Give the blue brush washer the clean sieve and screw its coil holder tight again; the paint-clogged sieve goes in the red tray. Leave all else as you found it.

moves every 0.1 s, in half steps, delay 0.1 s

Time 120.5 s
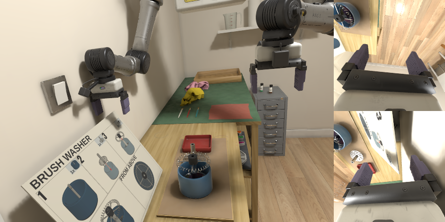C520 R442556427500600500403500523094e459524506 L563542389500600500597500477094e629501436

hold
R500494500 L500494500
R500480500e500482500 L500480500e500482500
R500464500e500464500 L500464500e500464500
R499454498e500454500 L499454498e500454500
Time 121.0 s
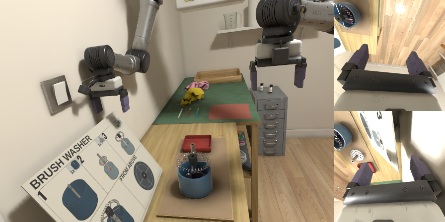C520 R442553427500600500403500523094e459523506 L563539389500600500597500477094e629500436

R500458500e500456500 L500458500e500456500
R500468500e500462500 L500466500e501462502
R500484500e501478502 Le501478502
hold
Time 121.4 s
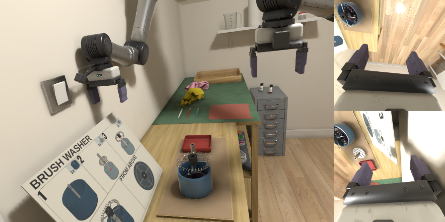C520 R442545427500600500403500523094e459513506 L563531388500600500597500477094e629491436

L501500502
R500498500
hold
R503500501500500500460 L498502501500502500466
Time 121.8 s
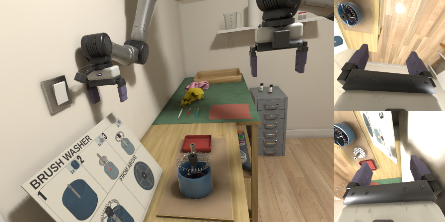C520 R442545427500600500403500523094e459513506 L563531389500600500597500477094e629490436

R522510503500504500460 L486512515500520500500
R548522506500508500460 L469524533500542500500
R581538510500512500500 L452538553500566500500
R602548512500514500500 L441546565500580500500
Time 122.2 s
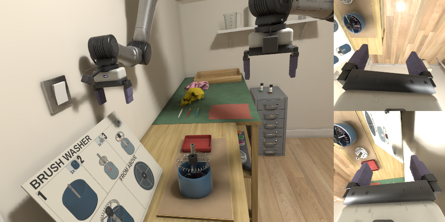C520 R448548428500600500404500526092e462514507 L559534393500600500591500458094e628491436

R616554514500516500463 L434550571500588500500
R617554517500518500500 L434550571500590500500
R611554532500518500500 L432550570500590500500
R604552549500516500500 L432552570500590500500
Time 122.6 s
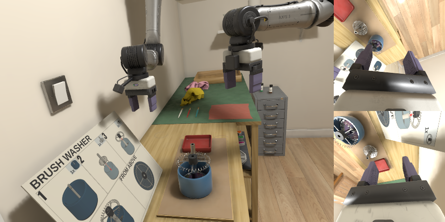C520 R472559431500600500407500538055e477519512 L545545408500600500547500412073e622493437

R588548571500516500500 L433552572501590502500
R575544590500516500500 L434550571501590502500
R555540608500516500500 L434552571500590500500
R541534617499516498500 L434552569500588500500
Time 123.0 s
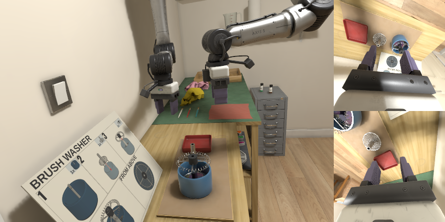C520 R490569447499600500413500549050e491521526 L531556422500600500484500401060e612495437

R532530620499516498500 L435558567500590500500
R528530621500516500500 L442564562500590500500
R528530621500516500500 L453570551500590500500
R527530619500516500500 L466570538500588500500e442498508
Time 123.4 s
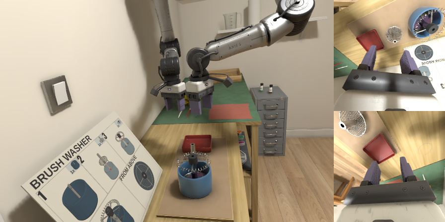C520 R497576473500600500419500559050e499518551 L518569436500600500427500432060e598497439

R522522596502514499500 L479558521500576500500
R514516565502512499500 L490542509500560500500
R507508529 L498522501500536500500
R504502511
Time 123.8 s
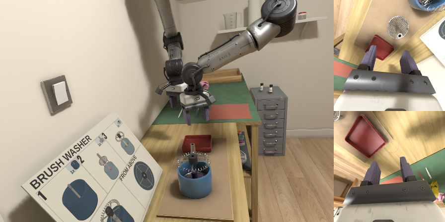C520 R500580490500600500425500566050e504511568 L515580440501600500403500476060e588497441

R501500502500500500500
R500500500
hold
B507500500
B521500500
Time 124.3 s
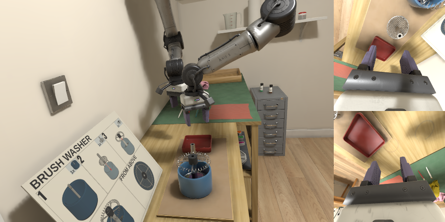C520 R501580491500600500425500566050e505510569 L515580440500600500402500479060e587497441

B538500500
B550500500
B556500500
B557500500
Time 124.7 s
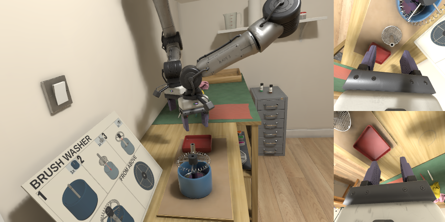C520 R498580478500600500425500566050e502510556 L512580427500600500402500478060e584497428

B551500499
B540500499
B525500500
hold
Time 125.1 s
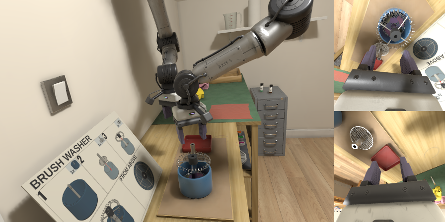C520 R493580456500600500425500566050e497510535 L507580405500600499402500478060e579496407

hold
hold
hold
hold
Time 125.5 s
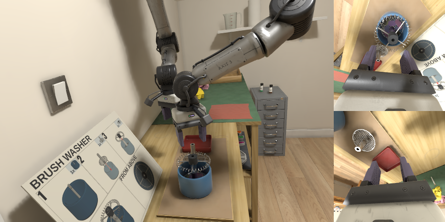C520 R492580455500600501425500566050e496510533 L506580404500600500402500478060e579497405

hold
L499512492
L497524484
L496528480
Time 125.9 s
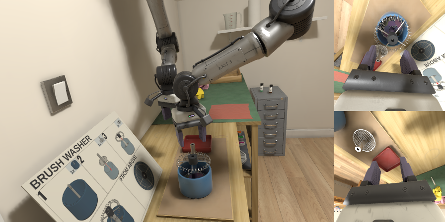C520 R492580455500600500425500566050e496510533 L506581403500600500402500478060e578497405

L495524483
L498516488
hold
hold
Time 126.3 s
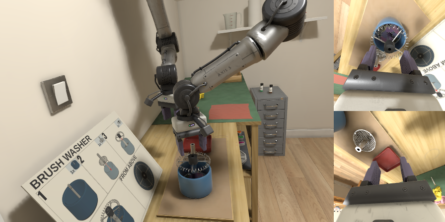C520 R492580455500600500425500566050e496510533 L505586400500600500402500478060e575497407

L500500500
L500502500500500500482
L500512500
L501524502
L501530502
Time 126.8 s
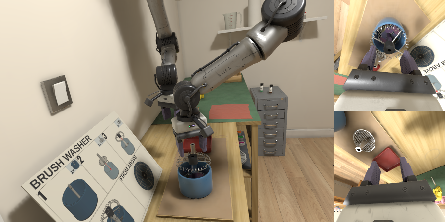C520 R492580455500600500425500566050e496510533 L505587400500600500402500478058e574498407

L500528500
L500522500500502500500
L498518501
hold
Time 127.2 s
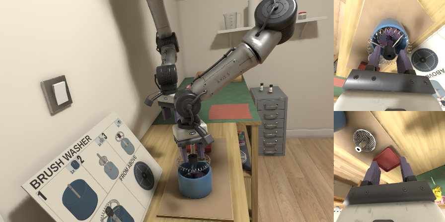C520 R492580455500600500425500566050e496510533 L505593400500600500402500479042e571499411

hold
hold
L500500500500500500460
L500500500500500500460
L500500500500500500460
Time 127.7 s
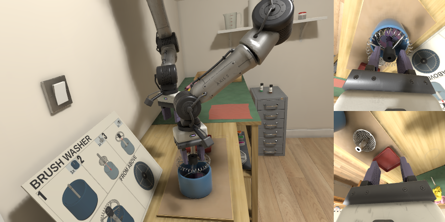C520 R492580455500600500425500566050e496510533 L505594400500600500402500479042e570500412

hold
L500500500500500500460
hold
hold
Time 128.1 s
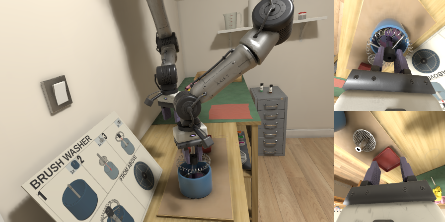C520 R492580455500600500425500566050e496510533 L505594400500600500402500479027e570500412

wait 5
L500504500
L500506500500498500500
L500506500500484500500
L500506500500464500500
L500506500500430500500
L500506500498402501500
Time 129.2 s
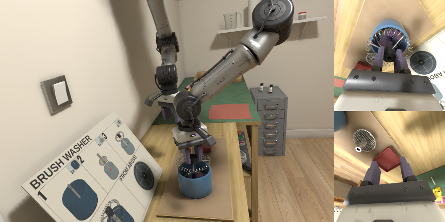C520 R492580455500600500425500566050e496510533 L505594400501600500405501468027e570500413

L500506500498388501500
L500506500500386500500e502514520
L500506500500386500500
L500506500498386501500
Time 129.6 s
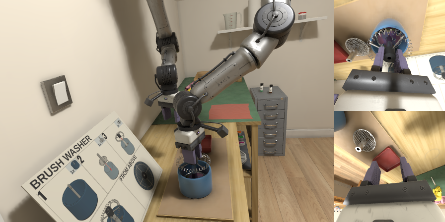C520 R492580455500600500425500566050e496510533 L505594400501600500452500412027e572503416

L500506500498386501500
L499506498498384501500
L499506498498384501500
L499506498498386501500e497512524
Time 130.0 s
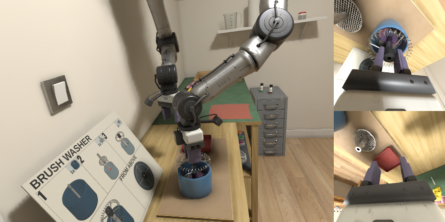C520 R492580455500600500425500566050e496510533 L505594400501600500531500405027e572507422

L499506498498386501500
L499506498498386501500
L499506498498386501500
L501506497498386501500
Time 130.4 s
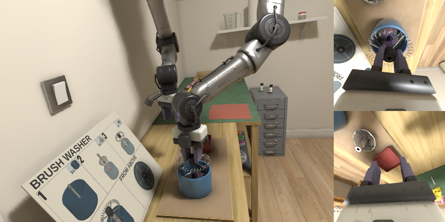C520 R492580455500600500425500566050e496510533 L505594400501600500591500458027e572509427

L501506497498384501500e492508528
L501506497498386501500
L501506497498386501500
L501506497498386501500e490506526
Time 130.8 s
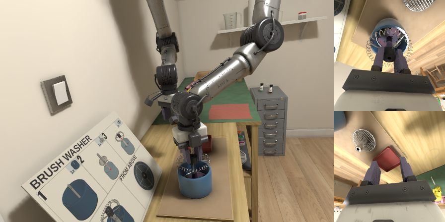C520 R492580455500600500425500566050e496510533 L505594400501600500592499538027e570511433

L501504497498384501500e494502514
L501502497498392501510e496502508
L501502497498432501509
L501502497498474501500
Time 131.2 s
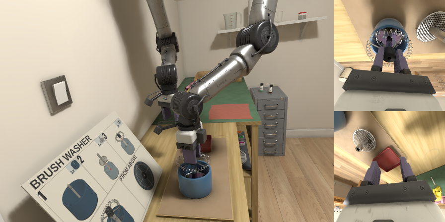C520 R492580455500600500425500566050e496510533 L505594400500600500536500593027e569512437

hold
hold
L501502502500500500500
hold
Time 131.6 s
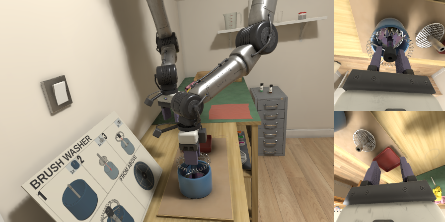C520 R492580455500600500425500566050e496510533 L505594400500600500525500597036e569512437

hold
hold
L500498500500546500500
L500498500500594500500e514494472
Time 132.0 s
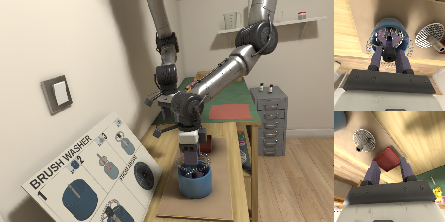C520 R492580455500600500425500566050e496510533 L505594400500600500528500596036e569512437

L500498500500616500500
L500498500500616500500
L499498503500616500500
L500498500500616500500e509488463
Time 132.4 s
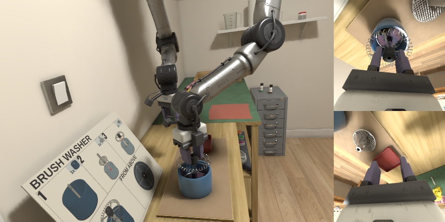C520 R492580455500600500425500566050e496510533 L505594400500600500590500544036e571511432

L501500497500616500500
L501500497502616499500
L500500500501616497500
L500500500500616500500
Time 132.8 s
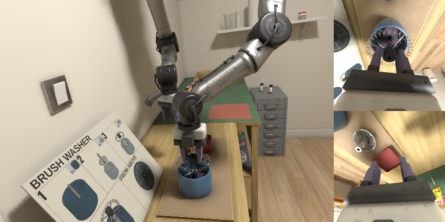C520 R492580455500600500425500566050e496510533 L505594400500600500593500463036e573509425

L500500500500616500500e500484468
L500500500500616500500
L499498498500616500500
L500500500502616499500
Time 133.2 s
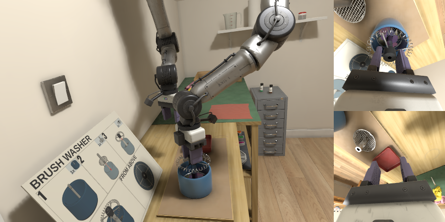C520 R492580455500600500425500566050e496510533 L505594400500600499534499406036e573505419

L503502501501616497500
L500500500500616500500e492480475
L498500501500616500500
L499498498500616500500
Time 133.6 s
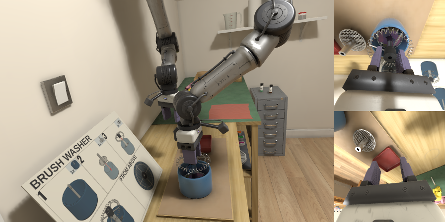C520 R492580455500600500425500566050e496510533 L505594400500600500452500412036e572502414

L498500501500616500500
L500500500500616500500
L500500500500616500500
L500498500500616500500e489480478
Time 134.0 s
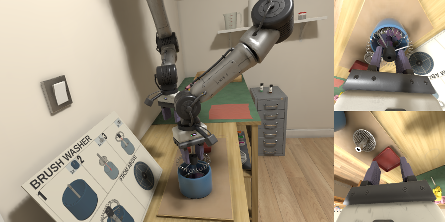C520 R492580455500600500425500566050e496510533 L505594400500600499403500478036e570499411

L500500500500616500500
L500500500499616498500
L501500502501618497500
L500500500502610499464
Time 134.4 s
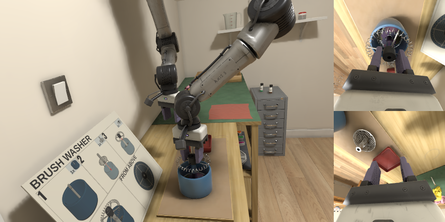C520 R492580455500600500425500566050e496510533 L505594400500600499419501558036e567495407

L499500498500570500500
hold
L500498500500504500500
L500500500
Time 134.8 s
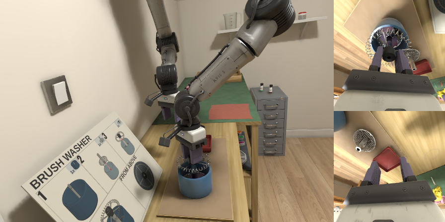C520 R492580455500600500425500566050e496510533 L505594400500600499449501586029e566493406

hold
L499500503500492500500
L499500503500452500500
L499502503500410500500e506508506
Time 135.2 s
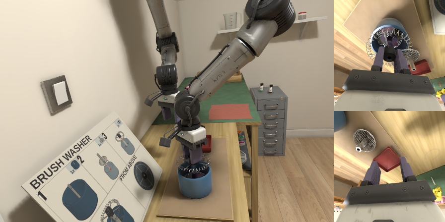C520 R492580455500600500425500566050e496510533 L505594400500600500445501583027e566493406

L500504500501388502500
L499504503500384500500
L499504503500382500500
L501504502501382502500
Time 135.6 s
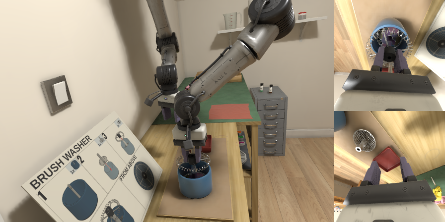C520 R492580455500600500425500566050e496510533 L505594400501600500402501519027e568496408

L501504502500382500500e507514517
L500504500500382500500
L500504500498382501500
L501504502498382501500
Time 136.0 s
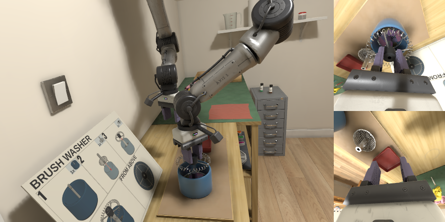C520 R492580455500600500425500566050e496510533 L505594400500600500421500439027e570499411

L501504502500382500500
L501504502500382500500e504516520
L501504502498382501500
L501504502498382501500
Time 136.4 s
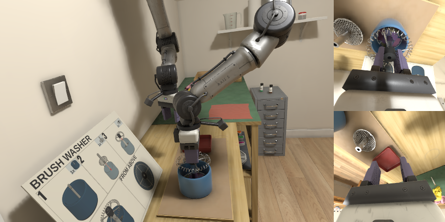C520 R492580455500600500425500566050e496510533 L505594400501600500493500400027e572503415

L501504502500382500500
L501504502500382500500
L501504502498382501500e502514525
L501504502498382501500
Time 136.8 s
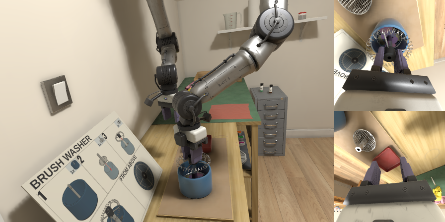C520 R492580455500600500425500566050e496510533 L505594400501600500570500428027e573506421

L501504502500382500500
L501504502500382500500
L501504502498382501500
L501504502498382501500e495512529
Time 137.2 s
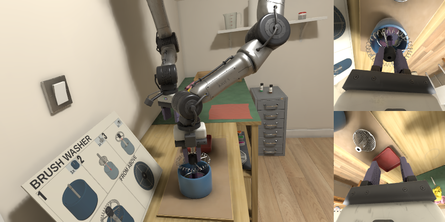C520 R492580455500600500425500566050e496510533 L505594400500600500600500505027e572509426

L501504502500384500500
L501504502500382500500
L499502503498382501500
L501502502498390501510
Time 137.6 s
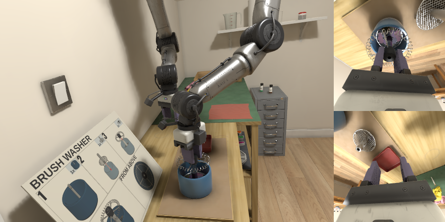C520 R492580455500600500425500566050e496510533 L505594400501600500562500578027e571511433

L500502500500430500509
L500502500501472502500
hold
hold
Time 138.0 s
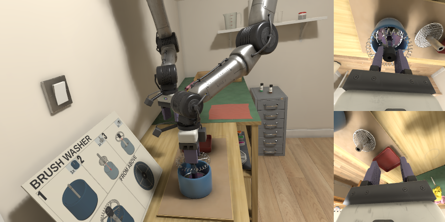C520 R492580455500600500425500566050e496510533 L505594400500600500525500597035e569512437

hold
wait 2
L498498501500546500500e508496481
L498498501499594498500
L501498497499616498500
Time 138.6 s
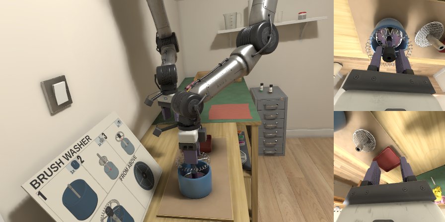C520 R492580455500600500425500566050e496510533 L505594401500600500536500593036e570512436

L500500500500616500500
L500500500500616500500e512488465
L502500499500616500500
L501500497502616499500
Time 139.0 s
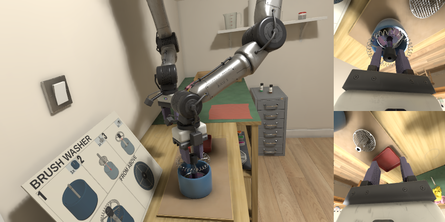C520 R492580455500600500425500566050e496510533 L505594401500600499594500535036e572510430

L500500500502616499500
L500500500500618500500
L500500500500616500500e502482466
L500500500502616499500
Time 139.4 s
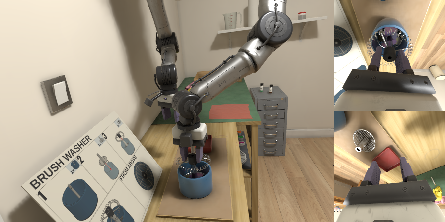C520 R492580455500600500425500566050e496510533 L505594400500600499588500453036e573508423

L499498498502616499500
L500500500500616500500
L500500500500616500500
L500500500500616500500
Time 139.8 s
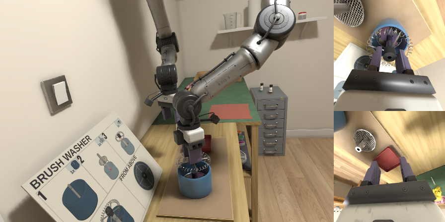C520 R492580455500600500425500566050e496510533 L505593400500600500523500403036e573504417

L500500500500616500500e492480475
L500500500500616500500
L500498500500616500500
L500500500500618500500
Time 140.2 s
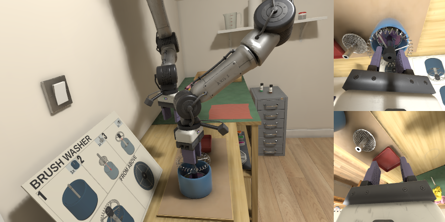C520 R492580455500600500425500566050e496510533 L505594400500600500443500418036e571500412

L500500500499618498500
L498500501499616498500
L498498501500616500500e486480481
L500500500502616499500
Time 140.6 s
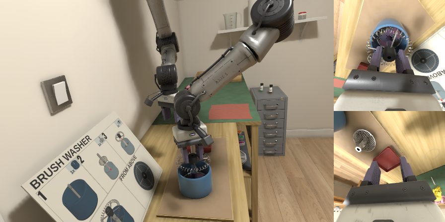C520 R492580455500600500425500566050e496510533 L505594400500600499401500489036e569497409

L502500499502616499500
L500500500500616500500
L500498500500608500464
L498500501500570500500
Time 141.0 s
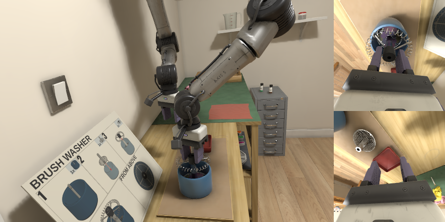C520 R492580455500600500425500566050e496510533 L505594400500600500425500567036e567494406

hold
L500500500500504500500
hold
hold
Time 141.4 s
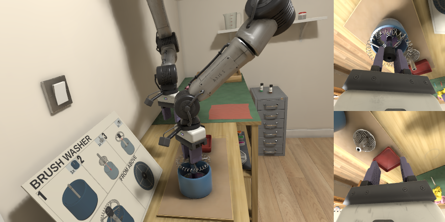C520 R492580455500600500425500566050e496510533 L505594400500600500450500586028e566493406

L501500502500492500500
L501500502500452500500e502502499
L501502502500410500500
L501502502500388500500
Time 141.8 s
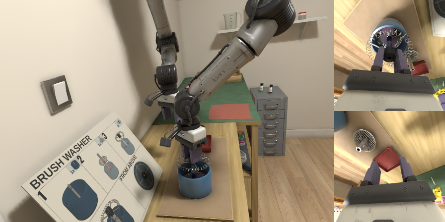C520 R492580455500600500425500566050e496510533 L505594400500600499439501579027e566493406

L499504503500384500500
L499504503500382500500
L499504503501382502500e509516514
L499504503501382502500
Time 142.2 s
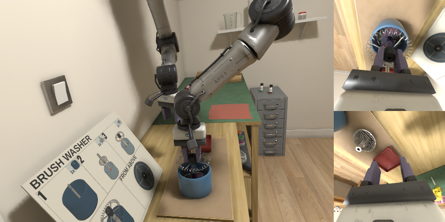C520 R492580455500600500425500566050e496510533 L505594400501600500400501509027e568496409

L499504503500382500500
L499504503500382500500
L499504503498384501500
L497504503498384501500e506516519
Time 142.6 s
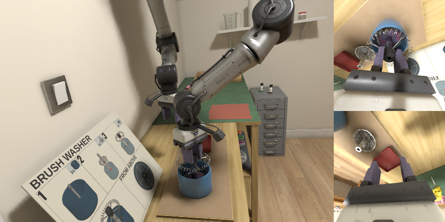C520 R492580455500600500425500566050e496510533 L505593400501600500428501431027e571500412

L496504501499382503500
L496504501499382503500
L496504501499382503500
L498504501499382503500
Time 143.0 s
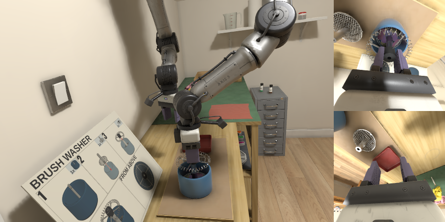C520 R493580455500600500425500566050e496510533 L505593400501600500504500400027e572503416

L498504501498382501500e500514525
L498504501500382500500
L498504501500382500500
L498504501498382501500
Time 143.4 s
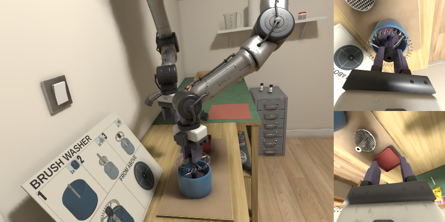C520 R492580455500600500425500566050e496510533 L505593400501600500577500436027e573506421

L497504499498384501500e496512528
L497504499498384501500
L499504498498384501500
L500504500498382501500
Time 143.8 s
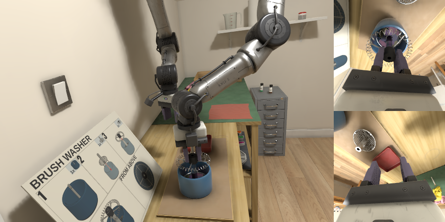C520 R492580455500600500425500566050e496510533 L505593400501600500599499515027e572509427

L500504500498382501500e491510530
L500502500498382501500
L500500500498390501510
L500500500500430500509
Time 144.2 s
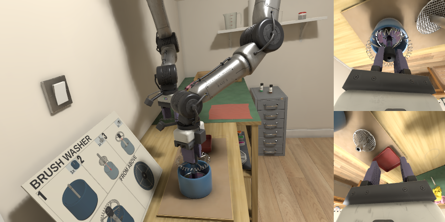C520 R492580455500600500425500566050e496510533 L505593400501600500554500584027e571512434

L500500500500472500500
hold
hold
hold
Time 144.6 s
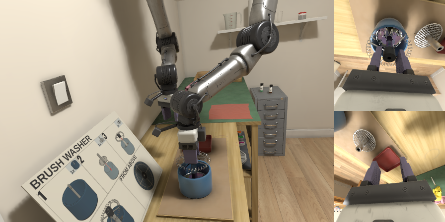C520 R492580455500600500425500566050e496510533 L505593400501600500525500597036e569512437

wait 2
L502500499500548500500
L502500499500594500500e516494470
L501498497500616500500
L501498497500616500500
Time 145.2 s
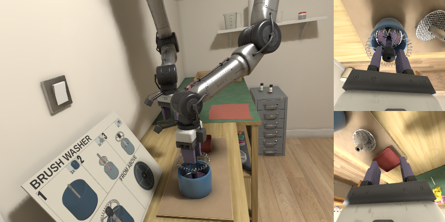C520 R492580455500600500425500566050e496510533 L505593400501600500555500584036e571512434

L500500500501616502500
L500500500502616499500e507486464
L500500500502616499500
L499500498500616500500
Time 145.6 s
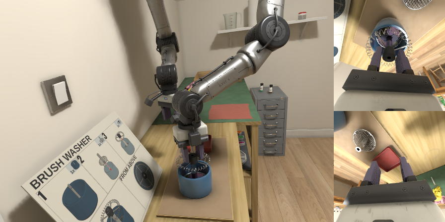C520 R492580455500600500425500566050e496510533 L505593400500600500599500514036e573510427

L500500500500616500500
L498500501500616500500
L499500498502616499500e496480468
L502500499502616499500
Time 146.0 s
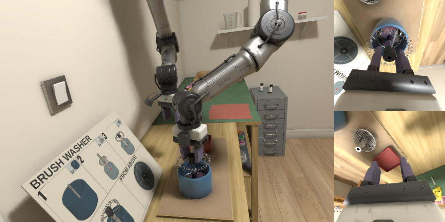C520 R492580455500600500425500566050e496510533 L505593400500600499576500435036e573507421

L502498499500616500500
L501500502500616500500
L500500500500616500500
L497500499500616500500e488478475
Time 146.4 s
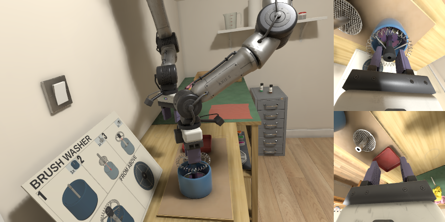C520 R492580455500600500425500566050e496510533 L506593400500600500503500400036e573503415

L498500501500616500500
L500500500500616500500
L500500500500616500500
L500498500500616500500
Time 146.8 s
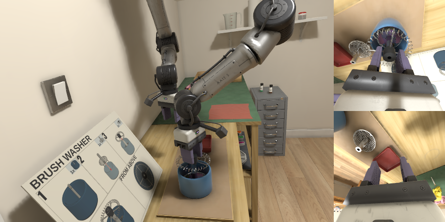C520 R492580455500600500425500566050e496510533 L505593400500600500427500432036e571499411

L500498500499616498500
L500500500499618498500e484480484
L498500501500616500500
L499500498502616499500
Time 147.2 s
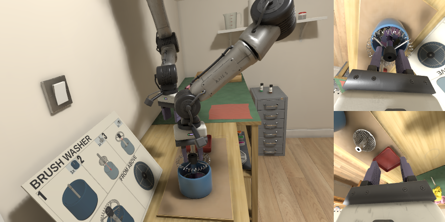C520 R492580455500600500425500566050e496510533 L505593400500600499400500510036e569496408

L502500499502616499500
L500500500500608500464
L500500500500570500500
L500500500500528500500
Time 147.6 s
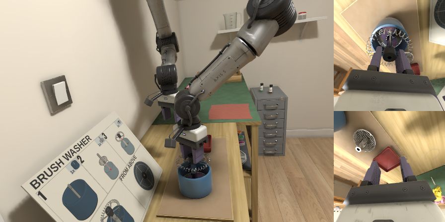C520 R492580455500600500425500566050e496510533 L505593400500600500439500579036e566493405

hold
hold
hold
L500500500500492500500e497496497
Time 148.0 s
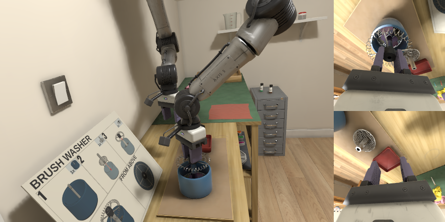C520 R492580455500600500425500566050e496510533 L505593400500600500450500586027e566493405

L500500500500452500500e501502502
L500502500500410500500
L500504500500388500500
L500504500500384500500
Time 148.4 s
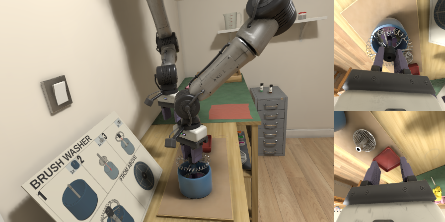C520 R492580455500600500425500566050e496510533 L505593400500600500424500565027e567493406

L500504500500384500500e508516512
L500504500500382500500
L500504500500384500500
L500504500500384500500
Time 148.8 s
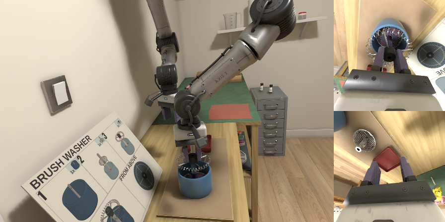C520 R492580455500600500425500566050e496510533 L505593400500600500401500487027e569497408

L500504500500384500500
L500504500500382500500e506516519
L500504500500382500500
L500504500500384500500
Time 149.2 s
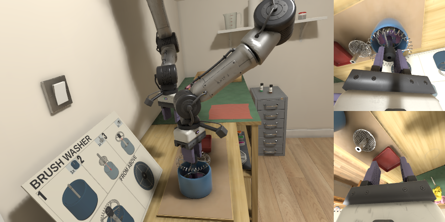C520 R492580455500600500425500566050e496510533 L505593400500600500444500417027e571500412

L500504500500384500500
L500504500500384500500e503516522
L500504500500384500500
L500504500500384500500
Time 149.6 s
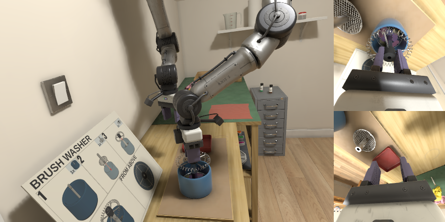C520 R492580455500600500425500566050e496510533 L505593400500600500525500403027e573504416

L500504500498384501500
L500504500500382500500
L500504500500382500500e496512527
L500504500500384500500
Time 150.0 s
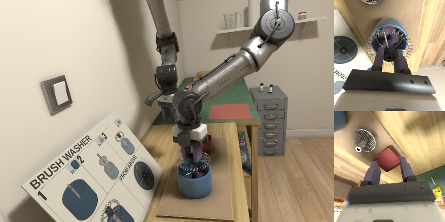C520 R492580455500600500425500566050e496510533 L505593400500600500589500454027e573507422

L500504500500384500500
L500504500500384500500
L500504500500384500500
L500504500500384500500e493510530
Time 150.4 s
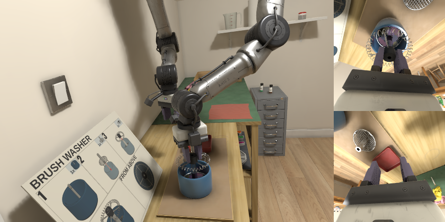C520 R492580455500600500425500566050e496510533 L505593400500600500593500536027e572510429

L500502500500382500500
L500502500500390500510
L500502500500430500509
L500502500500474500500
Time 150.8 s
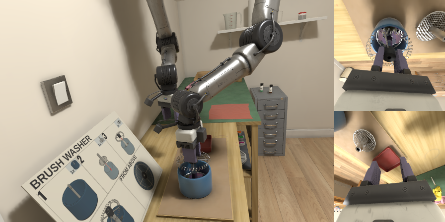C520 R492580455500600500425500566050e496510533 L505593400500600500536500593027e571512435

hold
L500500500
hold
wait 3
L500498500500548500500
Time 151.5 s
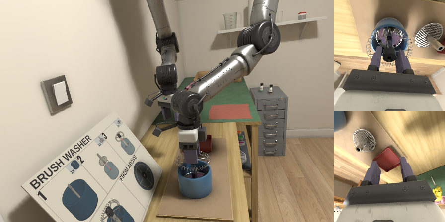C520 R492580455500600500425500566050e496510533 L505593400500600500525500597036e570513436

L500498500500594500500e513492469
L499498498500616500500
L499500498500618500500
L500500500500618500500
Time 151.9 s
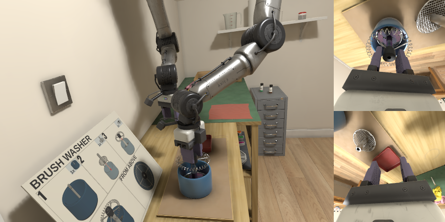C520 R492580455500600500425500566050e496510533 L505593400500600500572500570036e572511431

L500500500500616500500e507486464
L500500500500618500500
L499500498502618499500
L500500500502618499500
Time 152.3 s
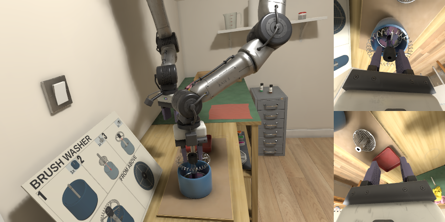C520 R492580455500600500425500566050e496510533 L505593400500600499600500492036e573509425

L498498501500618500500
L501500502500618500500e499480469
L500500500500618500500
L501500497500618500500
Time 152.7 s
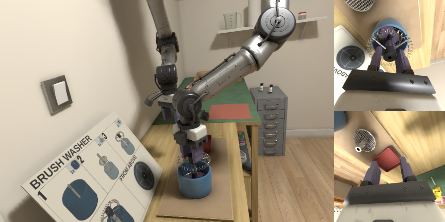C520 R492580455500600500425500566050e496510533 L505593400500600500559500419036e573505419

L500500500502618499500
L500500500501618497500
L498498501500618500500e490480474
L500500500500618500500
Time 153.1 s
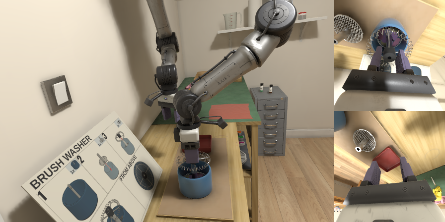C520 R492580455500600500425500566050e496510533 L505593400500600500477500403036e572502414

L502500499500618500500
L500500500500618500500
L498500501500616500500
L500498500500618500500
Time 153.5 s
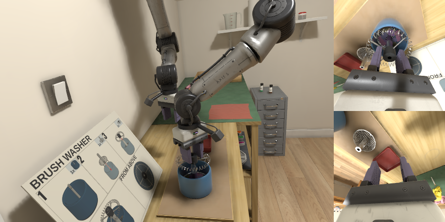C520 R492580455500600500425500566050e496510533 L505593400500600500412500453036e570498409

L500498500500610500464e488480481
L500500500500570500500
L497500499500528500500
hold
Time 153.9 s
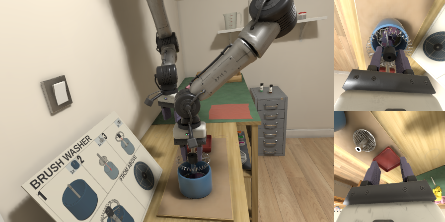C520 R492580455500600500425500566050e496510533 L505593400500600499403500523035e568494406

hold
hold
L501500502500490500500
L501500502500452500500
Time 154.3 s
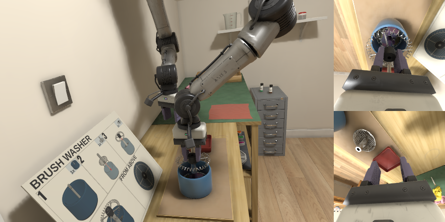C520 R492580455500600500425500566050e496510533 L505593400500600500403500526027e568494406

L500502500500410500500
L500504500500386500500
L500504500500382500500
L500504500500380500500e507516517
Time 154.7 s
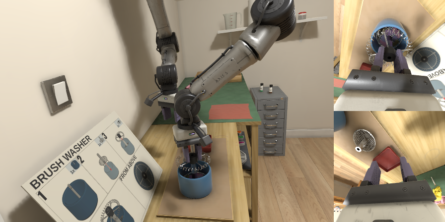C520 R492580455500600500425500566050e496510533 L505593400500600499404500472027e570497409

L500504500501382502500
L498504501501382502500
L498504501500382500500
L498504501500380500500
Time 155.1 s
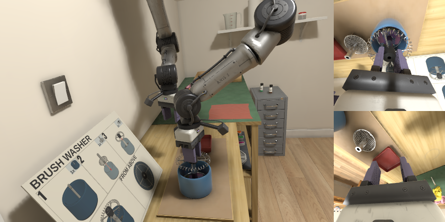C520 R492580455500600500425500566050e496510533 L505593400500600500458500409027e572501412

L498504501500380500500e505516522
L498504501501380502500
L498504501498382501500
L498504501498382501500
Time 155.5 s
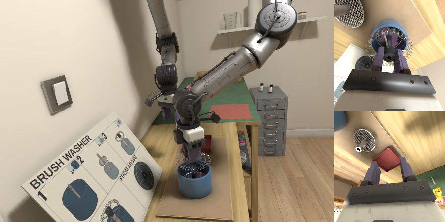C520 R492580455500600500425500566050e496511533 L505593400500600500541500409027e573504417

L500504500498380501500e498514528
L499504498500380500500
L499504498500382500500
L500504500498382501500
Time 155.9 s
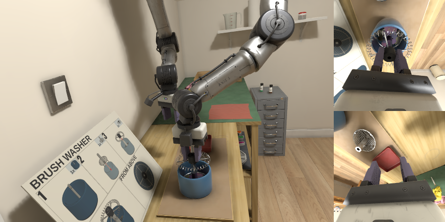C520 R492580455500600500425500566050e496510533 L505593400501600500596499472027e573507423

L500504500498380501500
L499504498498380501500e493512530
L499504498498380501500
L500502500498382501500
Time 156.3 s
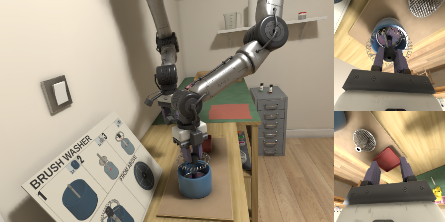C520 R492580455500600500425500566050e496510533 L505593400501600500584499554027e572510429

L500500500498388501500
L500494500498428501500
L500488500500472500500
L502480499e513502496
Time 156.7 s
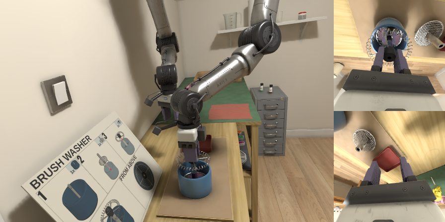C520 R492580455500600500425500566050e496510533 L505592400500600500527500596027e570513436

L502476499
L500482500
hold
hold
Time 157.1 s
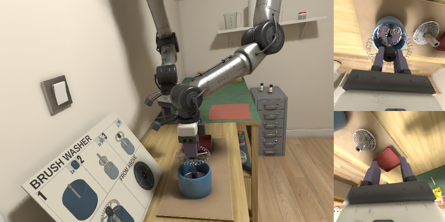C520 R492580455500600500425500566050e496510533 L505588400500600500525500597027e573513436

hold
R506500479 L505484494
R511502455 L510470484
R519502422 L528468455
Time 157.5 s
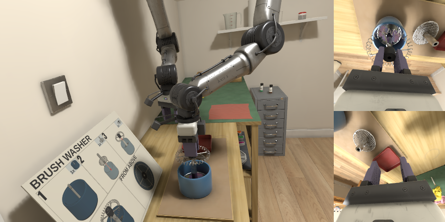C520 R493580454500600500425500566050e497511532 L505587400500600500525500597027e573513436

R522502405 L541476430
R525502393 L550486415
R525502393 L552490412
R524502396 L552494414e524480450
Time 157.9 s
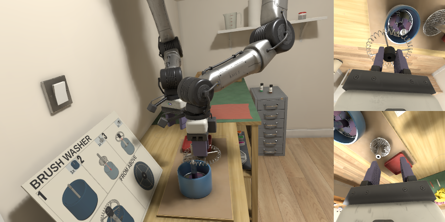C520 R497581435500600500425500566050e499517515 L513582387501600500525500597027e579512430

R525502395 L551494417
R525506395e501506397 L542494428
R523512400e478506398 L530496449
R517526421e475502414 L517498474
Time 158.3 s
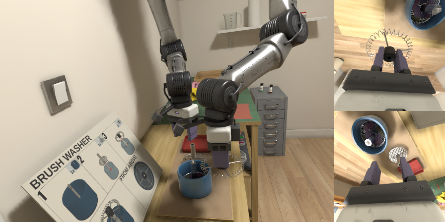C520 R502582413500600500425500566050e501519493 L523581371500600500525500597027e582508420

R510536446 L506500492
R508538472
R503532489
R501520496
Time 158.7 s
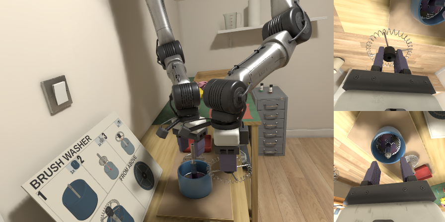C520 R505588401500600501425499566050e498519478 L526580367501600500525500597027e583507418

hold
hold
hold
hold
hold
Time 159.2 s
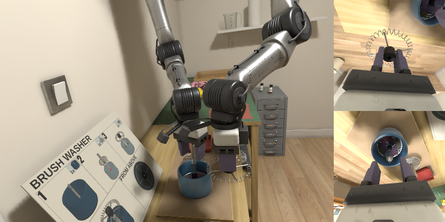C520 R505591400500600500425500566050e498519477 L525580367501600500525500597027e583507418

R498514501500500500484
R498528501
R498534501
R500534500
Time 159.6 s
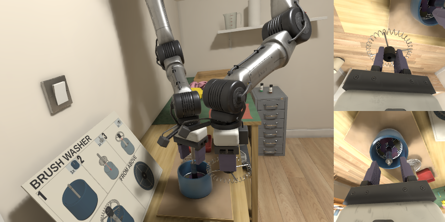C520 R505595400500600500425500566049e498518476 L525580367501600500525500597027e583507418

R500534500
R500532500
R500528500
R500522500
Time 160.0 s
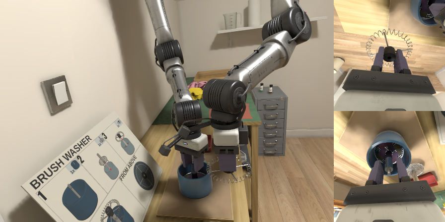C520 R505601400500600500425500566034e497518473 L525580367501600500525500597027e583507418

R500512500
hold
hold
R500500500500500500466
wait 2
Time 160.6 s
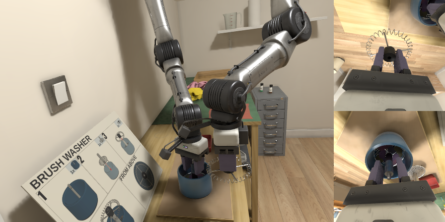C520 R505604400500600500425500566034e497518471 L525580367501600500525500597027e583507418

hold
hold
hold
hold
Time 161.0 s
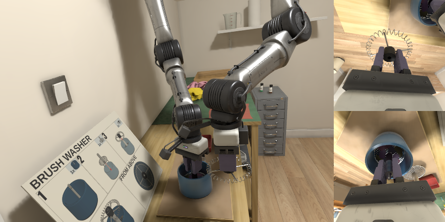C520 R505604400500600500425500566017e497518471 L525580367501600500525500597027e583507418

hold
R500482500
R500462500
R500444500
R500430500
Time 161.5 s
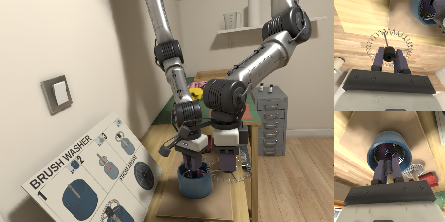C520 R505600400500600500425500566017e497518473 L525580367500600500525500597027e583507418

R500424500
R500422500
R500424500
R501424502
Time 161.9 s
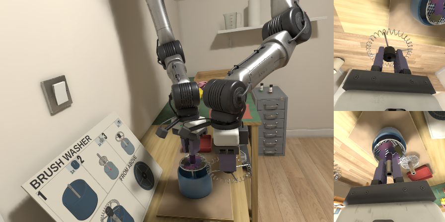C520 R505585400500600500425500566017e499519479 L525580367501600500525500597027e583507418

R503436516
R507450534
R510476564e504502564
R513496588e502500585
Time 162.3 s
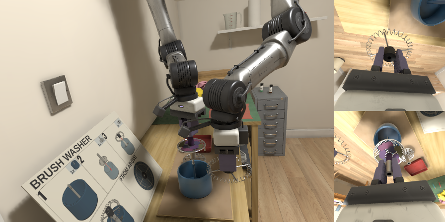C520 R506571403500600500425500566017e501519485 L525580367500600500525500597027e583507418

R515508600
R515512600
R514510598
R514510598
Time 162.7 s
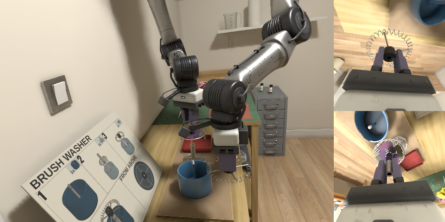C520 R509571423500600500425500566017e502518504 L525580367501600500525500597027e583507418

R515510600
R515510600
R515508600
R514510598e489464585
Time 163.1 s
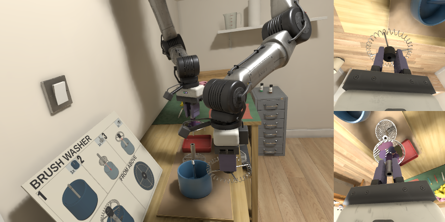C520 R512573444500600500425500566017e503513524 L525580367501600500525500597027e583507418

R514516596
R511528593
R513546582
R510566566
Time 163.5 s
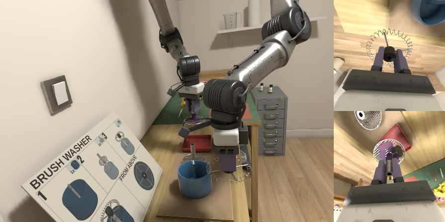C520 R514577464500600500425500566017e501505540 L525580367500600500525500597027e583507418

R506574540
R502572520
R500556506
R501538502
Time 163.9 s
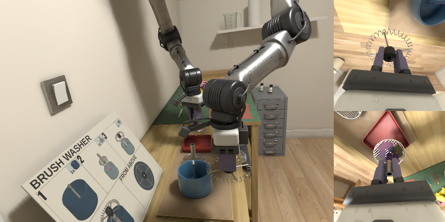C520 R516591474500600500425500566017e500504542 L525580367501600500525500597027e583507418

R500518500
hold
R500500500
hold
R499500498
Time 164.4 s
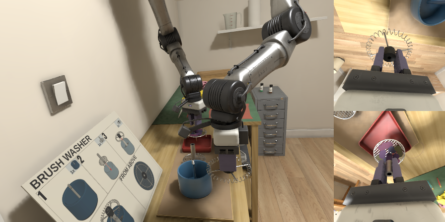C520 R516597474500600500425500566017e499506540 L525580367501600500525500597027e583507418

R498502486
R495508477
R497518476
R498526488
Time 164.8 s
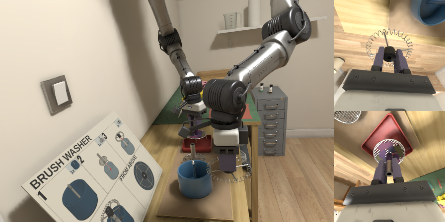C520 R515598471500600500425500566017e499507538 L525580367501600500525500597027e583507418

R499528496
R500528500
R500522500
R500514500500500500529
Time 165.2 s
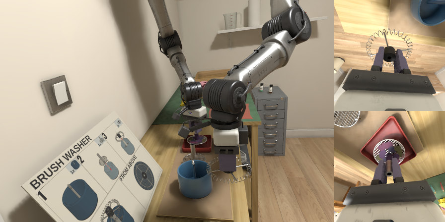C520 R515604470500600500425500566017e499509534 L525580367501600500525500597027e583507418

hold
R498502501
hold
hold
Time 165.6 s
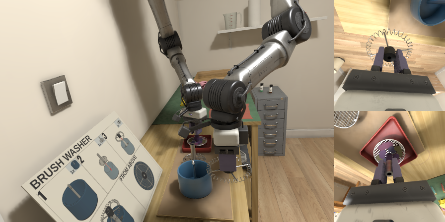C520 R515605470500600500425500566021e499510533 L525580367501600500525500597027e583507418

hold
hold
hold
hold
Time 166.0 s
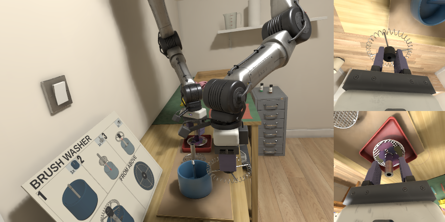C520 R515605470500600500425500566046e499510533 L525580367501600500525500597027e583507418

hold
R500476500500500500504e494496513
R501452497
R499434492
R497430478
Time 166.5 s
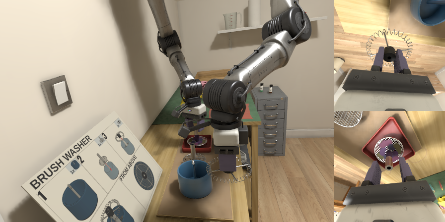C520 R515599470500600500425500566050e498509535 L525580367500600500525500597027e583507418

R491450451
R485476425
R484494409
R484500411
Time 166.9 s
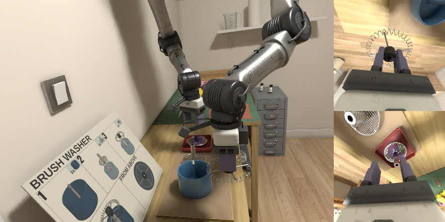C520 R513590458500600500425500566050e499510533 L525580367501600500525500597027e583507418

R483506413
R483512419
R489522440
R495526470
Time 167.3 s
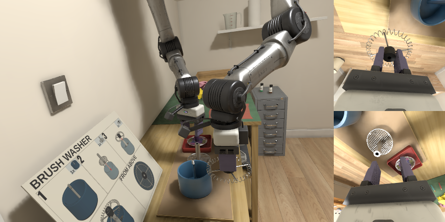C520 R509592441500600500425500566050e499516518 L525580367501600500525500597027e583507418

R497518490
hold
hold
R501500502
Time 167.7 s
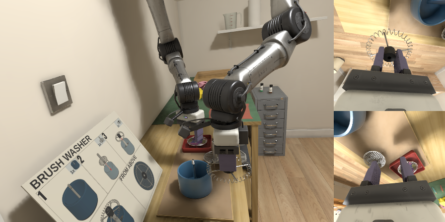C520 R509595438500600500425500566050e498517513 L525580367501600500525500597027e583507418

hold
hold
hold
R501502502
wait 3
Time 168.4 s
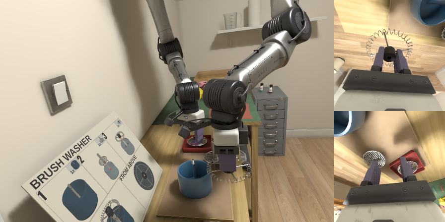C520 R509595439500600500425500566050e498517513 L525580367501600500525500597027e583507418

R522500495500500500484
R541500491e517500488
R555500489
R551500490
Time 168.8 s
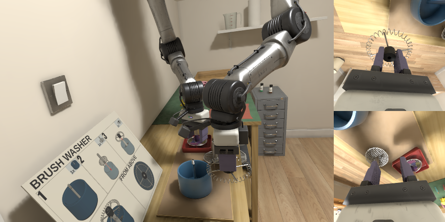C520 R515595437500600500425500566050e501517512 L526580367501600500525500597027e583507418

R553500487
R553504487e514500479
R545514490e496504474
R530528495e493506473
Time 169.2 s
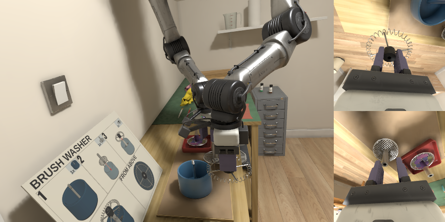C520 R526596435500600500425500566034e506517508 L525580367501600500525500597027e583507418

R516536497e498504475
R506538500
R500532500
R498524501
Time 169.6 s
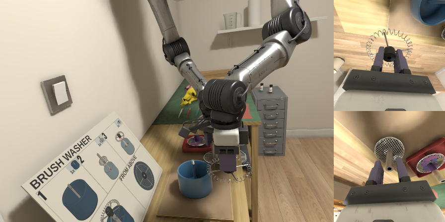C520 R528604435500600501425500566034e505518502 L525580367501600500525500597027e583507418

R500512500
R500504500
hold
R500500500500500500466
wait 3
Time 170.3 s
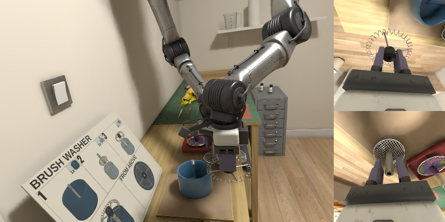C520 R528606435500600500425500566034e505518501 L525580367501600500525500597027e583507418

hold
hold
hold
hold
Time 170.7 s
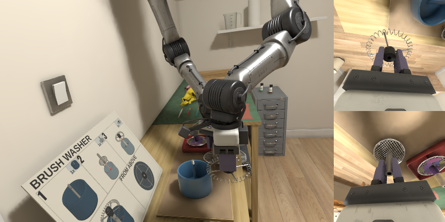C520 R528606435500600500425500566016e505518501 L525580367501600500525500597027e583507418

hold
hold
R500484500
R500462500
R500438500
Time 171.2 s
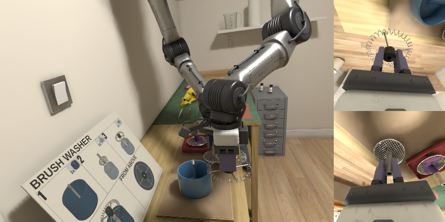C520 R528604435500600500425500566016e505518501 L525580367500600500525500597027e583507418

R499420498
R496406493
R491402486
R480412469e497502497
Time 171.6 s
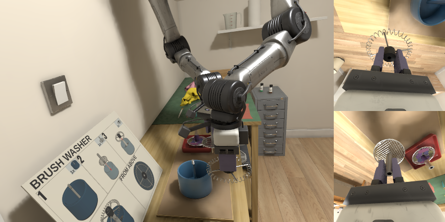C520 R528586434500600500425500566016e506516508 L525580367501600500525500597027e583507418

R467428448
R452452427
R447474418
R443490413
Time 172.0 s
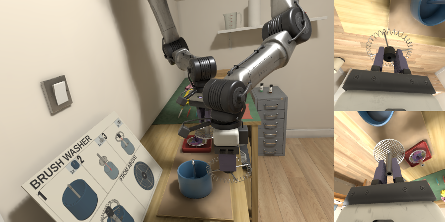C520 R520573422500600500425500566016e505518504 L525580367501600500525500597027e583507418

R444496415
R449500424
R457502438
R470510457
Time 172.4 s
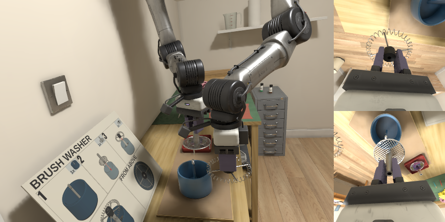C520 R509573406500600501425500566016e500519488 L525580367501600500525500597027e583507418

R480516471
R491520484
R496516493
hold
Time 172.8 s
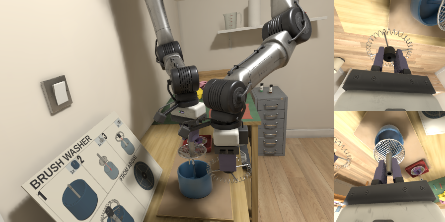C520 R505576400500600501425500566016e497519481 L525580367501600500525500597027e583507418

R500502500
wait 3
R500502500
R500504500
R500506500
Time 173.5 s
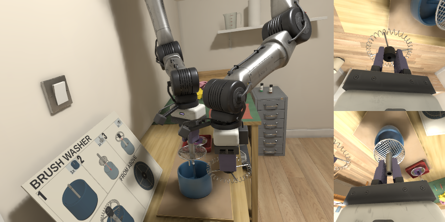C520 R505577400500600500425500566016e497519480 L525580367501600500525500597027e583507418

R500508500
R500510500
R500508500
R500506500
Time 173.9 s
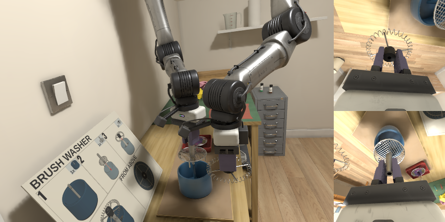C520 R505579400500600501425500566016e497519480 L525580367501600500525500597027e583507418

R500506500
hold
hold
R500500500
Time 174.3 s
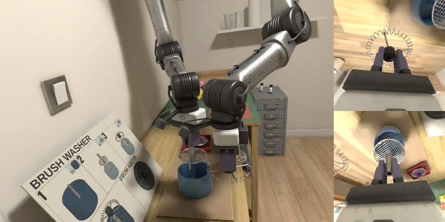C520 R505580400500600500425500566016e497519480 L525580367501600500525500597027e583507418

hold
R500502500
R500516500
R500534500
R500552500
R500560500
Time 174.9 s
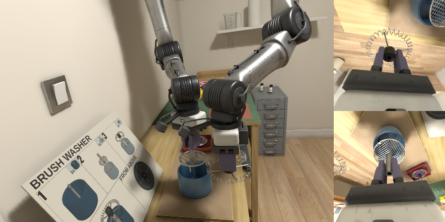C520 R505584400500600501425500566016e496519479 L525580367501600500525500597027e583507418

R500564500
R500562500
R500554500
R500542500
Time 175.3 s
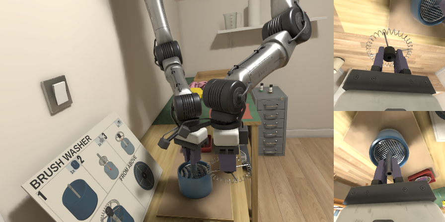C520 R505597400500600501425500566016e496518474 L525580367501600500525500597027e583507418

R500526500
R500516500500500500528
R500508500
hold
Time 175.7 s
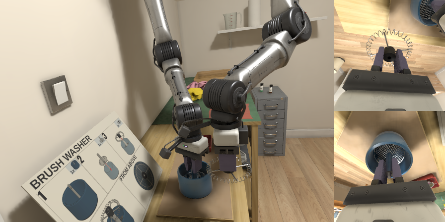C520 R505603400500600501425500566016e495518471 L525580367501600500525500597027e583507418

R500502500
hold
hold
hold
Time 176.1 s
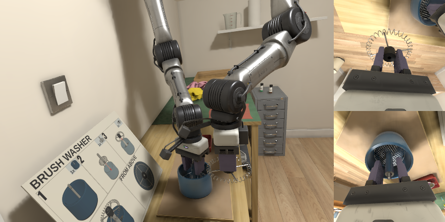C520 R505604400500600501425500566039e495518471 L525580367501600500525500597027e583507418

hold
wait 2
R500478500
R500450500
R499422504e497508545
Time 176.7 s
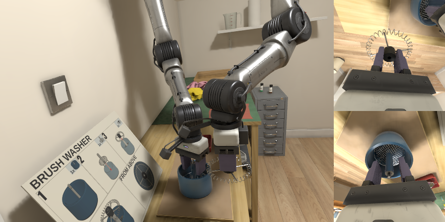C520 R505602400500600501425500566044e495518472 L525580367501600500525500597027e583507418

R495410516e496508554 L499500503
R487426550500500500500e493510578 L489502518
R478456583 L477504539
R473480605 L466506557
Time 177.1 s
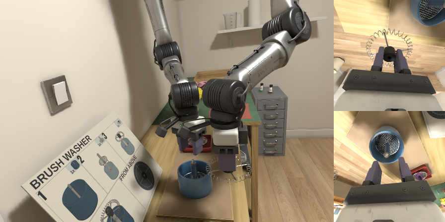C520 R504586404500600500425500566044e495520483 L525580368500600500525500597027e583508419

R469488608 L461506563
R471492608 L460504565
R470492610 L459506568
R470492610 L459508568
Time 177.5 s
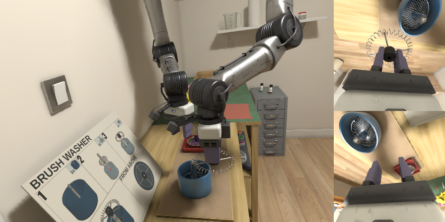C520 R498582426500600500425500566044e492520506 L517581381500600500525500597027e580511426

R472492603 L459508563
R478494583 L462514560e481506527
R483496558 L470520550e481502521
R492498528 L481524533
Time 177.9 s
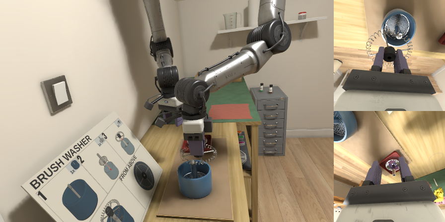C520 R493580447500600500425500566044e488514526 L508584394500600500525500597027e576513433

R497500509 L487524519
R500500500 L494522508
L497516503
hold
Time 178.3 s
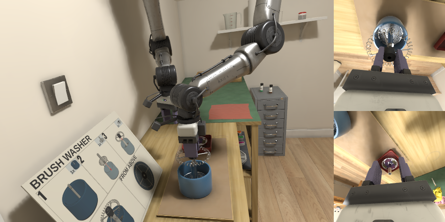C520 R491580451500600500425500566044e487513529 L505589399501600500525500597027e572513435

hold
hold
hold
L500502500
L499502503
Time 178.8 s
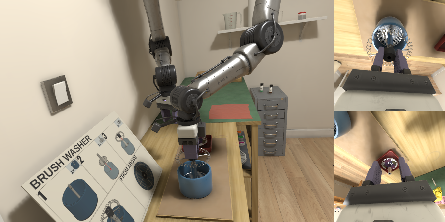C520 R491580451500600500425500566044e487513529 L505590400501600500525500597027e572513435

L499504503
L499506503
L500510500
L500508500
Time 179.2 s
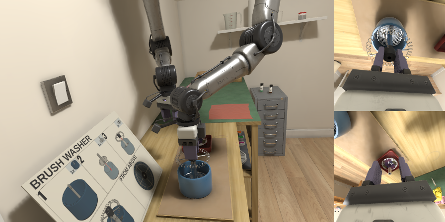C520 R491580451500600500425500566044e487513529 L505591400500600500525500597027e571513436

L500508500
L500508500
hold
L499502498
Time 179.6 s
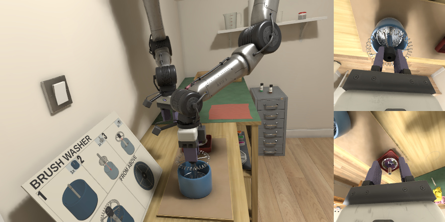C520 R491580451500600500425500566044e487513529 L505592400500600500525500597027e570512436

hold
hold
L499502498498546501500
L499502498499594503500
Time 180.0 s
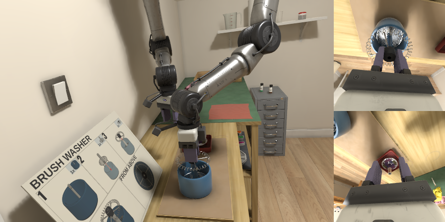C520 R491580451500600500425500566044e487513529 L505593400501600500528500596027e570512436

L499504498501616502500e512490465
L499504498500616500500
L499504498498618501500
L499504498498618501500e506486465
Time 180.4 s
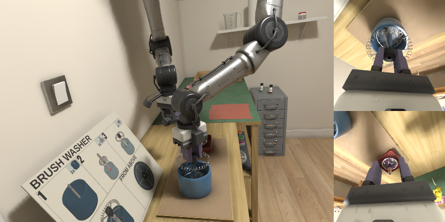C520 R491580451500600500425500566044e487513529 L505593400500600500589500546027e572511430

L499504498498618501500
L499504498498618501500
L499504498500618500500
L497504499500618500500
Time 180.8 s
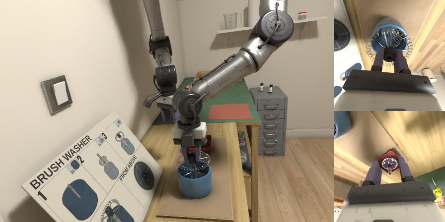C520 R492580451500600500425500566044e487513529 L505593400500600500593500463027e573508423

L497504499498618501500e497482470
L497504499498616501500
L497504499498618501500
L497504499500618500500
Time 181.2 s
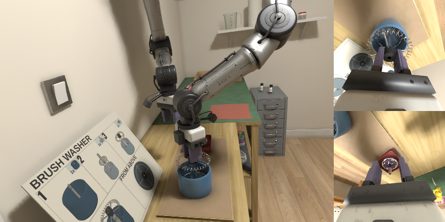C520 R492580450500600500425500566044e487513529 L505593400500600500534500406027e573504417

L497504499500618500500
L498504501498618501500e489480478
L498504501498618501500
L498504501500618500500
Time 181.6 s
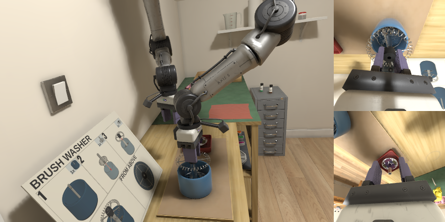C520 R492580451500600500425500566044e487513529 L505593400500600500452500412027e572501412

L498504501498618501500
L498504501498618501500
L498504501500618500500
L498504501500618500500e485480486
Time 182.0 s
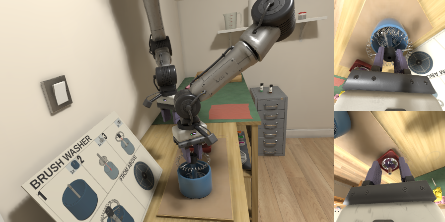C520 R491580450500600500425500566044e487513529 L505593400500600500403500478027e570497409

L498504501498618501500
L498504501498618501500
L500502500500616500500
L500502500500610500510
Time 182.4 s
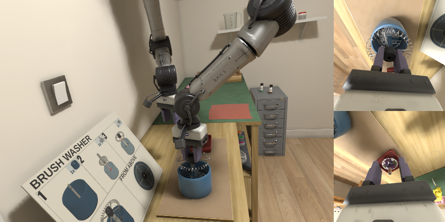C520 R491580450500600500425500566044e487513529 L505593400500600500419500558027e567494406

L500500500500572500509
hold
hold
hold
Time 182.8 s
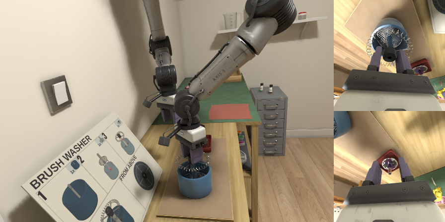C520 R491580451500600500425500566044e487513529 L505593400500600500450500586036e566492405

hold
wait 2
L500500500500454500500e500502500
L500500500500406500500
L500500500500384500500
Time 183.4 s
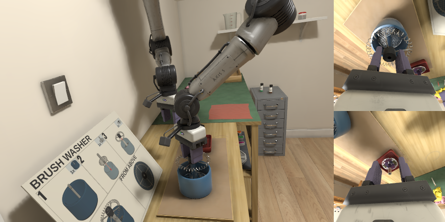C520 R491580451500600500425500566044e487513529 L505593400500600500440500580036e566492405

L501500502500384500500
L500500500500384500500
L500500500500384500500e510514512
L500500500500384500500
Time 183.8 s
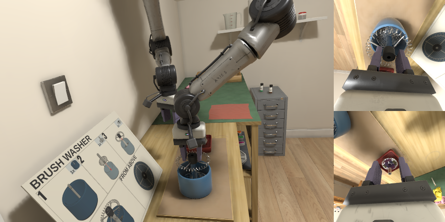C520 R491580451500600500425500566044e487513529 L505593400500600500400500508036e569496407

L500500500500384500500
L500502500500384500500
L501502502500384500500e507516517
L500500500498384501500
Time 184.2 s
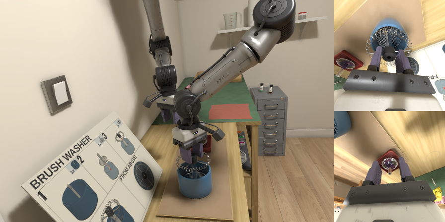C520 R491580451500600500425500566044e487513529 L505593400500600500428500431036e571499411

L500500500500382500500
L500500500500382500500
L500500500500384500500
L500500500500384500500e505514522
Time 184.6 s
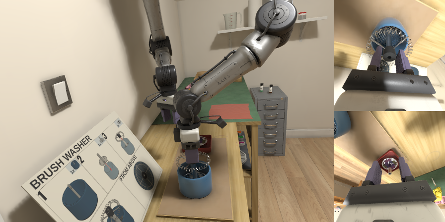C520 R491580451500600500425500566044e487513529 L505593400500600500504500400036e572503415

L502500499500384500500
L500500500500384500500
L501500502500384500500
L498500501500384500500e500514525
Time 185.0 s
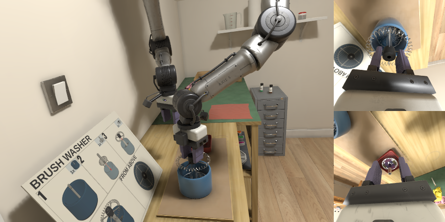C520 R491580450500600500425500566044e487513529 L505593400500600500577500437036e573506420

L500500500500382500500
L499500498498382501500
L500500500500384500500
L498500501500386500500e493510530
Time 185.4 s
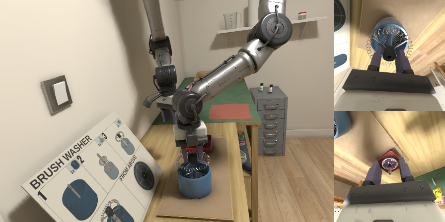C520 R491580450500600500425500566044e487513529 L505593400500600500599500517036e573509426

L500502500500384500500
L500500500498384501500
L501500502500392500464
L500500500500432500500
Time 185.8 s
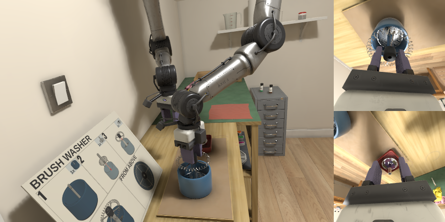C520 R491580450500600500425500566044e487513529 L505593400500600500553500585036e571512433

L500500500500474500500
hold
hold
hold
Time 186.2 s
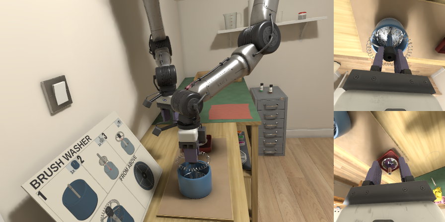C520 R491580451500600500425500566044e487513529 L505593400500600500525500597028e570513436

L500500500500508500500
L500502500500546500500e506494479
L500504500500590500500
L500504500500612500500
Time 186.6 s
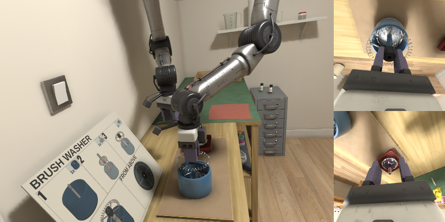C520 R491580451500600500425500566044e487513529 L505593400500600500537500593027e571512435

L500506500498616501500
L500506500498616501500e506486465
L500506500498618501500
L500506500500618500500
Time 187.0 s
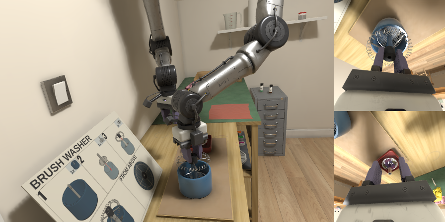C520 R491580451500600500425500566044e487513529 L505593400500600500593500536027e573510428

L500506500500618500500
L500506500498616501500
L500506500498618501500
L500506500500618500500e495482470
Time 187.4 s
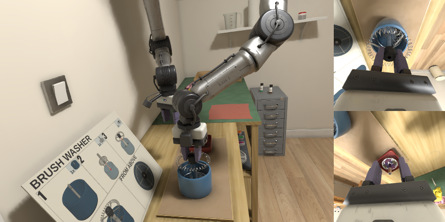C520 R491580450500600500425500566044e487513529 L505593400500600500588500453027e573507422

L500506500500616500500
L500506500498616501500
L500506500498618501500
L500506500500618500500
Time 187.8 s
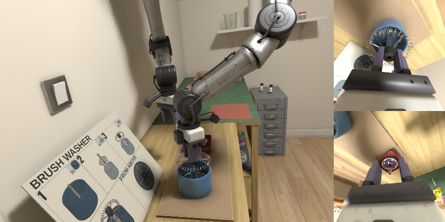C520 R491580450500600500425500566044e487513529 L505593400500600500524500403027e573503416

L498506501498616501500e487482479
L498506501498616501500
L498506501498618501500
L500506500498618501500
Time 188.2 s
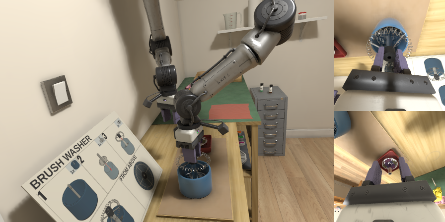C520 R492580450500600500425500566044e487513529 L505593400500600500443500418027e571500411

L500506500498618501500
L500506500498618501500e482484485
L498506501498618501500
L500506500498618501500
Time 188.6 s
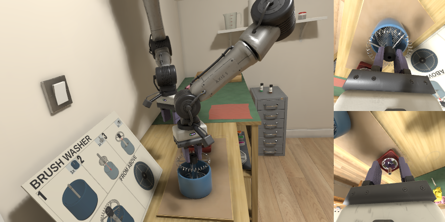C520 R491580450500600500425500566044e487513529 L505593400500600500401500488027e569496408

L500506500498618501500
L500504500500616500500
L500504500500608500510
L500502500500570500509
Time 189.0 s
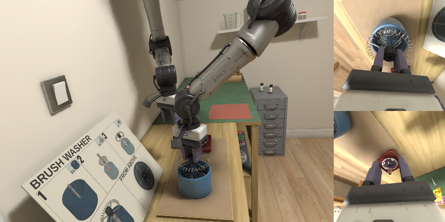C520 R491580450500600500425500566044e487513529 L505593400500600500425500566027e567493405

L500502500500528500500
hold
hold
hold
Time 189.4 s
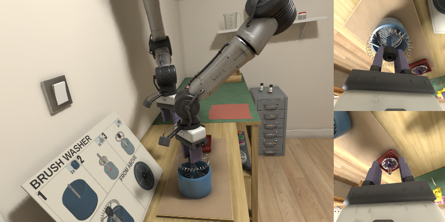C520 R491580451500600500425500566044e487513529 L505593400500600500449500586034e566492405

hold
hold
L498500501500454500500e500500500
L498500501500406500500
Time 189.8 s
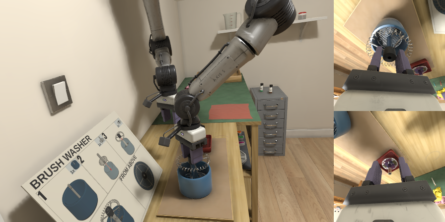C520 R491580451500600500425500566044e487513529 L505593400500600500447500585036e566492405

L498498501500386500500
L503500501500384500500
L500500500498382501500
L500502500500384500500e509514514
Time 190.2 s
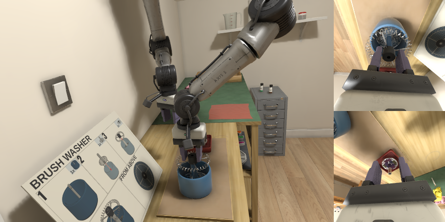C520 R491580451500600500425500566044e487513529 L505593400500600500402500519036e568495407

L500500500500384500500
L500500500500384500500
L500500500500384500500
L500500500500382500500e507514517
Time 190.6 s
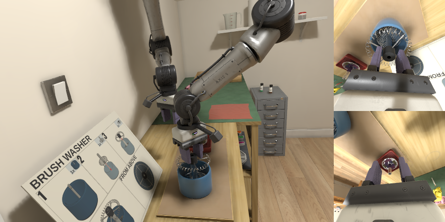C520 R491580451500600500425500566044e487513529 L505593400500600500421500439036e570498410

L500500500500384500500
L500500500500384500500
L500502500500384500500
L500502500500384500500
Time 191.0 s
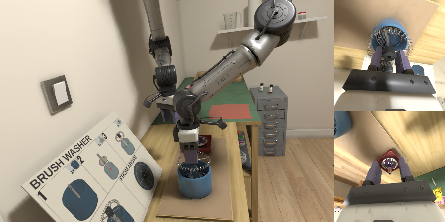C520 R491580451500600500425500566044e487513529 L505593400500600500493500400036e572502414

L500500500500384500500e506516519
L500500500500384500500
L499500498498384501500
L501500502500384500500
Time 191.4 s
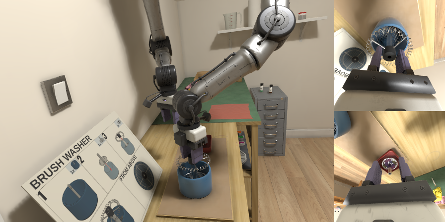C520 R491580450500600500425500566044e487513529 L505593400500600500570500429036e573505418

L501500502500384500500
L500500500500382500500e498512526
L498500501500382500500
L499500498500384500500
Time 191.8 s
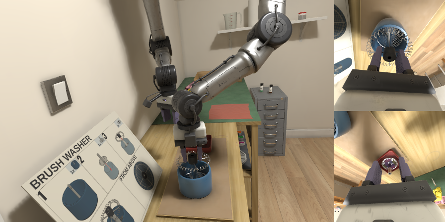C520 R491580451500600500425500566044e487513529 L505593400500600500600500506036e573509425

L500502500500384500500
L501502502500384500500e495510529
L498500501498384501500
L499498498498392501464
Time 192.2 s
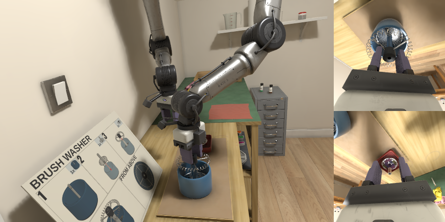C520 R491580451500600500425500566044e487513529 L505593400500600500562500579036e571511431

L501500502500430500500
hold
hold
hold
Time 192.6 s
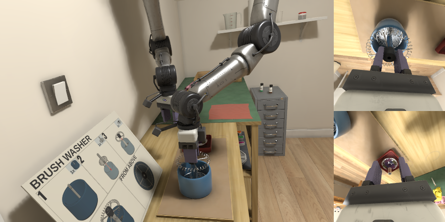C520 R491580450500600500425500566044e487513529 L505593400500600500525500597028e570512436

hold
L500500500500508500500
L500502500500546500500
L500502500500590500500
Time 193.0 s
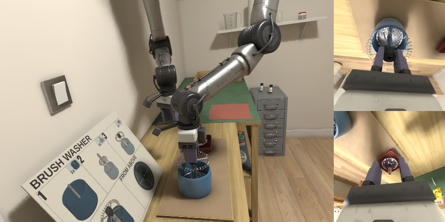C520 R491580451500600500425500566044e487513529 L505593400500600500530500595027e570512435

L500504500500612500500e509488463
R500500500 L499504498500618500500
L499504498500618500500
L499504498498618501500
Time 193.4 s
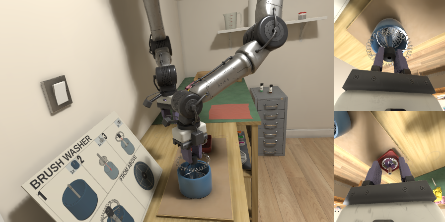C520 R492580451500600500425500566044e487513529 L505593400500600500589500545027e572510429

L499504498498616501500
L499504498498616501500e500484466
L497504499498618501500
L497504499498618501500
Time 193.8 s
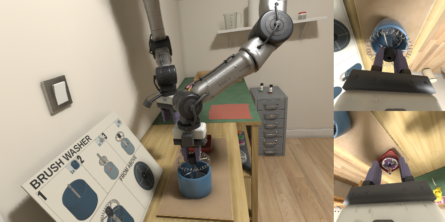C520 R492580451500600500425500566044e487513529 L505593400500600500593500463027e573508423

L497504499498618501500
L497504499498618501500
L497504499498616501500
L496504499498616501500e490482474
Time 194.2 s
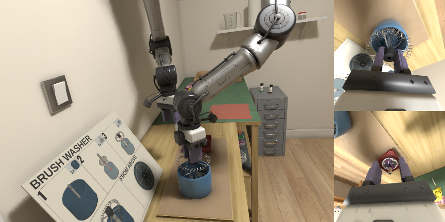C520 R492580451500600500425500566044e487513529 L505593400500600500534500406027e573504418

L496504499498618501500
L496504501498618501500
L496504501498618501500
L496504501500616500500
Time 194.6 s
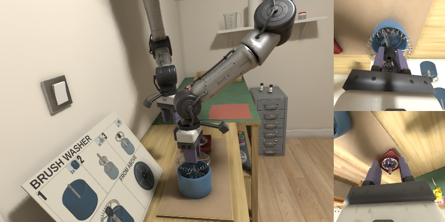C520 R492580450500600500425500566044e487513529 L505593400500600500452500412027e571501413

L496506501500616500500
L497506503498618501500e484482484
L497506503500618500500
L499506503500618500500
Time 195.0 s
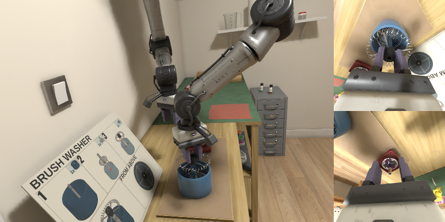C520 R492580450500600500425500566044e487513529 L505593400500600500403500477027e569497409

L499506503500618500500
L499504503500618500500
L499504503500618500500e484484490
L499502503500610500510
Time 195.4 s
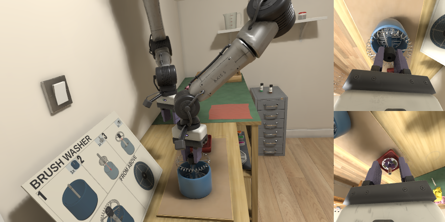C520 R491580451500600500425500566044e487513529 L505593400500600500419500558027e567494406

L501502502500570500509
L501502502500528500500
hold
hold
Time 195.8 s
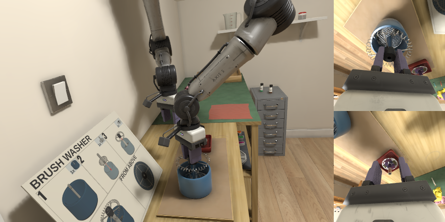C520 R491580450500600500425500566044e487513529 L505593400500600500450500586030e565492405

hold
hold
hold
L500500500500452500500
L499498498500406500500
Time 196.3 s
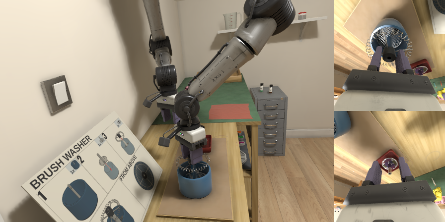C520 R491580451500600500425500566044e487513529 L505594400500600500447500585036e565492405

L502498499500386500500e511512507
L500500500500384500500
L498500501500382500500
L500502500500384500500
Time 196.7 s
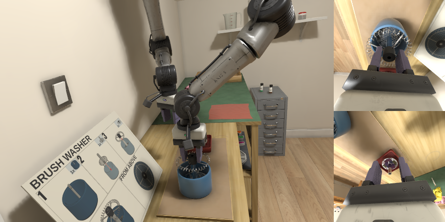C520 R491580450500600500425500566044e487513529 L505593400500600500402500519036e567495407

L501500497498384501500
L502500499500384500500e510512512
L501500502500382500500
L498500501500384500500
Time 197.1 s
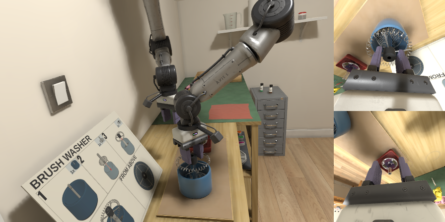C520 R491580451500600500425500566044e487513529 L505593400500600500421500439036e570498410

L500500500500384500500
L500500500500384500500
L500500500500384500500e506516519
L500502500498384501500
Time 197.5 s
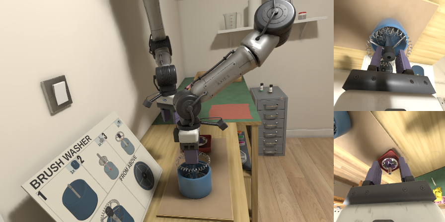C520 R491580451500600500425500566044e487513529 L505593400500600500493500400036e572502414

L500500500498384501500
L500500500500384500500
L500500500500384500500e500514521
L500502500500384500500
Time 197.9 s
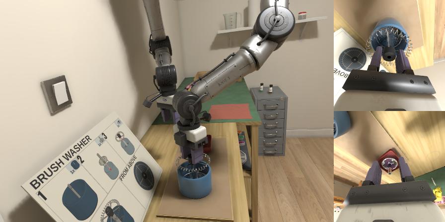C520 R491580451500600500425500566044e487513529 L505593400500600500570500429036e573505419

L500500500500384500500
L499500503501384502500
L498500501500384500500
L500500500500384500500e496510527
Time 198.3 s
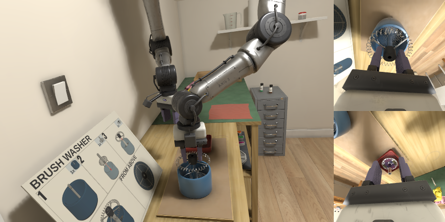C520 R491580451500600500425500566044e487513529 L505593400500600500600500505036e573508425

L500500500498384501500
L500500500498382501500
L498500501500384500500
L500500500500392500464e491508526
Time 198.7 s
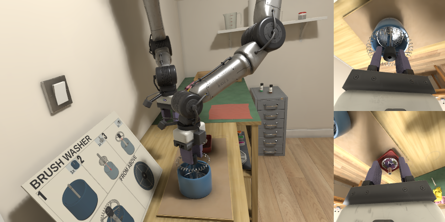C520 R491580451500600500425500566044e487513529 L505593400500600500562500579036e571511431

L502500499500430500500
hold
L500500500500496500500
hold
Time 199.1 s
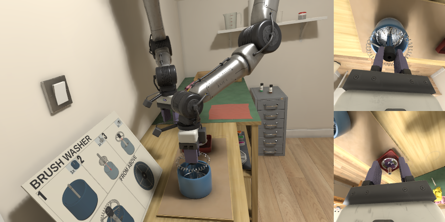C520 R492580451500600500425500566044e487513529 L505593400500600500525500597027e570512435

hold
L497500499500508500500
L497502499500548500500
L497502499498590501500
L497504499498612501500
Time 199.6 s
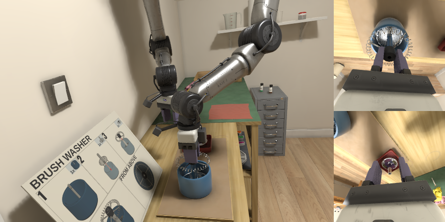C520 R492580451500600500425500566044e487513529 L505593400500600500537500593027e570512434

L497504499500618500500e506488465
L497506499500618500500
L498506501498618501500
L500506500498618501500
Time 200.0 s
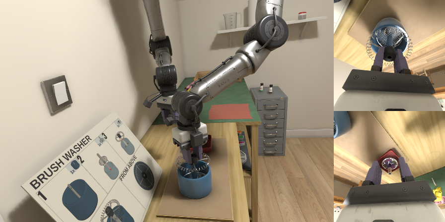C520 R492580451500600500425500566044e487513529 L505593400500600500593500536027e572510428

L500506500500618500500e500484468
L500506500500618500500
L500506500500618500500
L500506500500618500500
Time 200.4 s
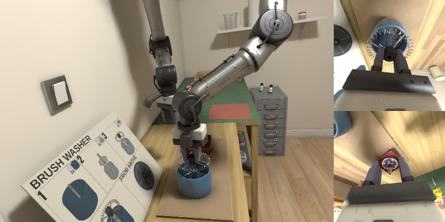C520 R492580451500600500425500566044e487513529 L505594400500600500589500454027e573507421

L500506500500618500500e494482475
L500506500500618500500
L500506500498618501500
L500506500498618501500
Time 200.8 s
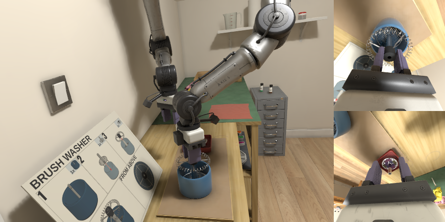C520 R492580451500600500425500566044e487513529 L505594400500600500525500403027e572503416

L500506500500618500500
L499506498498618501500e488480481
L499506498498618501500
L499506498498618501500
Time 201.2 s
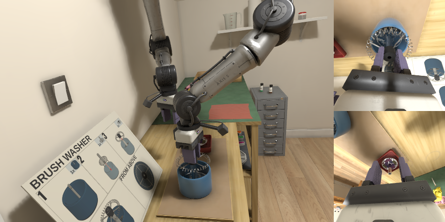C520 R492580451500600500425500566044e487513529 L505594400500600500443500418027e570500412

L499506498498618501500
L499506498498618501500
L499506498498618501500e485484486
L499506498498618501500
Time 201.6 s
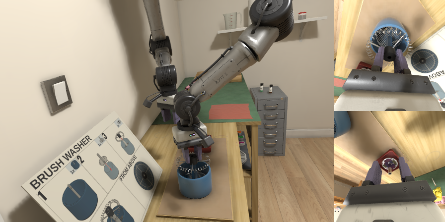C520 R492580451500600500425500566044e487513529 L505594400500600500401500487027e568497409

L499506498498618501500
L499504498498618501500
L499502498498610501510
L499502498498572501509
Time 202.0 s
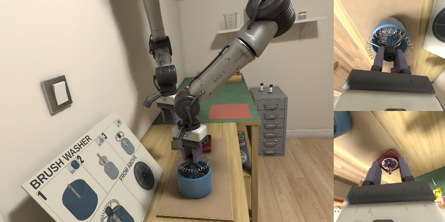C520 R492580451500600500425500566044e487513529 L505594400500600500425500566027e566494406

hold
hold
hold
hold
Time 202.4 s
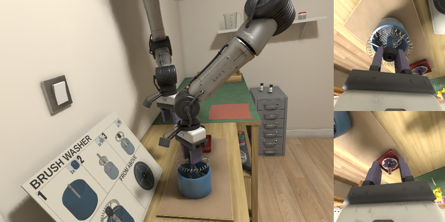C520 R491580451500600500425500566044e487513529 L505594400500600500449500586036e565493405

hold
hold
L500500500500452500500e501502502
L500498500500404500500
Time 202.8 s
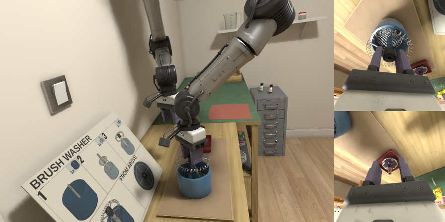C520 R491580451500600500425500566044e487513529 L505594400500600499446501584036e565493405

L500500500500382500500
L501500502501380502500
L499500503501380502500e510514512
L500500500500380500500
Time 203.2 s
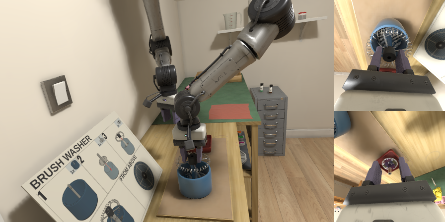C520 R491580451500600500425500566044e487513529 L505594400500600500401500516036e568495407

L499500498500380500500
L502502499500380500500
L500500500500380500500
L498500501500380500500e507514515
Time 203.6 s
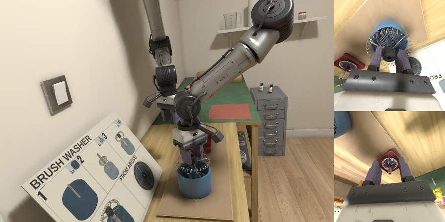C520 R491580451500600500425500566044e487513529 L505594400500600500424500435036e570499411

L498500501500380500500
L500500500500380500500
L501500502500380500500
L500500500500380500500
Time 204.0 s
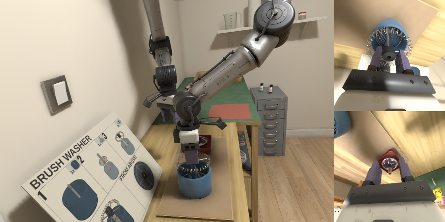C520 R491580451500600500425500566044e487513529 L505594400500600500501500400036e571502414

L500500500500380500500e505514522
L500502500500380500500
L500500500498380501500
L501500502498388501464
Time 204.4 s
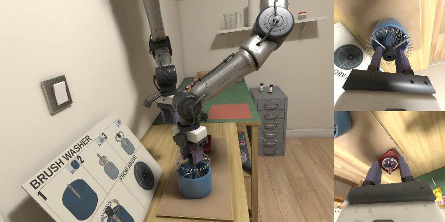C520 R491580451500600500425500566044e487513529 L505594400500600500578500437036e572506419

L500500500500428500500
L500502500500472500500
L499500498
hold
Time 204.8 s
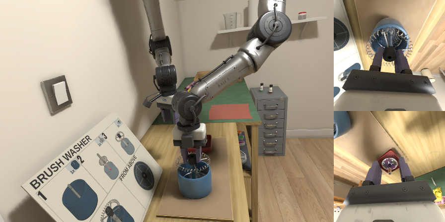C520 R491580450500600500425500566044e487513529 L505594400500600500597500475028e572508424

hold
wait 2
L500500500500542500500e500492485
L500502500500582500500
L500504500500600500500
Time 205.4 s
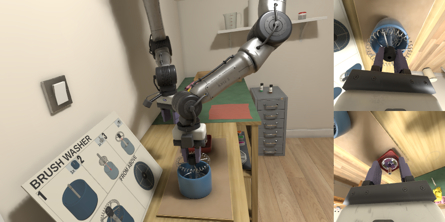C520 R491580451500600500425500566044e487513529 L505594400500600500594500465027e572507423

L500504500500602500500
L500506500500604500500
L500508500500602500500e491484478
L500508500500602500500
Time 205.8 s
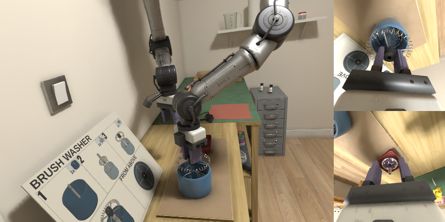C520 R492580451500600500425500566044e487513529 L505594400500600500546500411027e572505418

L500508500500602500500
L500508500500602500500
L500508500500602500500
L500508500500604500500
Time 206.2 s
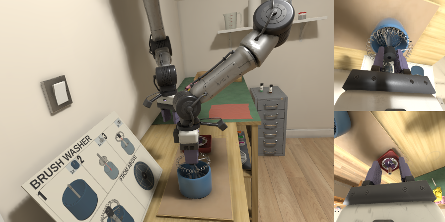C520 R492580451500600500425500566044e487513529 L505594400500600500475500403027e571501414

L500508500498602501500e487484485
L500508500498602501500
L500508500498600501500
L499508498498590501500
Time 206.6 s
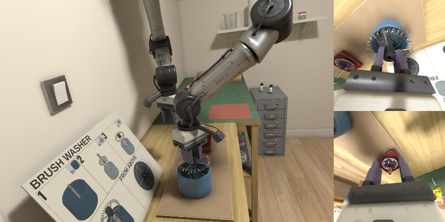C520 R492580450500600500425500566044e487513529 L505594400500600500416500446027e569498410

L499508498498576501500
L499508498498564501500
L499508498498556501500
L499508498498546501500
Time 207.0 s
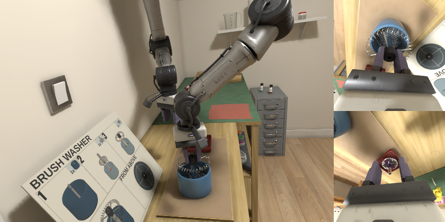C520 R492580451500600500425500566044e487513529 L505594400500600500400500500027e568496409

L499508498498540501500
L499508498498534501500
L499508498500528500500
L499508498500518500500
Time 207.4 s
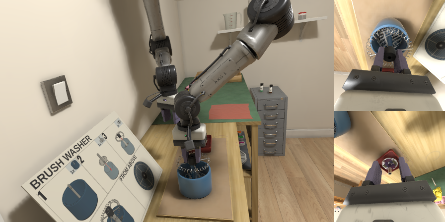C520 R492580451500600500425500566044e487513529 L505594400500600500404500529027e567495408

L500508500498512501500
L500506500498510501500
L500506500500510500500
L500500500500498500500
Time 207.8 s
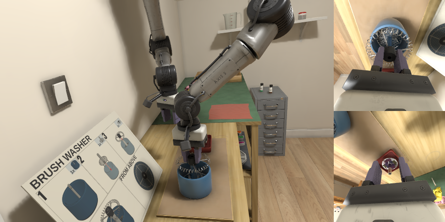C520 R491580451500600500425500566044e487513529 L505594400500600500407500537027e567495408

hold
hold
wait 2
L498500501500500500523
hold
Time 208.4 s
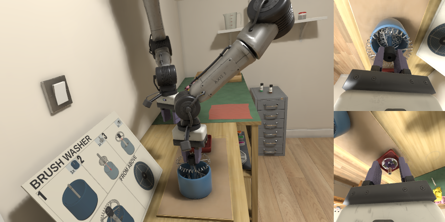C520 R491580451500600500425500566044e487513529 L505594400500600500407500536027e567495408

hold
hold
hold
hold
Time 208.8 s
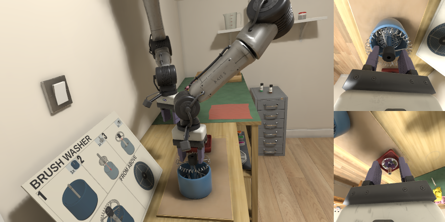C520 R491580451500600500425500566044e487513529 L505594400500600500407500536050e567495408

L500494500
L501476502
L508456498
L525436494
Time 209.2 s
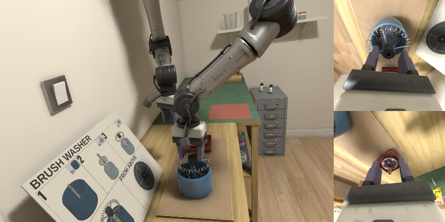C520 R491580451500600500425500566044e487513529 L505591400500600500407500536050e568494406

L548430491
L576448488
L596474486
L606488485e595476470
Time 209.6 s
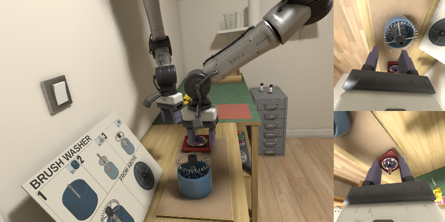C520 R491580450500600500425500566044e487513529 L517579398500600499407500536050e582488395

L600490485
L578490488
L553494494
L526498496
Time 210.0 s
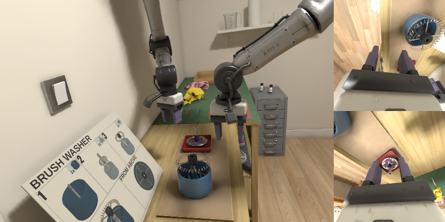C520 R492580451500600500425500566044e487513529 L535576395500600500407500536050e601483390

hold
hold
hold
hold
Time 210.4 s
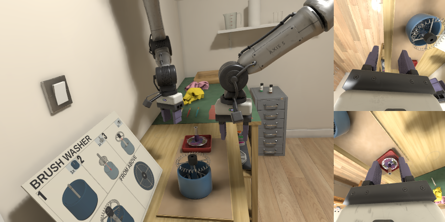C520 R491580451500600500425500566044e487513529 L537576395500600500407500536050e604483390

hold
hold
hold
hold
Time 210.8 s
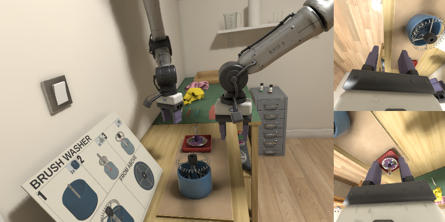C520 R491580451500600500425500566044e487513529 L537576395500600500407500536050e604483390

hold
hold
hold
hold
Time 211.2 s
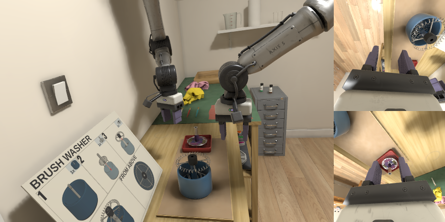C520 R491580451500600500425500566044e487513529 L537576395500600500407500536050e604483390

done
